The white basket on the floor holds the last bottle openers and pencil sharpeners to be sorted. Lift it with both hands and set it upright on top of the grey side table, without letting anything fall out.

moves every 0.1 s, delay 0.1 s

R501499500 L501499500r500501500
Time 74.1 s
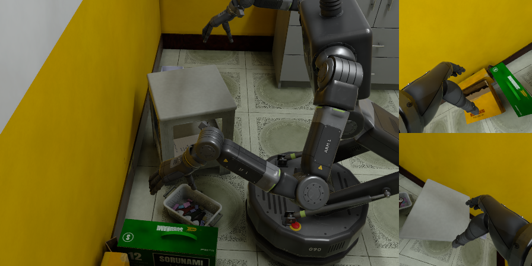C542 R519725658500600500400500505096t515488623i521606624m504606625r487607622l472604602e619690672 L480733452500600500600500495096t515512623i521394624m504394625r487393622l472396602e573716434

R501505494500503500500t500506501i500494501m500494500r500494500l500496502 L502506504500501500500t500494501i500506501m500506500r500506500l500504502
R500515484499507500500t500511501i500489501m500488500r500488500l500491504 L504517512500502499500t500489501i500511501m500512500r500512500l500509504
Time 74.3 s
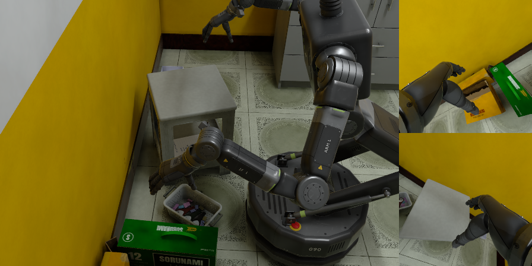C542 R519726657500600500400500506096t515489623i521604625m504605625r487605622l472604603e619691672 L480734452500600500600500495096t515511623i521396625m504395625r487395622l472396603e574716434

R500525473498511501500t500511501i500488501m500488500r500488500 L507529520500504498500t500489501i500512501m500512500r500512500
R501531467498513501500t500512500i500488500m500488500r500488500 L509536525499505498500t500488500i500511500m500512500r500512500
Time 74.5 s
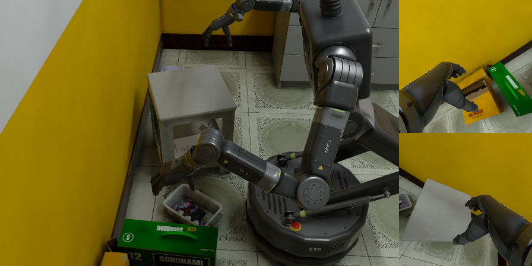C542 R519731652500600499401500514083t515498624i521595626m504596625r487596622l472597606e619693671 L481739456502600500600498492083t515502624i521405626m504404625r487404622l472403606e575718436

R502533461498515501500t500505500i500498500m500498500r500494500l501495503 L510540528499506498500t500494501i500502500m500501500r500506500l501505502
R502534456498517501500t500511501i500495500m500497500r500494500l501494503 L511543531499506498500t500482500i500508500m500504500r500504500l501505503
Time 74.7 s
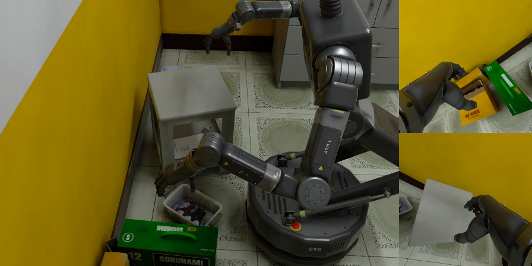C542 R520738644499600497403500524072t515503624i521590626m504591625r488590622l472595607e617698669 L483747462503600499599497488072t515497625i521410626m504409625r488410622l472405606e577721438

R502535452498518501500t500503500i500498500m500497500r500498500l501493503 L511545532499506497500t500499500i500499500m500501500
R502535451499518502500t500504500i500496500m500495500r500496500 L511545533499506497500t500487499i500507500m500505500
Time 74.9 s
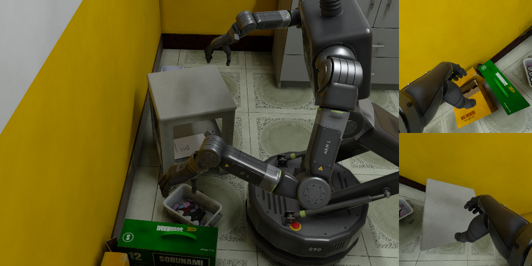C542 R520746635498600496407500536067t515508625i521589626m504591625r488588622l473591609e614707663 L486757469505600498599495484062t515488625i521412626m504409625r488410622l473408608e579724442

R502534452499518502500i500497500m500495500 L512545533499506498500t500506500i500499500m500502500
R502533453499518502500t500509500i500495500 L513545534499506498500t500505500
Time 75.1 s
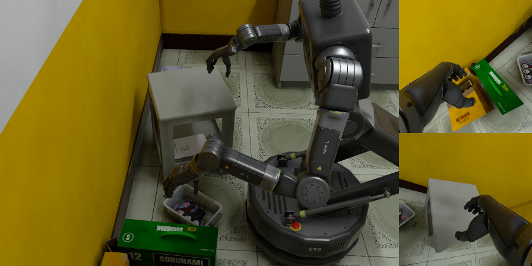C542 R520753625496600496412499548064t515508625i521587626m504587625r488587622l473588609e612718654 L488766475507600497598493480059t515487625i521414626m504411625r488411622l473409609e581727445

R502534454499517502500t501523497i500488499m500494499 L513546534499507498500
R502535457499517502500t500504500i500498500m500498500 L513545534499507498500
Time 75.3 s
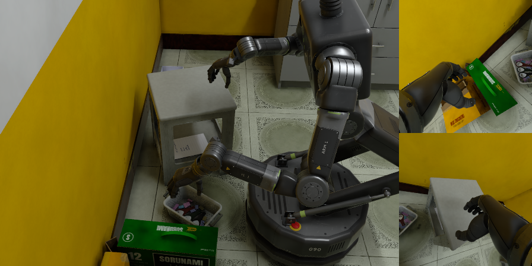C542 R520760615494600495419498558053t515516624i521582625m504585625r488586622l473588610e611727642 L491776482509600496596491475067t515494625i521412626m504411625r488411622l473409609e582730449

R501535460499516502500t500492500i500503500m500501500 L514546534499506498500
R501535463499516502500m500502500 L514545534499506498500
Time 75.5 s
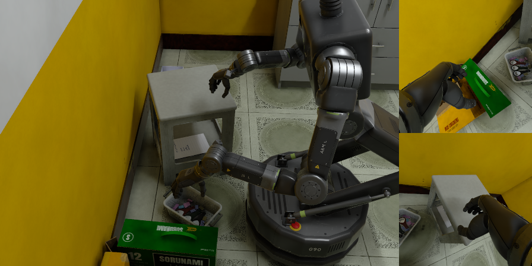C542 R520767607492600495426498568051t515517624i521582625m504584625r488586622l473588610e611733631 L493785489510599495595489471068t515495625i521412626m504411625r488411622l473409609e583732454

R500537466499515502500m500501500 L515545534499506498500
R500538470499515501500e496512460 L516545534499506499500
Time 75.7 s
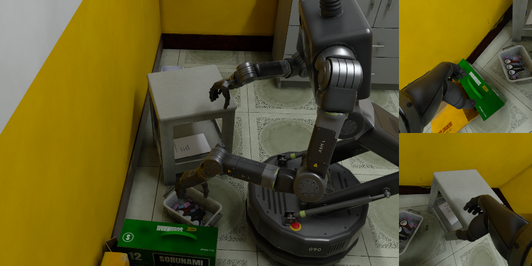C542 R520775599491599495434498576061t515509624i521585625m504585625r488586622l473588610e611737621 L496795496511599493593487467068t515495625i521412626m504411625r488411622l473409609e584734459

R499538474499514501500e489507474 L516545533499506499500
R499540477499514502500e484505482 L517546534499506499500
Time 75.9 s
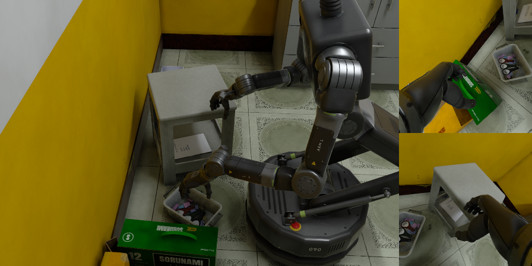C542 R520783594490599496443498582062t515508624i521585625m504585625r488586622l473588610e609738615 L500805503512599492592486463068t515495625i521412626m504411625r488411622l473409609e584736464

R498541481500513502500e481503489 L517545534498506499500
R497541484500513502500e477502491 L518544533498506499500
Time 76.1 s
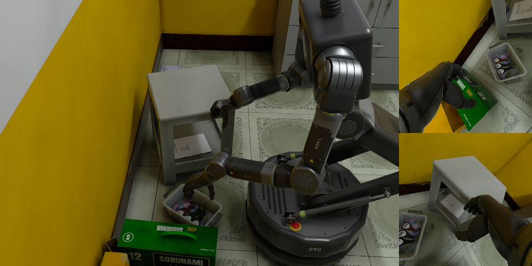C542 R520792590488599497451497587062t515508624i521585625m504585625r488586622l473588610e605739612 L503814510513599490590484459068t515495625i521412626m504411625r488411622l473409609e584738470

R497540489499512502500e478502489 L517542532499506499500
R497540492499511502500e483502482 L517542531499506499500
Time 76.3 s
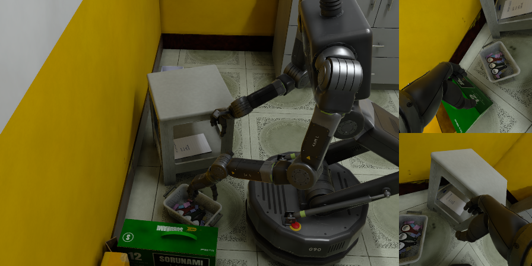C542 R519800587486599498459496591062t515508624i521585625m504585625r488586622l473588610e600740610 L507823517513598489588483456068t515495625i521412626m504411625r488411622l473409609e582738476

R497537494499510501500e486502479 L516538528499505499500
R497532496499508501500 L513532523499504499500
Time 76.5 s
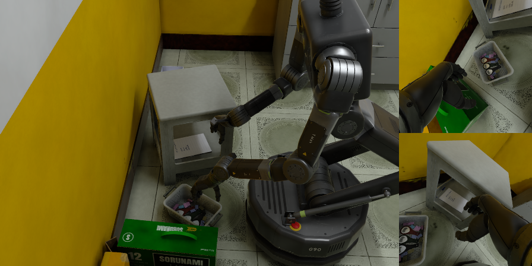C542 R518808586485599498465496594062t515508624i521585625m504585625r488586622l473588610e597740605 L510832522514598487586482452068t515495625i521412626m504411625r488411622l473409609e580739482

R497526498500507501500 L511526519500503500500
R498519500500505501500 L509519515500503500500
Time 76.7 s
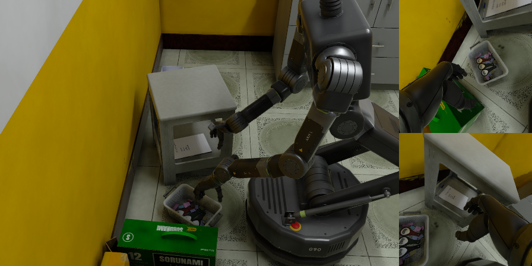C542 R517814585484599499470496595062t515508624i521585625m504585625r488586622l473588610e595740602 L512838527514598487585481450068t515495625i521412626m504411625r488411622l473409609e578738487

R499511500500503501500 L506511509
hold
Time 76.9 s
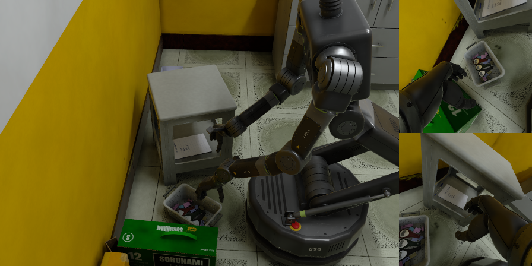C542 R517817586484599499473496596062t515508624i521585625m504585625r488586622l473588610e594740600 L514841529514598486584481449068t515495625i521412626m504411625r488411622l473409609e576738490

L500500500
L500499500
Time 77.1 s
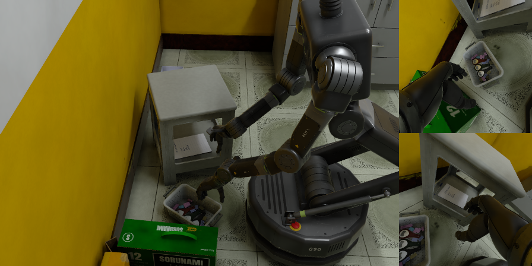C542 R517817585483599499473496596062t515508624i521585625m504585625r488586622l473588610e593740600 L514841529514598486584481449068t515495625i521412626m504411625r488411622l473409609e576738490

hold
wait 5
R502504500e500505502 L502504500e502506500
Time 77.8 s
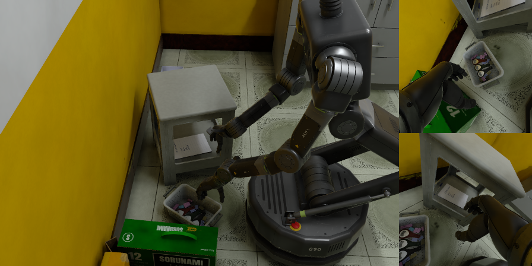C542 R517817586484599499473496596062t515508624i521585625m504585625r488586622l473588610e594740600 L514841529514598487584481449068t515495625i521412626m504411625r488411622l473409609e576738490

R503513500500500499500e500514502 L503513500500500499500e504516500
R503522500e500524503 L505522500e506527499
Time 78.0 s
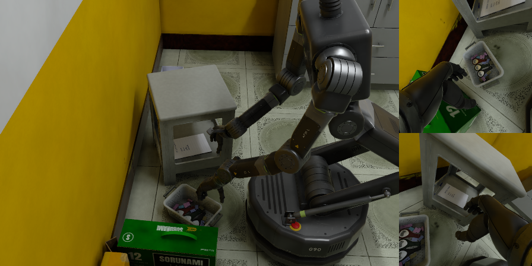C542 R518820586484599499473496596062t515508624i521585625m504585625r488586622l473588610e594742600 L515843529515598486584481449068t515495625i521412626m504411625r488411622l473409609e577740490

R502526500500500499500e500528502 L503527500500500499500e505531499
R501529499e500529501 L502529500e503531500
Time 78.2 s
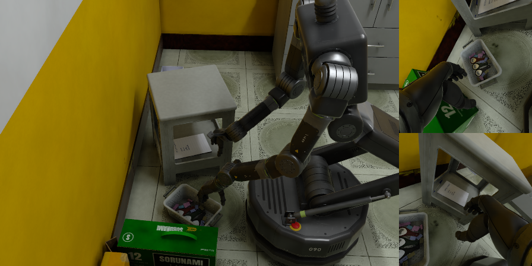C542 R519826586485599499473497596062t515508624i521585625m504585625r488586622l473588610e594748601 L516849529516598487584480449068t515495625i521412626m504411625r488411622l473409609e578747490

R501527499e500529501 L501527500e502531499
R500523500500500500500e501528503 L501523500e505531497
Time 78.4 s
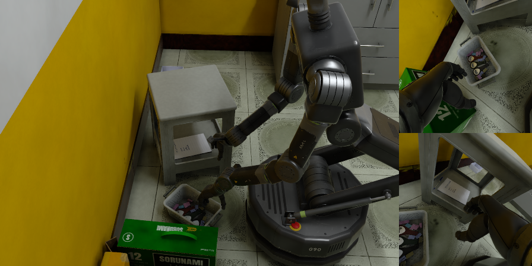C542 R519832585485599499473497596062t515508624i521585625m504585625r488586622l473588610e593754601 L516855529516598486583480449068t515495625i521412626m504411625r488411622l473409609e578753490

R501520500e501528504 L501521499e506531496
R501520500e501529504 L500520500500500500500e506531496
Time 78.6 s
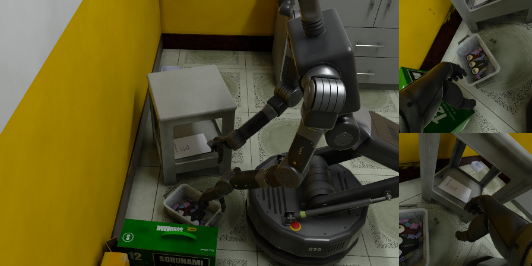C542 R519837585486599499473497596062t515508624i521585625m504585625r488586622l473588610e594760602 L516860529516598486584480449068t515495625i521412626m504411625r488411622l473409609e579759489

R500521500e502529504 L500520500e506531497
R499521500e501529504 L500520500e506531497
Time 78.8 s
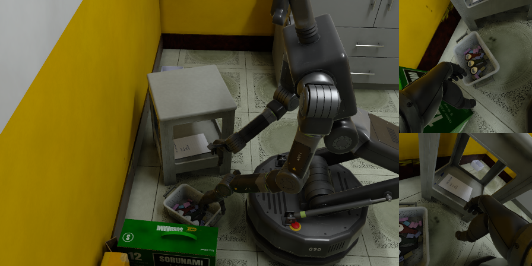C542 R519841585486599499473497596062t515508624i521585625m504585625r488586622l473588610e594766602 L516864529516598487583479449068t515495625i521412626m504411625r488411622l473409609e581766489

R499518500e501529504 L499519499e506531496
R499517500500500501500e502529504 L497518500500500501500e506531497
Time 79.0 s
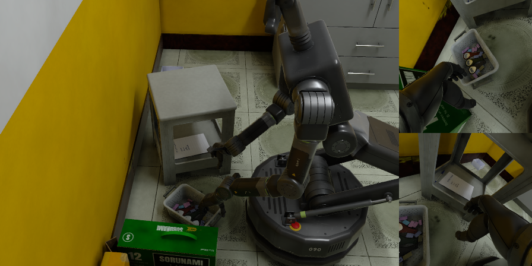C542 R519845585486599499473497596062t515508624i521585625m504585625r488586622l473588610e594772603 L516869529516598486584479449068t515495625i521412626m504411625r488411622l473409609e582772488

R497515500e502530504 L497515500e507531497
R496508500500500501500e501527505 L496508501500500502500e508528496
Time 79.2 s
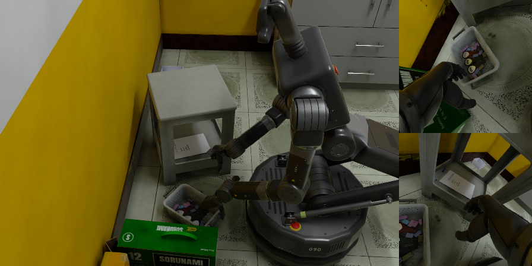C542 R518849585485599499473497596062t515508624i521585625m504585625r488586622l473588610e595778604 L515872529516598487584480449068t515495625i521412626m504411625r488411622l473409609e583778487

R496500500500500502500 L495500500e505516498
hold
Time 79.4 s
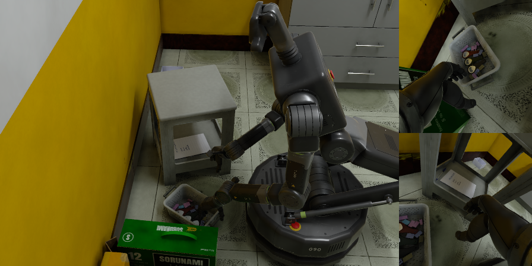C542 R517849585484599499473497596062t515508624i521585625m504585625r488586622l473588610e595782605 L514873529514598486584481449068t515495625i521412626m504411625r488411622l473409609e585783486

R500498500
L502502500
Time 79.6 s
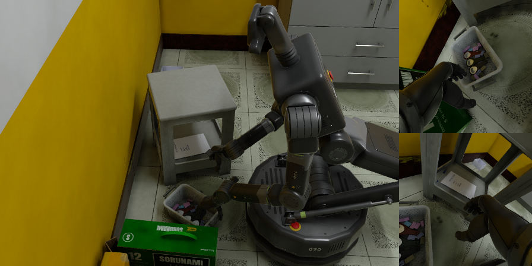C542 R517849585483599499473496596062t515508624i521585625m504585625r488586622l473588610e595782605 L514872529514598486584481449068t515495625i521412626m504411625r488411622l473409609e585782487

R501501500
hold
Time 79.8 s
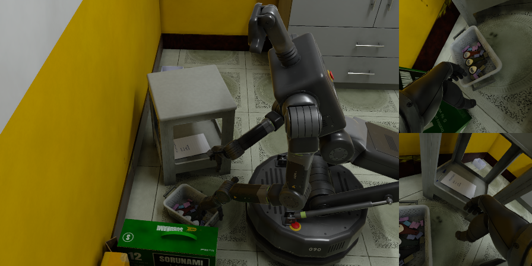C542 R517849585484599499473496596062t515508624i521585625m504585625r488586622l473588610e595782605 L514872529514598486584481449068t515495625i521412626m504411625r488411622l473409609e585782487

L501505504499502499500t500497500i500504500m500505500r500505500l500506501
L502514508498505496500
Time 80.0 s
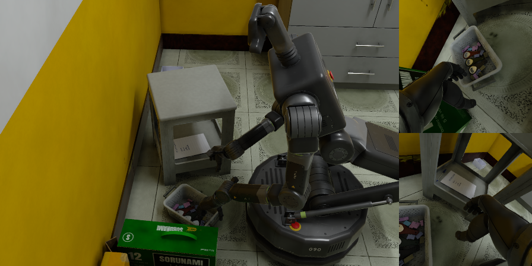C542 R517849585484599499473496596062t515508624i521585625m504585625r488586622l473588610e595782605 L514873529514598486583480448067t515494625i521412626m504412625r488412622l473411609e584782487

L502523511497507495500m500505500r500505500l500505500
L502528509497506496500t500497500i500504500m500505500r500505500l500503500
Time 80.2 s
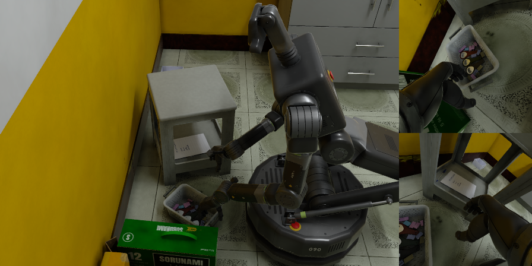C542 R517849586484599499473497596062t515508624i521585625m504585625r488586622l473588610e595782605 L514878531517597483580476445061t515492625i521415626m504416625r488415622l473416610e579783489

L502528507498504497500t500497500i500504500m500505500r500505500l500503500
L501526504499503498500i500504500m500505500r500505500l500504500e472497510
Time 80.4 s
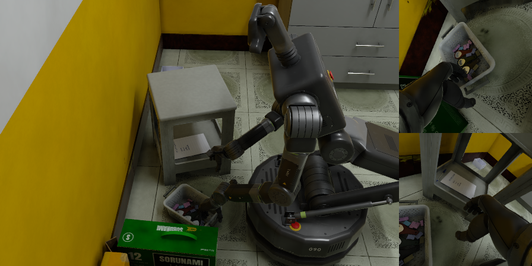C542 R517849586484599499473497596062t515508624i521585625m504585625r488586622l473588610e595782605 L515884533519596481578473443057t515491625i521418626m504419625r488419622l473417609e574782493

L501521502t500497500i500505500m500505500r500505500e473497506
L501517501t500497500i500505500m500505500r500505500l500503500e478497506
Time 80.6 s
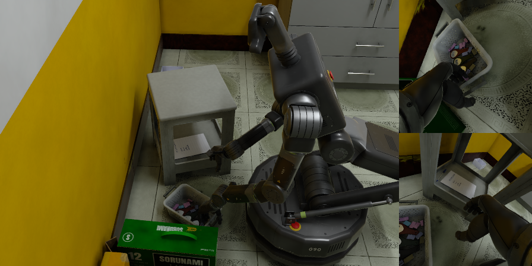C542 R517849586484599499473497596062t515508624i521585625m504585625r488586622l473588610e595782605 L515889533520596480576472442053t515489625i521420626m504422625r488421622l473420609e568782494

L500510500t500496500i500505500m500505500r500505500l500504500e485497506
L500504500t500496500i500506500m500505500r500505500e492499503
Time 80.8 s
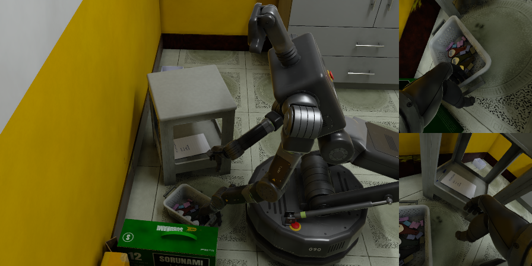C542 R517849585484599499473497596062t515508624i521585625m504585625r488586622l473588610e595782605 L515892534520596480576472442048t515487625i521423626m504425625r488425622l473422609e565781495

Lt500495500i500506500m500502500r500505500l500504500
Lt500495500i500506500m500499500r500505500l500504500
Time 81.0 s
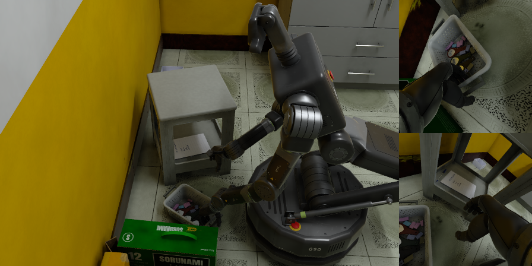C542 R517849586484599499473497596062t515508624i521585625m504585625r488586622l473588610e595782605 L515892534520596480576472442042t515485625i521427626m504427625r488428622l473424609e564781495

L500499499t500495500i500506500r500505500
Lt500494500i500501500r500505500l500504500
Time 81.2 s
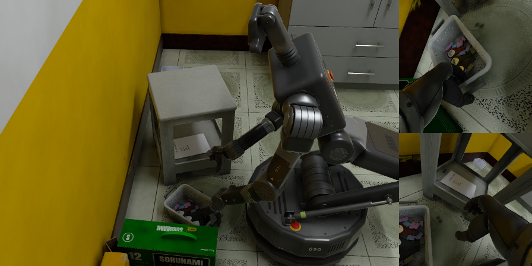C542 R517849586484599499473497596062t515508624i521585625m504585625r488586622l473588610e595782605 L515892534520596480576472442040t515482625i521429626m504426626r488431622l473427609e564781495

Lt500492499i500505499m500503500l500506500
Lt501479495i500512497m500507498r500503499
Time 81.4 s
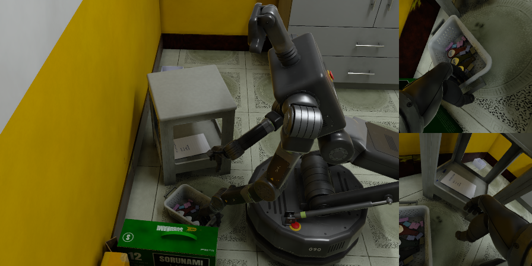C542 R517849586484599499473497596062t515508624i521585625m504585625r488586622l473588610e595782605 L515892533520596480576472442039t515482625i521429626m504426626r488432622l473429609e564781495

Lt503467489i499519494m500510497r500505499
Lt503465488i499520494m500509497r500506498
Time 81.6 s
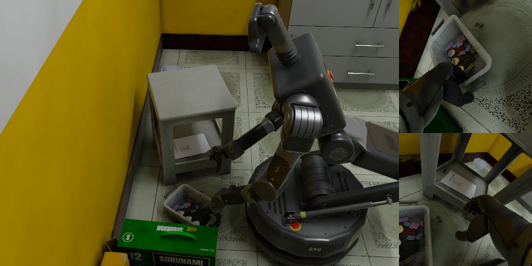C542 R517849585484599499473497596062t515508624i521585625m504585625r488586622l473588610e595782605 L515892533519596480577473442034t515479624i521430626m504429625r487432622l473432609e564781495

Lt503465488i499522493m500509497l500501500
Lt503467489m500509498l500502500
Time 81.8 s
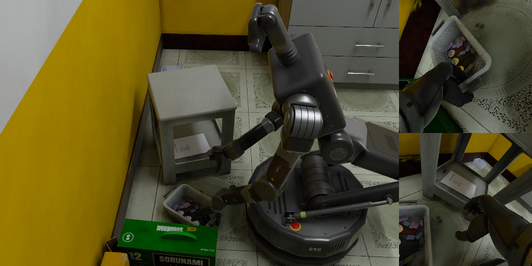C542 R517849586484599499473497596062t515508624i521585625m504585625r488586622l473588610e595782605 L515892534519596481577474441033t516478624i521430625m504429624r487432622l473432609e565781495

R500501500 L501500499499502499500
R501504501500501501500 L501500497499505499500
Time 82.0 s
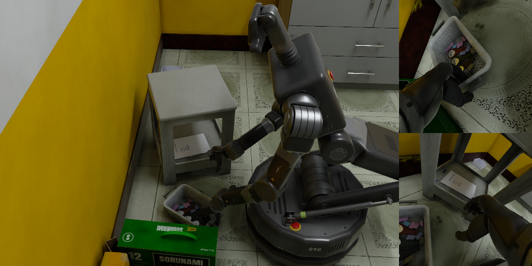C542 R517849586484599499473497596062t515508624i521585625m504585625r488586622l473588610e595782605 L515892534518596481576474440033t516478624i521430625m504430625r487432622l473434609e565781495

R502508502499502501500 L501499495499510499500
R503512502499503501500 L502499493499514498500
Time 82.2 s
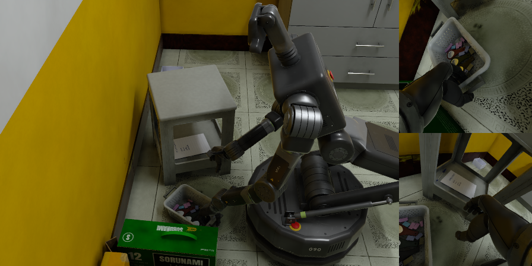C542 R517851586483599499474497596062t515508624i521585625m504585625r488586622l473588610e595782605 L515892533517596480572474436033t517478624i520429625m503430625r487433621l473434609e564781493

R502515503499503502500 L502499493499517498500t500467488i500523493r501505499
R502517504499503503500 L502500493499518499500
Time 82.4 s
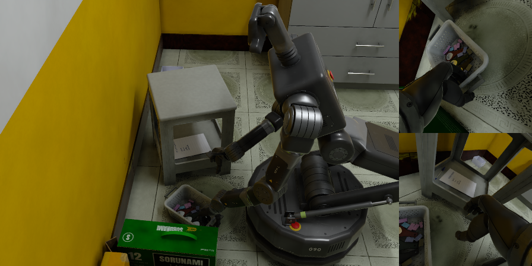C542 R518854586482598498476497597062t515508624i521585625m504585625r488586622l473588610e594782604 L515892531515596478564473428033t520478624i520429626m503430625r487435621l473434609e562781490

R503517504499503503500 L502499493499519499500t496467489i500524493
R503518504499504502500 L502499494499520499500
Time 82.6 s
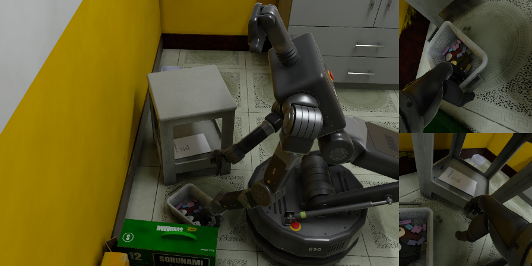C542 R518858587480598498478497598062t515508624i521585625m504585625r488586622l473588610e594782604 L515892530511596476554474420033t519478624i521429626m503430625r488435621l473434609e560781487

R503518504499504502500 L503499494499520498500
R503519505498504502500 L503499495499520498500
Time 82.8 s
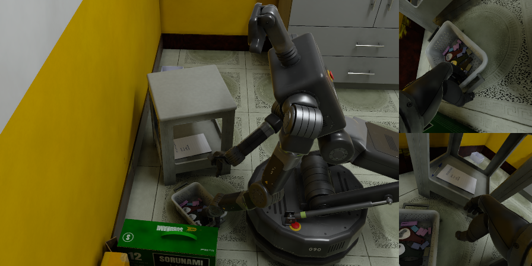C542 R518862588478598498481498598062t515508624i521585625m504585625r488586622l473588610e594782603 L515892528507596475543474413033t519478624i520429626m503430625r488435621l473434609e558780485

R503520505498504503500 L505499496498520498500t495467489m501509497
R503520506498504503500 L506499497498520499500
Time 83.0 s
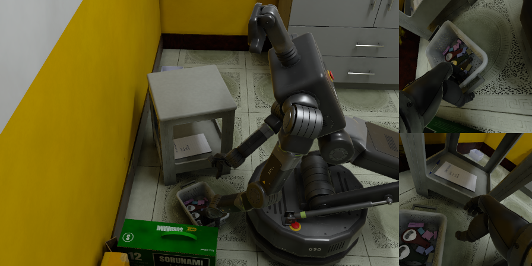C542 R519866589477597497484499599062t515508624i521585625m504585625r488586622l473588610e593782602 L516892528504596474530474408033t519478624i520429626m503430625r488435621l473434609e556779484

R503520506498504503500 L507500496499519499500e489497497
R503519506498504502500 L507499497499518499500
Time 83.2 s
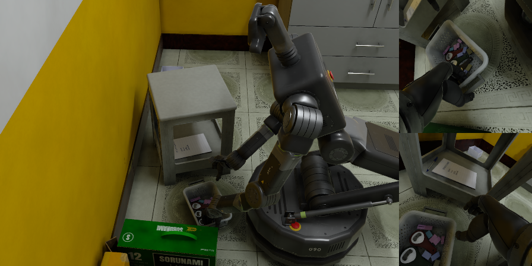C542 R520871590474597497487500599062t515508624i521585625m504585625r488586622l473588610e592782601 L517892527500596473518474405033t518478624i520429626m504430625r488434621l473434609e554779482

R502516505499503502500 L507499497498515499500
R502512504499502502500 L507499498498512499500
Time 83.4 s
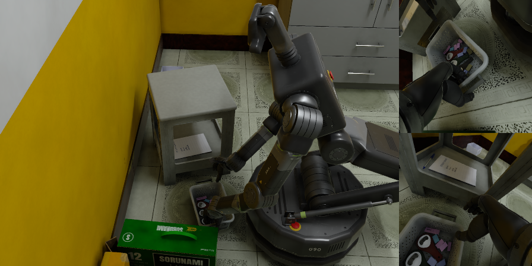C542 R520875591473596496489501599062t515508624i521585625m504585625r488586622l473588610e590782600 L519892526497596473508474404033t517478624i520429626m504430625r488434621l473434609e553778481

R501508503499502501500 L505500498498508499500t495467488
hold
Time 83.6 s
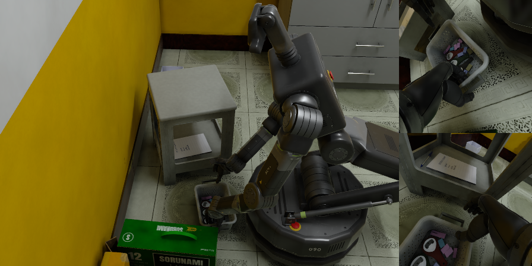C542 R520877592472596496491501600062t515508624i521585625m504585625r488586622l473588610e589782600 L520892526496596474502474404033t517478624i520429626m504430625r488434621l473434609e553778481

L501499500498502499500
L500499500
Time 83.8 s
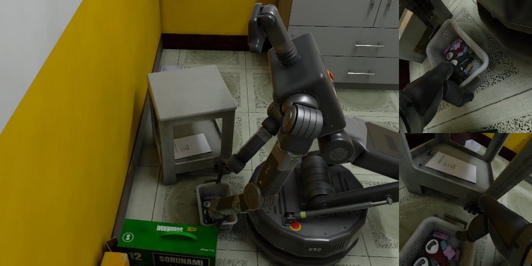C542 R520877592472596496491502600062t515508624i521585625m504585625r488586622l473588610e589782600 L520892526496596474501474404033t517478624i520429626m504430625r488434621l473434609e553778481

hold
hold
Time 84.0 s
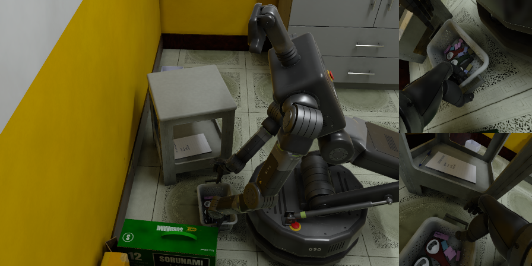C542 R520877592472596496491502600062t515508624i521585625m504585625r488586622l473588610e589782600 L520892526496596474501474404033t516478624i520429626m504430625r488434621l473434609e553778481

R501510500497500502500t500503500i500497500m500497500r500497500 Lt495468489i500522493
R501521499494500504500t500505500i500495500m500495500r500495500l500498500 Lt494470490i500521494m501508497
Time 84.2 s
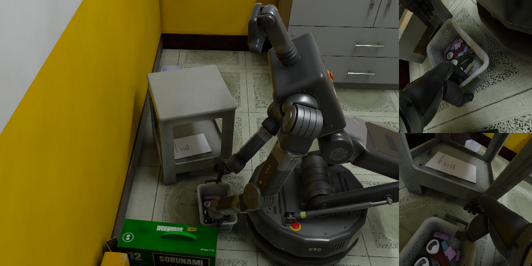C542 R520878592471596495491503600061t515509624i521585625m504585625r488585622l473588610e589782600 L520891526496596474501474404033t516478624i520429626m504430625r488434621l473434609e553778481

R501526499495500504500t500505500m500495500r500495500 Lt494472491i500520494
R500523499497500503500t500505500i500495500m500495500r500495500l500498499 Lt494473492m501507498
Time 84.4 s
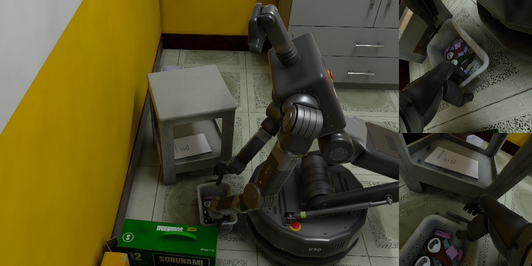C542 R520884592468594491491507599054t515512624i521581625m504581625r488582622l473586610e586783599 L520892526496596474501474404034t516479624i520429626m504430625r488434621l473434609e553778481

R500519500t500504500i500495500m500495500r500495500l499497499 Lt494474492i500519495r500503499
R500514500499500500500t500504500i500495500m500495500r500495500l499497500
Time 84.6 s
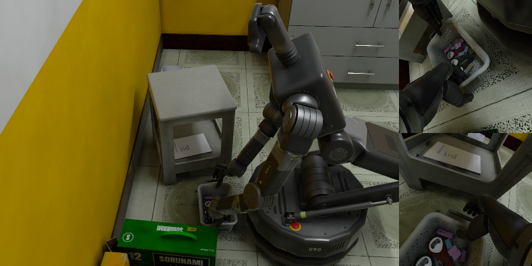C542 R520888592467594490491508599049t515515624i521578625m504578625r488579622l473585609e582783597 L520892526496596474501474404034t515479624i520430625m504430625r488434621l473434609e553778481

R500507500t500504500i500495500m500495500r500495500l500495500 Li500518495m501506498
Rt500504500i500495500m500495500r500495500l500494500 Lt495474492
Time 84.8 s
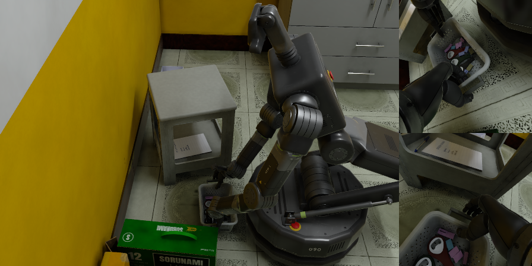C542 R520890591468594489491508599043t515517624i521575625m504575625r488576622l472582609e580782596 L520892526496596473501473404034t514479624i520430626m504430625r487433621l473434609e553778481

Rt500504500i500495500m500495500r500495500
Rt500499500i500495500m500495500r500495500l500495500
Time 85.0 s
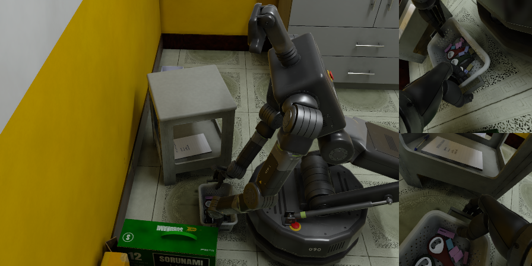C542 R520890591468594489491508599039t515518625i521572625m504572625r488573622l472578609e580782596 L520892526496596473501473404034t514479624i520430625m505430625r487433621l473434609e553778481

Ri500495500m500495500r500495500l500494500 Lt495475493
Ri500495500m500495500r500495500
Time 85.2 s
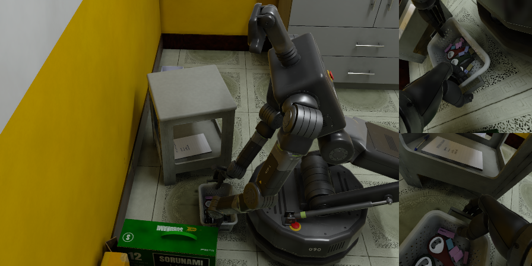C542 R520890592468594489491508599037t515517625i521569625m504569625r488570622l472575609e580782596 L520892526496596473501473404034t514479624i520430625m505430625r487433621l473434609e553778481

Ri500495500m500495500r500495500l500495500
Ri500495500m500495500r500495500l500495500
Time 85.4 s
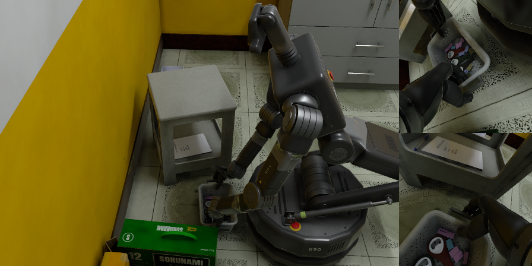C542 R520890592468594489491508599035t515516625i521566626m504566625r488567622l472572609e580782596 L520892526496596473501473404034t514479624i520430625m505430625r487433621l473434609e553778481

Ri500494500m500495500r500495500l500495500
Ri500494500m500495500r500495500l500495500
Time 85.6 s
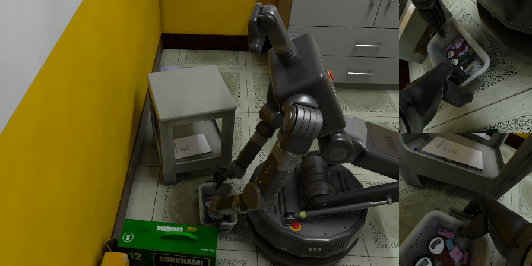C542 R520890592468594489491508599032t515516625i521563626m504563625r488563622l472569609e580782596 L520892526496596473501473404034t514479624i520430625m505430625r487433621l473434609e553778481

Ri500494500m500495500r500495500l500495500
Ri500499500m500495500r500495500l500495500
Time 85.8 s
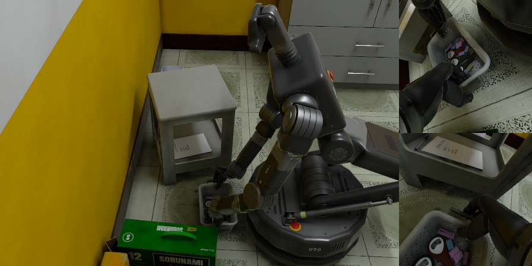C542 R520890592468594489491508599029t515516625i521560626m504560625r488560622l472566609e580782596 L520892526496596473501473404034t514479624i520430625m505430625r487433621l473434609e553778481

Rm500495500r500495500l500495500 Lt497475493i500517496
Rm500495500r500495500l500495500
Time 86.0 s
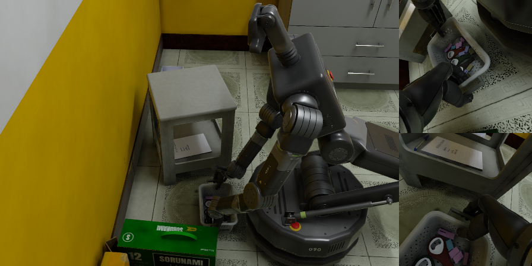C542 R520890592468594489491508599028t515516625i521561626m504557625r488557622l472563609e580782596 L520892526496596473501473404034t514479624i520430625m505430625r487433621l473434609e553778481

Rm500495500r500494500l500495500
R500498500t500505500i500498500m500497500l500494500 L500498500
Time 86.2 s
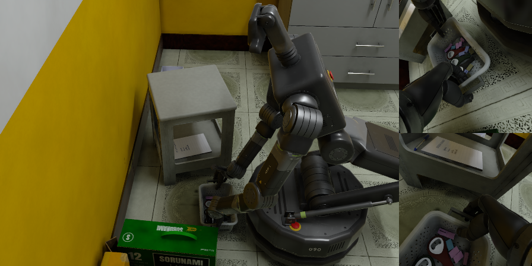C542 R520890592468594489491508599026t515516625i521561626m504554625r488554622l472559609e580782596 L520892526496596473501473404034t514479624i520430626m505430625r487433621l473434609e553778481

R500490500t500515498i500493498m500499499l501494500 L500491500
R499481499501500500500t501522496i500489496m500498498e516501512 L500482499
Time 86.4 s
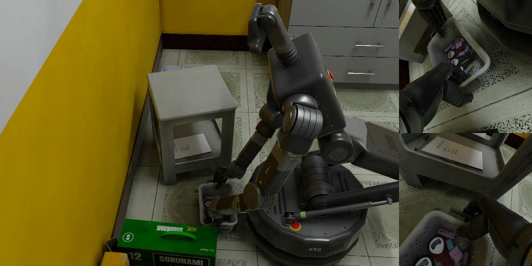C542 R520889592468594489491508599024t515518625i521561626m504552625r488552622l472556609e581783597 L520890526496596473500473404034t514479624i521430626m505430625r487433621l473434609e553778480

R496471497503499501500t502522495i499486495m500498498e518500512 L499472496499499500500
R491464494505497501500t502523494i499484494m500497498 L498465493500498500500
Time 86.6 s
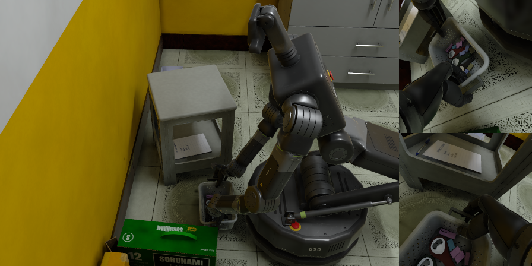C542 R519884591468594490490507599021t515521624i521562626m504551624r488552622l473554609e585783599 L519885526496596474501474404034t513479624i521430626m505430625r487433621l473434609e555778473

R488456491507496501500t502525493i499482493 L496458490501497500500
R485452490509496501500t502526493i499481493m500497498 L494453489501496499500
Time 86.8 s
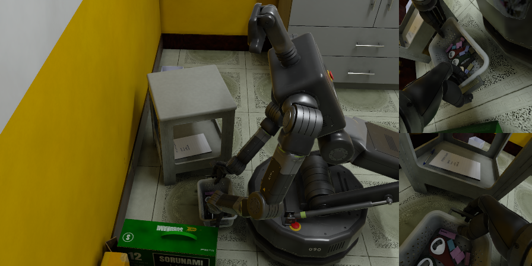C542 R517876589468594493488503599021t516521624i521562626m504551623r488552622l473553609e589782600 L519877524496597475503475403034t513479624i521430626m505430625r487433621l473434609e556776465

R483448489511495502500t501525493r500497499 L494448489501495499500t499475493i500517495m499505498
R483447489511494502500e502500500 L495446489501495500500
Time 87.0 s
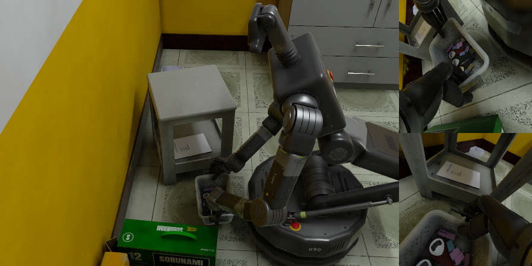C542 R514865587467594498484497599021t516521624i521563626m504552623r487552622l473553609e591782600 L517867522498597477507477403033t513478624i521430626m505430625r487433621l473434609e558774457

R483445489511494502500i500482494e499500501 L496445490501495500500
R483445490511495503500e497500499 L496444491501495500500
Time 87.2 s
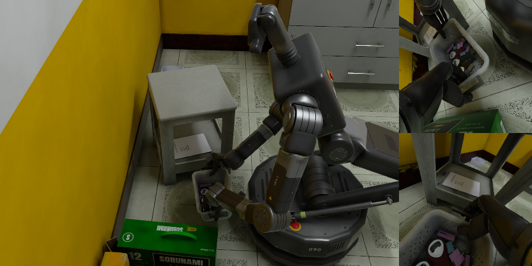C542 R510854585466594502480491598022t517521624i521563627m504552623r487551622l473553609e591782601 L516856520498598478511478403033t513478624i521430626m504430624r487433621l473434609e559771450

R484445491510495503500r501499499e496501498 L497444492501495499500t500477494i500518495m500506499r501504499
R484445492509495503500e494501498 L497442493501495499500
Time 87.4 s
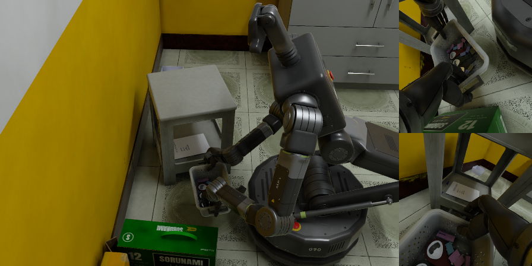C542 R507842583464593505476486596023t518520624i522564627m504552624r487552622l473553609e591782601 L516844518499598479515480403033t514478624i521430626m504430624r487433621l473434609e560768445

R485445493509495502500t498526494r501497498e492501498 L498442495500495500500
R486445494509495502500e490501498 L499442496500495500500
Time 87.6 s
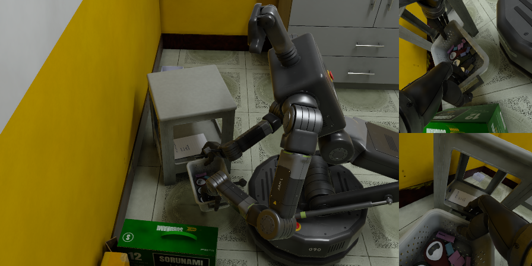C542 R504831581463593507473482594023t518520624i522565627m504553624r488553622l473553609e591782602 L515833517499598480518481404032t514477624i521430626m504430625r488433621l473434609e560765440

R487445495508495502500e489501498 L500443497500495500500
R488447496507496503500t496526494m501495498e488501498 L500445498500496500500
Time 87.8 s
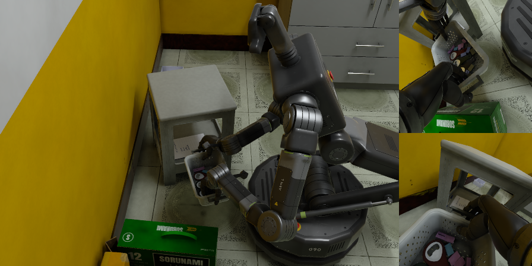C542 R501820580462592509469479593024t518520624i522565627m504553624r488553622l473553609e589782602 L515821516500598481522482404032t514477624i521430626m504430625r488433621l473434609e560762437

R490451497506496502500e487500498 L501449500500496499500
R492458499505497502500e487500498 L502455501499496499500
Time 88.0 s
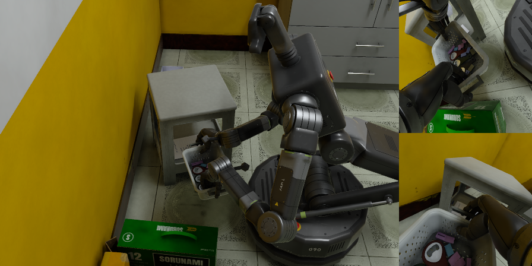C542 R499809579461592509466477591025t518520624i522565627m504553624r488553622l473553609e587783602 L515811516501598482525482405032t514477624i521430626m504430625r488433621l473434609e559760435

R494466500505497502500e488500498 L502463501499497500500
R495474500e490501498 L502472501
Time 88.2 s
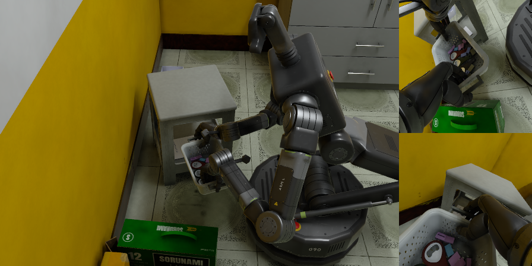C542 R498802579461591508464476590025t518519624i522565627m504553624r488553622l473553609e585783602 L516803516501598482528482406032t514477624i521430626m504430625r488433621l473434609e557759434

R497484500504499501500t494527493i498479492 L501483501499499499500t501478494
hold
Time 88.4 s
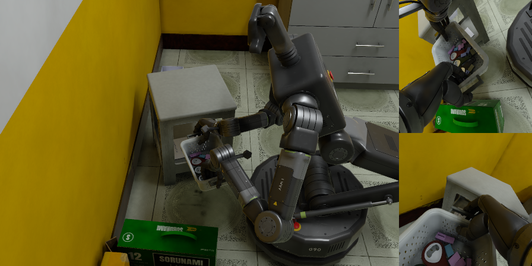C542 R497798579460591508463476590025t518519624i522565627m504553624r488553622l473553609e584783601 L515800516501598482528482406032t514477624i521430626m504430625r488433621l473434609e556758434

hold
hold
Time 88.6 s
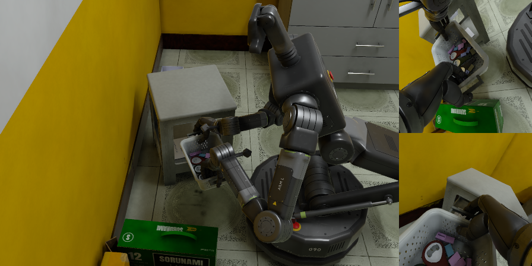C542 R497798579461592508463476590025t518519624i521565627m504553624r488553622l473553609e584783601 L516800516502598481529482406032t514477624i521430626m504430625r488433621l473434609e556758434

R499500501
R498496502 L500494501
R496489503504500501500t493526493 L500486503500499500500
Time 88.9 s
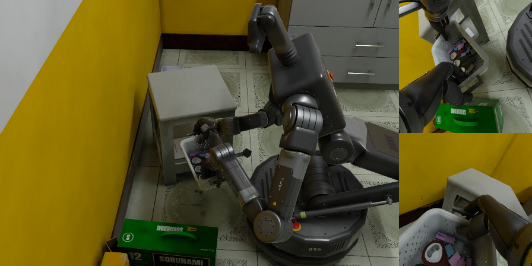C542 R497798579461592508463476590025t518519624i521565627m504553624r488553622l473553609e584783601 L516800516502598482528482406032t514477624i521430626m504430625r488433621l473434609e555758434

R494481504504499502500 L499479505500498500500
R492476506503498502500 L499474507499498500500t502478495
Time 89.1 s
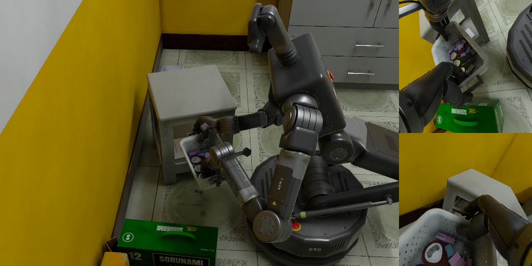C542 R496795579461592508463476590025t517519624i521565627m504554624r488553622l473553609e582783601 L515797517502598482529483406032t514477624i521430626m504430625r488433621l473434609e554758435

R490473507503496501500 L498471509499497500500
R489470508503495501500e481498506 L499468511500495500500
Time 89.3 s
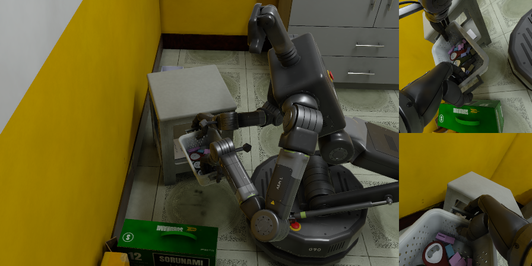C542 R495790580460591507461476589025t517519624i521565627m504553624r488553622l473553609e580783601 L515792518502598482531482407032t515477624i521430626m504430625r488433621l473434609e551759437

R487467511503495501500e478498508 L500465514500494500500
R486465514503494501500e476497509 L501463519500494500500
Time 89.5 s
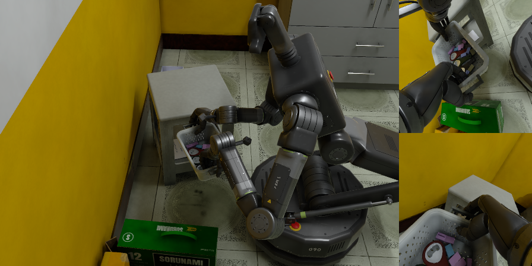C542 R492784582460591505457476587025t517519624i521565627m504553624r488553622l473553609e576782602 L515785520502598483535483408032t515477624i521430626m504430625r488433621l473434609e547759440

R485463520502493500500t492526494e476496512 L500461525501493501500
R484464526502493500500e476495516 L501462532502493501500
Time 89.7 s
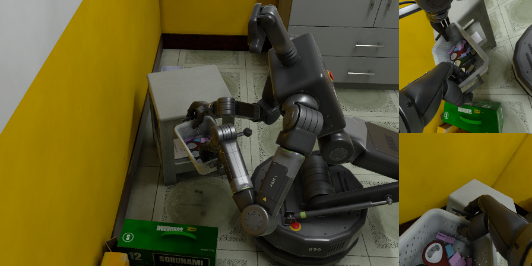C542 R489777585460592503453477585025t517519624i521565627m504553624r488553622l473553609e570781604 L515778525503599484539484409032t515477624i521430626m504430625r488433621l473434609e541761446

R485465533502493501500e478494521 L500464538502493501500e459498544
R487469540501495501500i499478492e481493525 L499467544502494501500e451484542
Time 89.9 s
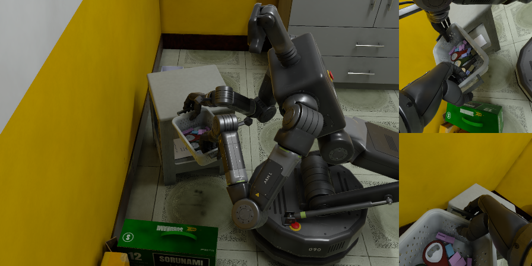C542 R486769590461592500449478583025t516519624i521564627m504553624r488553622l473553609e566780608 L515771532503599486544486411031t515477624i521430626m504431625r488433621l473434609e534761455

R489472546501496500500e485492528 L498470549503496502500e451478543
R492476550501498500500e490492529 L497475551503498502500e459477544
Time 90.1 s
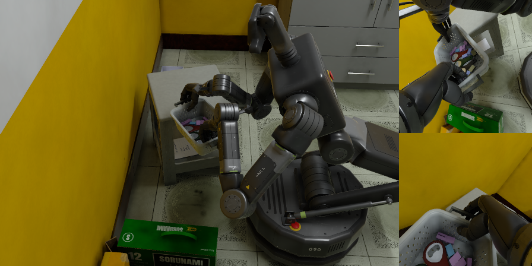C542 R483763599461592497446480581025t516519624i520564627m504553624r488553622l473553609e562778613 L514764541502599488548488413031t515476624i521430626m504431625r488433621l473434609e523756464

R494480553501500500500e495492530 L495480553503500501500e466479544
R495484555501502501500e499492530 L493483553503502501500e471476540
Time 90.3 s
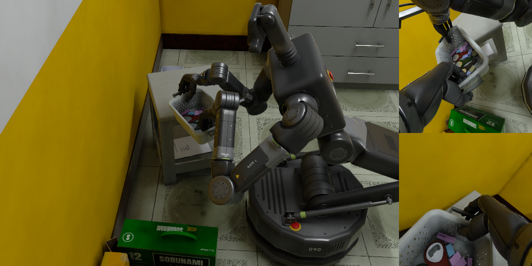C542 R481759609463593496444481581024t516519624i520564626m504553624r488552621l473553609e560777618 L513760552501599490549490413030t515476624i521430626m504431625r488433621l473434609e516752473

R496488556501503501500e503493529 L491487552503503502500e472470533
R498491557501504500500e505493527 L490490551503504502500e476470531
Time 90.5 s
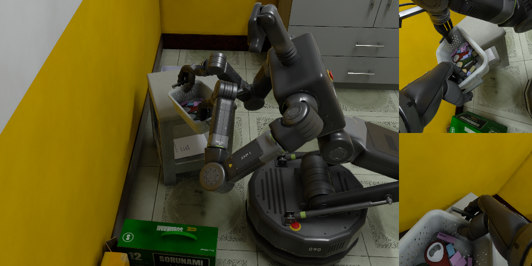C542 R480756620463593495445483582024t515519624i520563626m504553624r488552621l473553609e560775624 L512757563500600492547492412029t515475624i521430626m504431625r488433621l473434609e510746481

R499493557501505500500e507493524 L488494551503505501500t501479494i499520494m501508498r500505499l500502500e486479533
R499497556501506501500e509494522 L487497550503505501500e494490535
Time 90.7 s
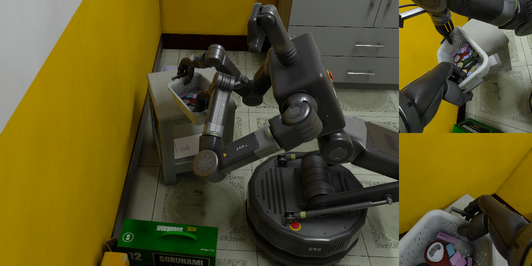C542 R480755632464593495448484584024t515519624i520563626m504552624r488552621l473553609e560773629 L509756574499600493545494411029t515475624i521430626m504431625r488433621l473434609e507741488

R499500555501506501500 L486500549503506501500e498494534
R500503554501507500500 L485503547503507501500e496488529
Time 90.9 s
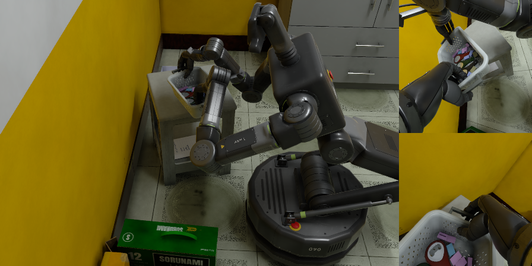C542 R479755644464593496451485586024t515519624i520563626m504552624r488551621l473553609e562772633 L507756584498600495541496409028t515475624i521431626m504432625r488434622l473436609e506739496

R501505551502507500500 L485506544503507501500e493478523
R501508546502507501500 L485508540503507501500e491473519
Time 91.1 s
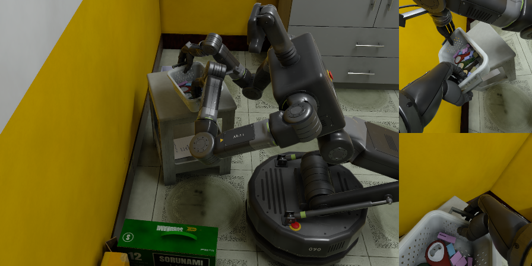C542 R479756655465593497456486589023t514519624i520562626m504552624r488551621l473553609e563771637 L504757594497600496537498407027t515474624i521431626m505432625r488434622l473436609e505735501

R500510541502507501500 L485511536502507500500e493473519
R500514537502506501500t495528493r500499500 L484514531501507500500e495476519
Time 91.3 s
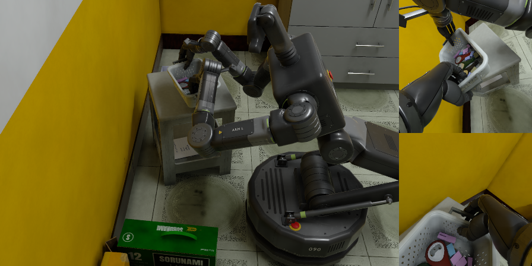C542 R479758664464593498460487591023t514519624i520562626m504552624r488551621l473553609e564770638 L501759602496600498532499405027t515474624i521432626m505432625r488434622l473436609e503729505

R500515531502505501500 L485515526501506500500e498480518
R500517526502505501500 L487517522501505500500i499519494r500505498e500485517
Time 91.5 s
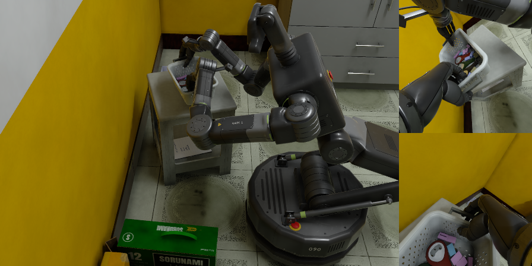C542 R479762672465594499464487592023t514519624i520562626m504551624r488551621l473553609e566770639 L498762609496600498527499404027t515474624i521432626m505432625r488434622l473436609e503724509

R500516520503505501500 L488517517501504500500e503492515
R500517515 L490517512501503500500e505502512
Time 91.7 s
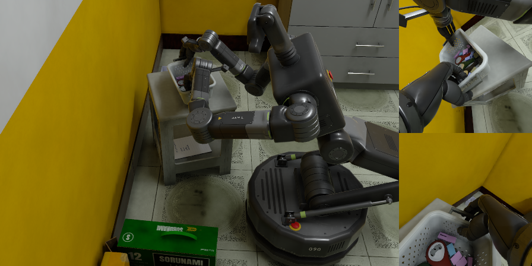C542 R479765677464593501467487594023t514519624i520562626m504552624r488551621l473553609e567770639 L495766614496600498524499403027t515474624i521432626m505432625r488434621l473436609e503722513

R500515510502502501500 L493516508501502500500e505507509
R500514506 L495515504500501500500
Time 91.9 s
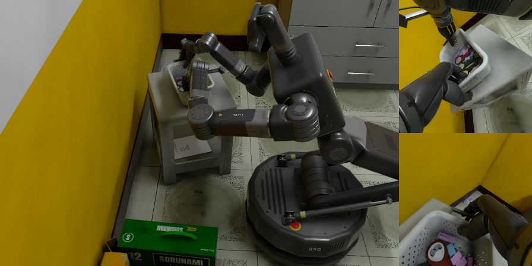C542 R479769680464593502469487594023t514519624i520562626m504552624r488551621l473553609e568771639 L494770616496600499522500402026t515474624i521432626m505432625r487434621l473436609e504723515

R500510503 L497511501500501500500
R501507501 L498508500
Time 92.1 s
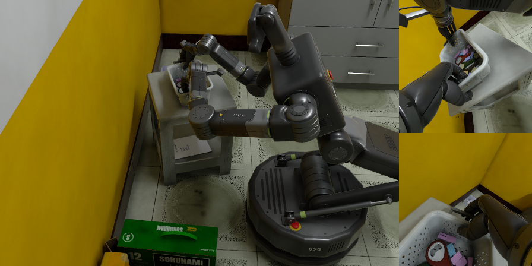C542 R479772681464593502470487595023t514519624i520562626m504552624r488551621l473553609e569772638 L493773617496600499521500402026t515474624i521432626m505433625r487435621l473436609e505724515

R501504500 L499504499
R500503500502500500500
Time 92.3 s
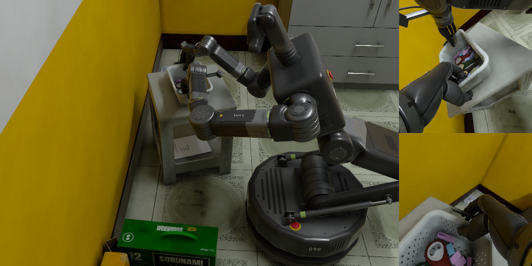C542 R479773681464593502470487595023t515519624i520562626m504552624r487552622l473553609e570772638 L493774618496600500521501402026t516474624i521433625m505433625r488435621l473436609e505725516

Lm500506498r500503500
R500500499 L500501498
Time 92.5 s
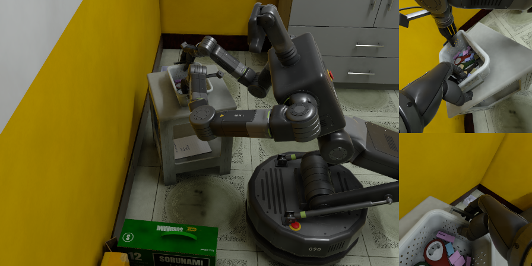C542 R479773681464593502471487595023t515519624i520562626m504552624r487552622l473553609e570772638 L493774618496600500521501402026t516474624i521433625m505433625r488435620l473436609e505725515

L500501498
R500501499t496521496i500485495m500498499 L500503498t500485496i499514496m500504498r500503499
Rt498507499i500495499m500499500r500499500 Lt500495499i500505499m500501500r500501500
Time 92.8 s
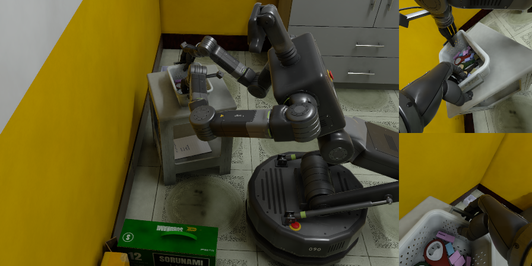C542 R479773681464593502471487595023t515519624i520562626m504552624r487552622l473553609e570772637 L493774618496600500521501402025t516474624i521433625m504433624r487435621l473436609e505725515

Rt500499500i500501500m500501500r500501500l500501500 Lt500501500i500499500m500499500r500499500l500499500
Rt500499500i500501500m500501500l500502500 Lt500501500i500498500m500498501r500498500l500498500
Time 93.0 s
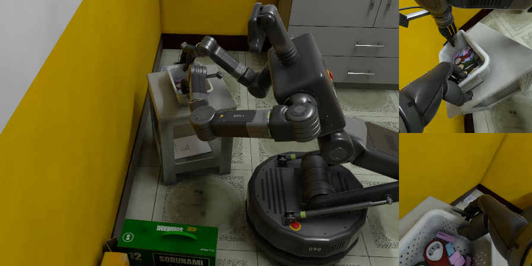C542 R479773681464593502471486595025t515518624i520563626m504552624r487552622l473553609e570772637 L493775618496600500521501402027t516474624i521432626m504433624r487435621l473436609e505725516

Rt500499500i500502500m500502500r500502500l500503500 Lt500502500i500498500m500498500r500498500l500497500
Rt500499500i500502500m500503500r500503500l500503500 Lt500503500i500498500m500498500r500498500l500497500
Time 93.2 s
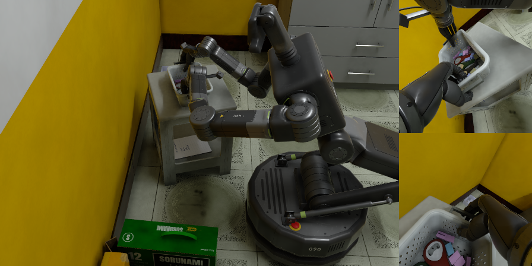C542 R479774681464593503470486595027t515516624i520563626m504553624r487553622l473555609e570772637 L492775617496600500521500402029t516475624i521430626m504431625r487433621l473435609e505726516

Rt500497499i500507499m500508500r500508500l500507500 Lt500506500i500494500m500494500r500494500l500493500
Rt500494499i500512499m500515500r500513500l500515500 Lt500512500i500487499m500487500r501488500l500484500
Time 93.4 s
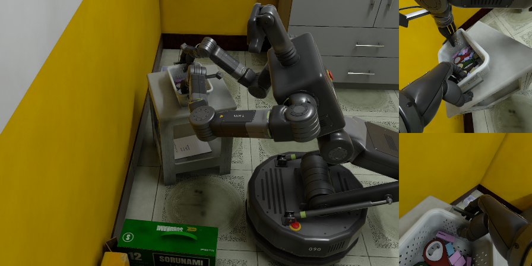C542 R479774681464593503470485594030t515515624i520565626m504555624r487555622l473557609e570772637 L492775617496600499521500402032t516477624i521429626m504430625r487432621l473433609e505726516

Rt500490499i501516499m500519501r500525500l499520501 L501498499t499510501r500487500
Rt500493500i501513500m500521501l500522500 Lt499507501i500493500r500490500
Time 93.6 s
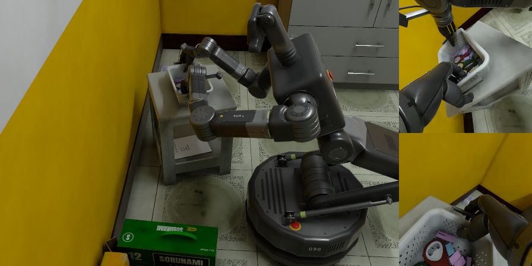C542 R479774681464593503470485594041t515512624i520572625m504564624r487563622l473566609e570772637 L492775617496600499521500402047t516483624i521421625m504422625r488424621l472423610e505726515

Rt500498501m500515501 Li500499500l500495499
Rt500503501r500506500l500508499 Lt500501500
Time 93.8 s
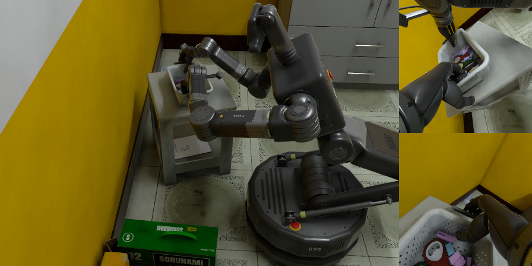C542 R479774681464593503470485594058t515506624i521581625m504577625r487579622l472580610e570772637 L492775617496600499521500402055t515488624i521417625m504418625r487418621l473418610e505725515

R501497500t500505500r500503500 L500497499m500500501
R502490499t500504500l500501500 L500489499
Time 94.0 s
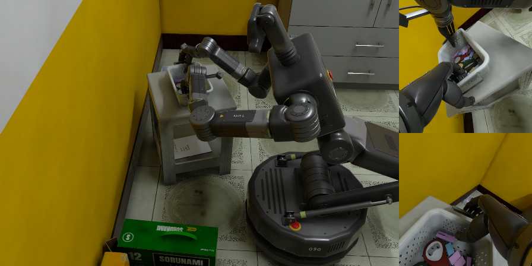C542 R479774681464593503470485594059t515508624i521582625m504582625r487581622l472584609e570772637 L492775617496600499521500402055t515488624i521418625m504417625r487417621l472415609e505725515

R504480499 L501480500
R505471499 L502471500e495482501
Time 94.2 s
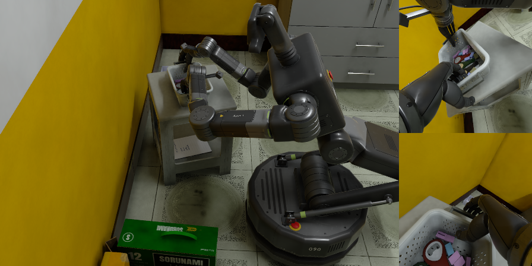C542 R479772681464593503470485594056t515511624i521582625m504582625r487583622l472585609e569772638 L492773617496600499521500402055t515488624i521418625m504417626r487417621l472415609e504724515

R506467499 L502466499e493471500
R506464499 L501463496501500500500e492470497
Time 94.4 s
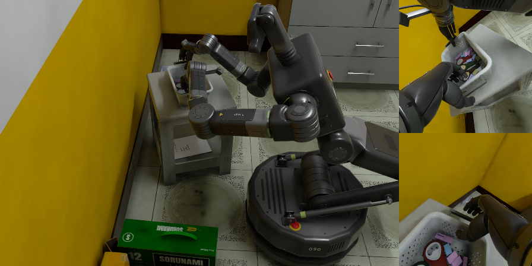C542 R480766681464593504470485594056t515511624i521582625m504582625r487583622l472585609e567770640 L493767617496600499521500402055t515488624i521418625m504417626r487417621l472415609e503718515

R505461499 L501461494e493470494
R504464499 L502463492502500501500e493471491
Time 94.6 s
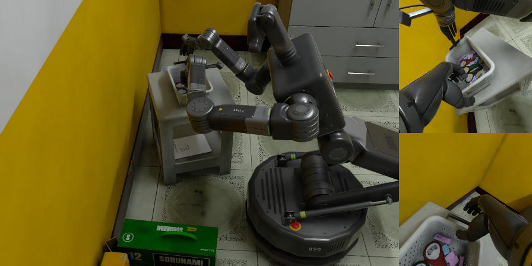C542 R481759681464593504471485594056t515511624i521582625m504582625r487583622l472585609e565768643 L493759617496600500521501402055t515488624i521418625m504417626r487417621l472415609e501712514

R502468499501500500500 L502466492502500501500e494474491
R502474499 L501474492e496479491
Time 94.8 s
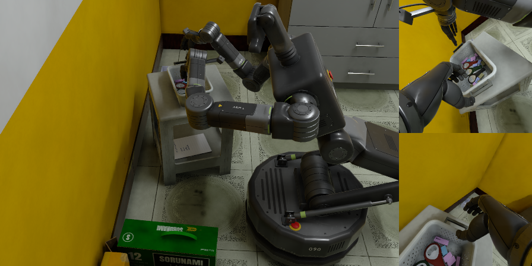C542 R482752681464593504471485594056t515511624i521582625m504582625r487583622l472585609e562765645 L493752615495600501521502402055t515488624i521418625m504417626r487417621l472415609e500706511

R501479499 L501480493501500500500e497480493
R501487499 L501487495e499486495
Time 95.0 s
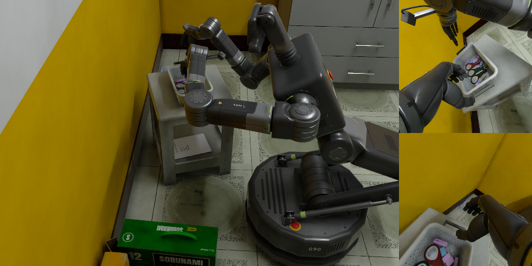C542 R482747681464593504471484594056t515511624i521582625m504582625r487583622l472585609e559763647 L493747614495600502521503402055t515488624i521418625m504417626r487417621l472415609e499702510

Le500495498
hold
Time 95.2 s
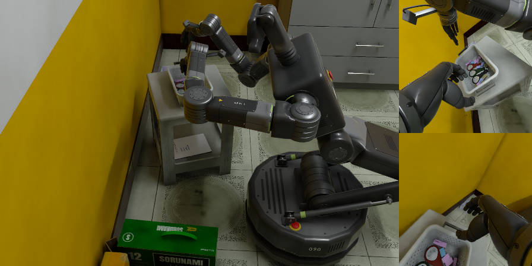C542 R482745681464593504470484594056t515511624i521582625m504582625r487583622l472585609e559763647 L493745613495600502521503402055t515488624i521418625m504417626r487417621l472415609e499700509

hold
hold
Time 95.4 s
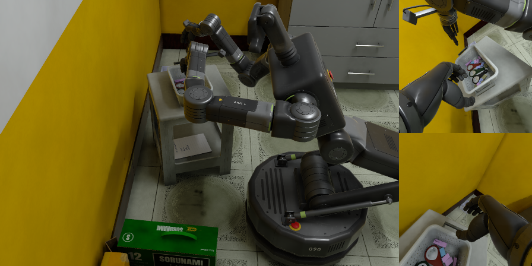C542 R482745681464593504470484594056t515511624i521582625m504582625r487583622l472585609e559763647 L493746613495600502521503402055t515488624i521418625m504417626r487417621l472415609e499700509

hold
L501498499
R501497499 L501498499
hold
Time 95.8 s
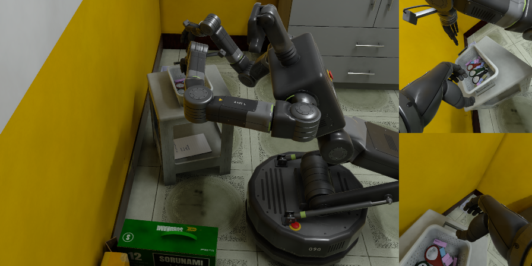C542 R482745681464593504470484594056t515511624i521582625m504582625r487583622l472585609e559763647 L493745613495600502521503402055t515488624i521418625m504417626r487417621l472415609e499700509

L501498499
R500498499
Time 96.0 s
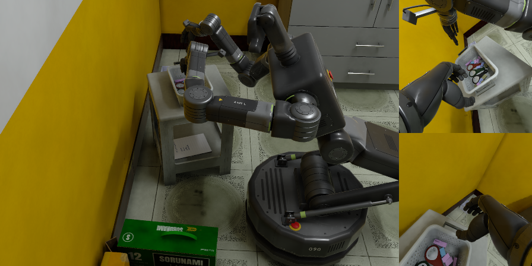C542 R482745681464593504470484594056t515511624i521582625m504582625r487583622l472585609e559763647 L493745613495600502521503402055t515488624i521418625m504417626r487417621l472415609e499700509

hold
hold
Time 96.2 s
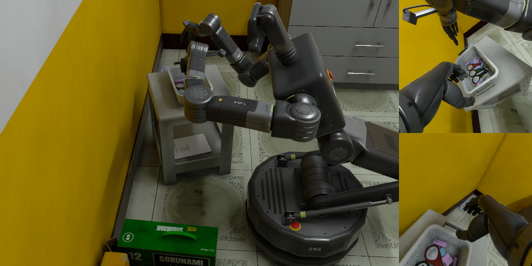C542 R482745681464593504470484594056t515511624i521582625m504582625r487583622l472585609e559763647 L493745613495600502521503402055t515488624i521418625m504417626r487417621l472415609e499700509

hold
hold
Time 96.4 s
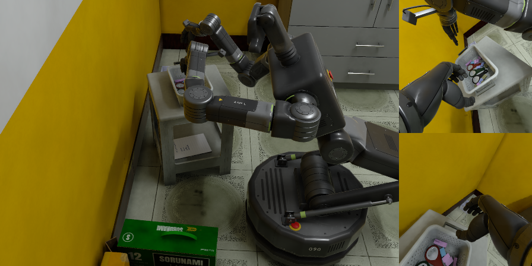C542 R482745681464593504470484594056t515511624i521582625m504582625r487583622l472585609e559763647 L493745613495600502521503402055t515488624i521418625m504417626r487417621l472415609e499700509

hold
hold
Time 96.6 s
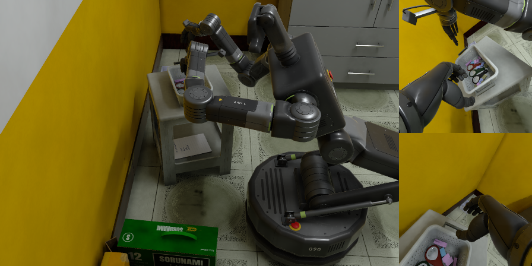C542 R482745681464593504470484594056t515511624i521582625m504582625r487583622l472585609e559763647 L493745613495600502521503402055t515488624i521418625m504417626r487417621l472415609e499700509

hold
hold
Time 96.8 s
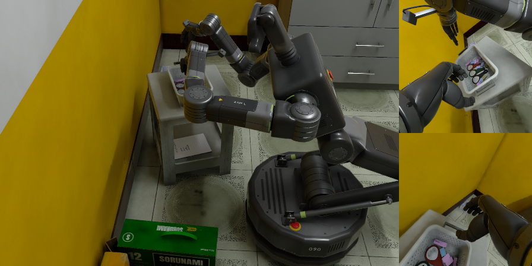C542 R482745681464593504470484594056t515511624i521582625m504582625r487583622l472585609e559763647 L493745613495600502521503402055t515488624i521418625m504417626r487417621l472415609e499700509

done
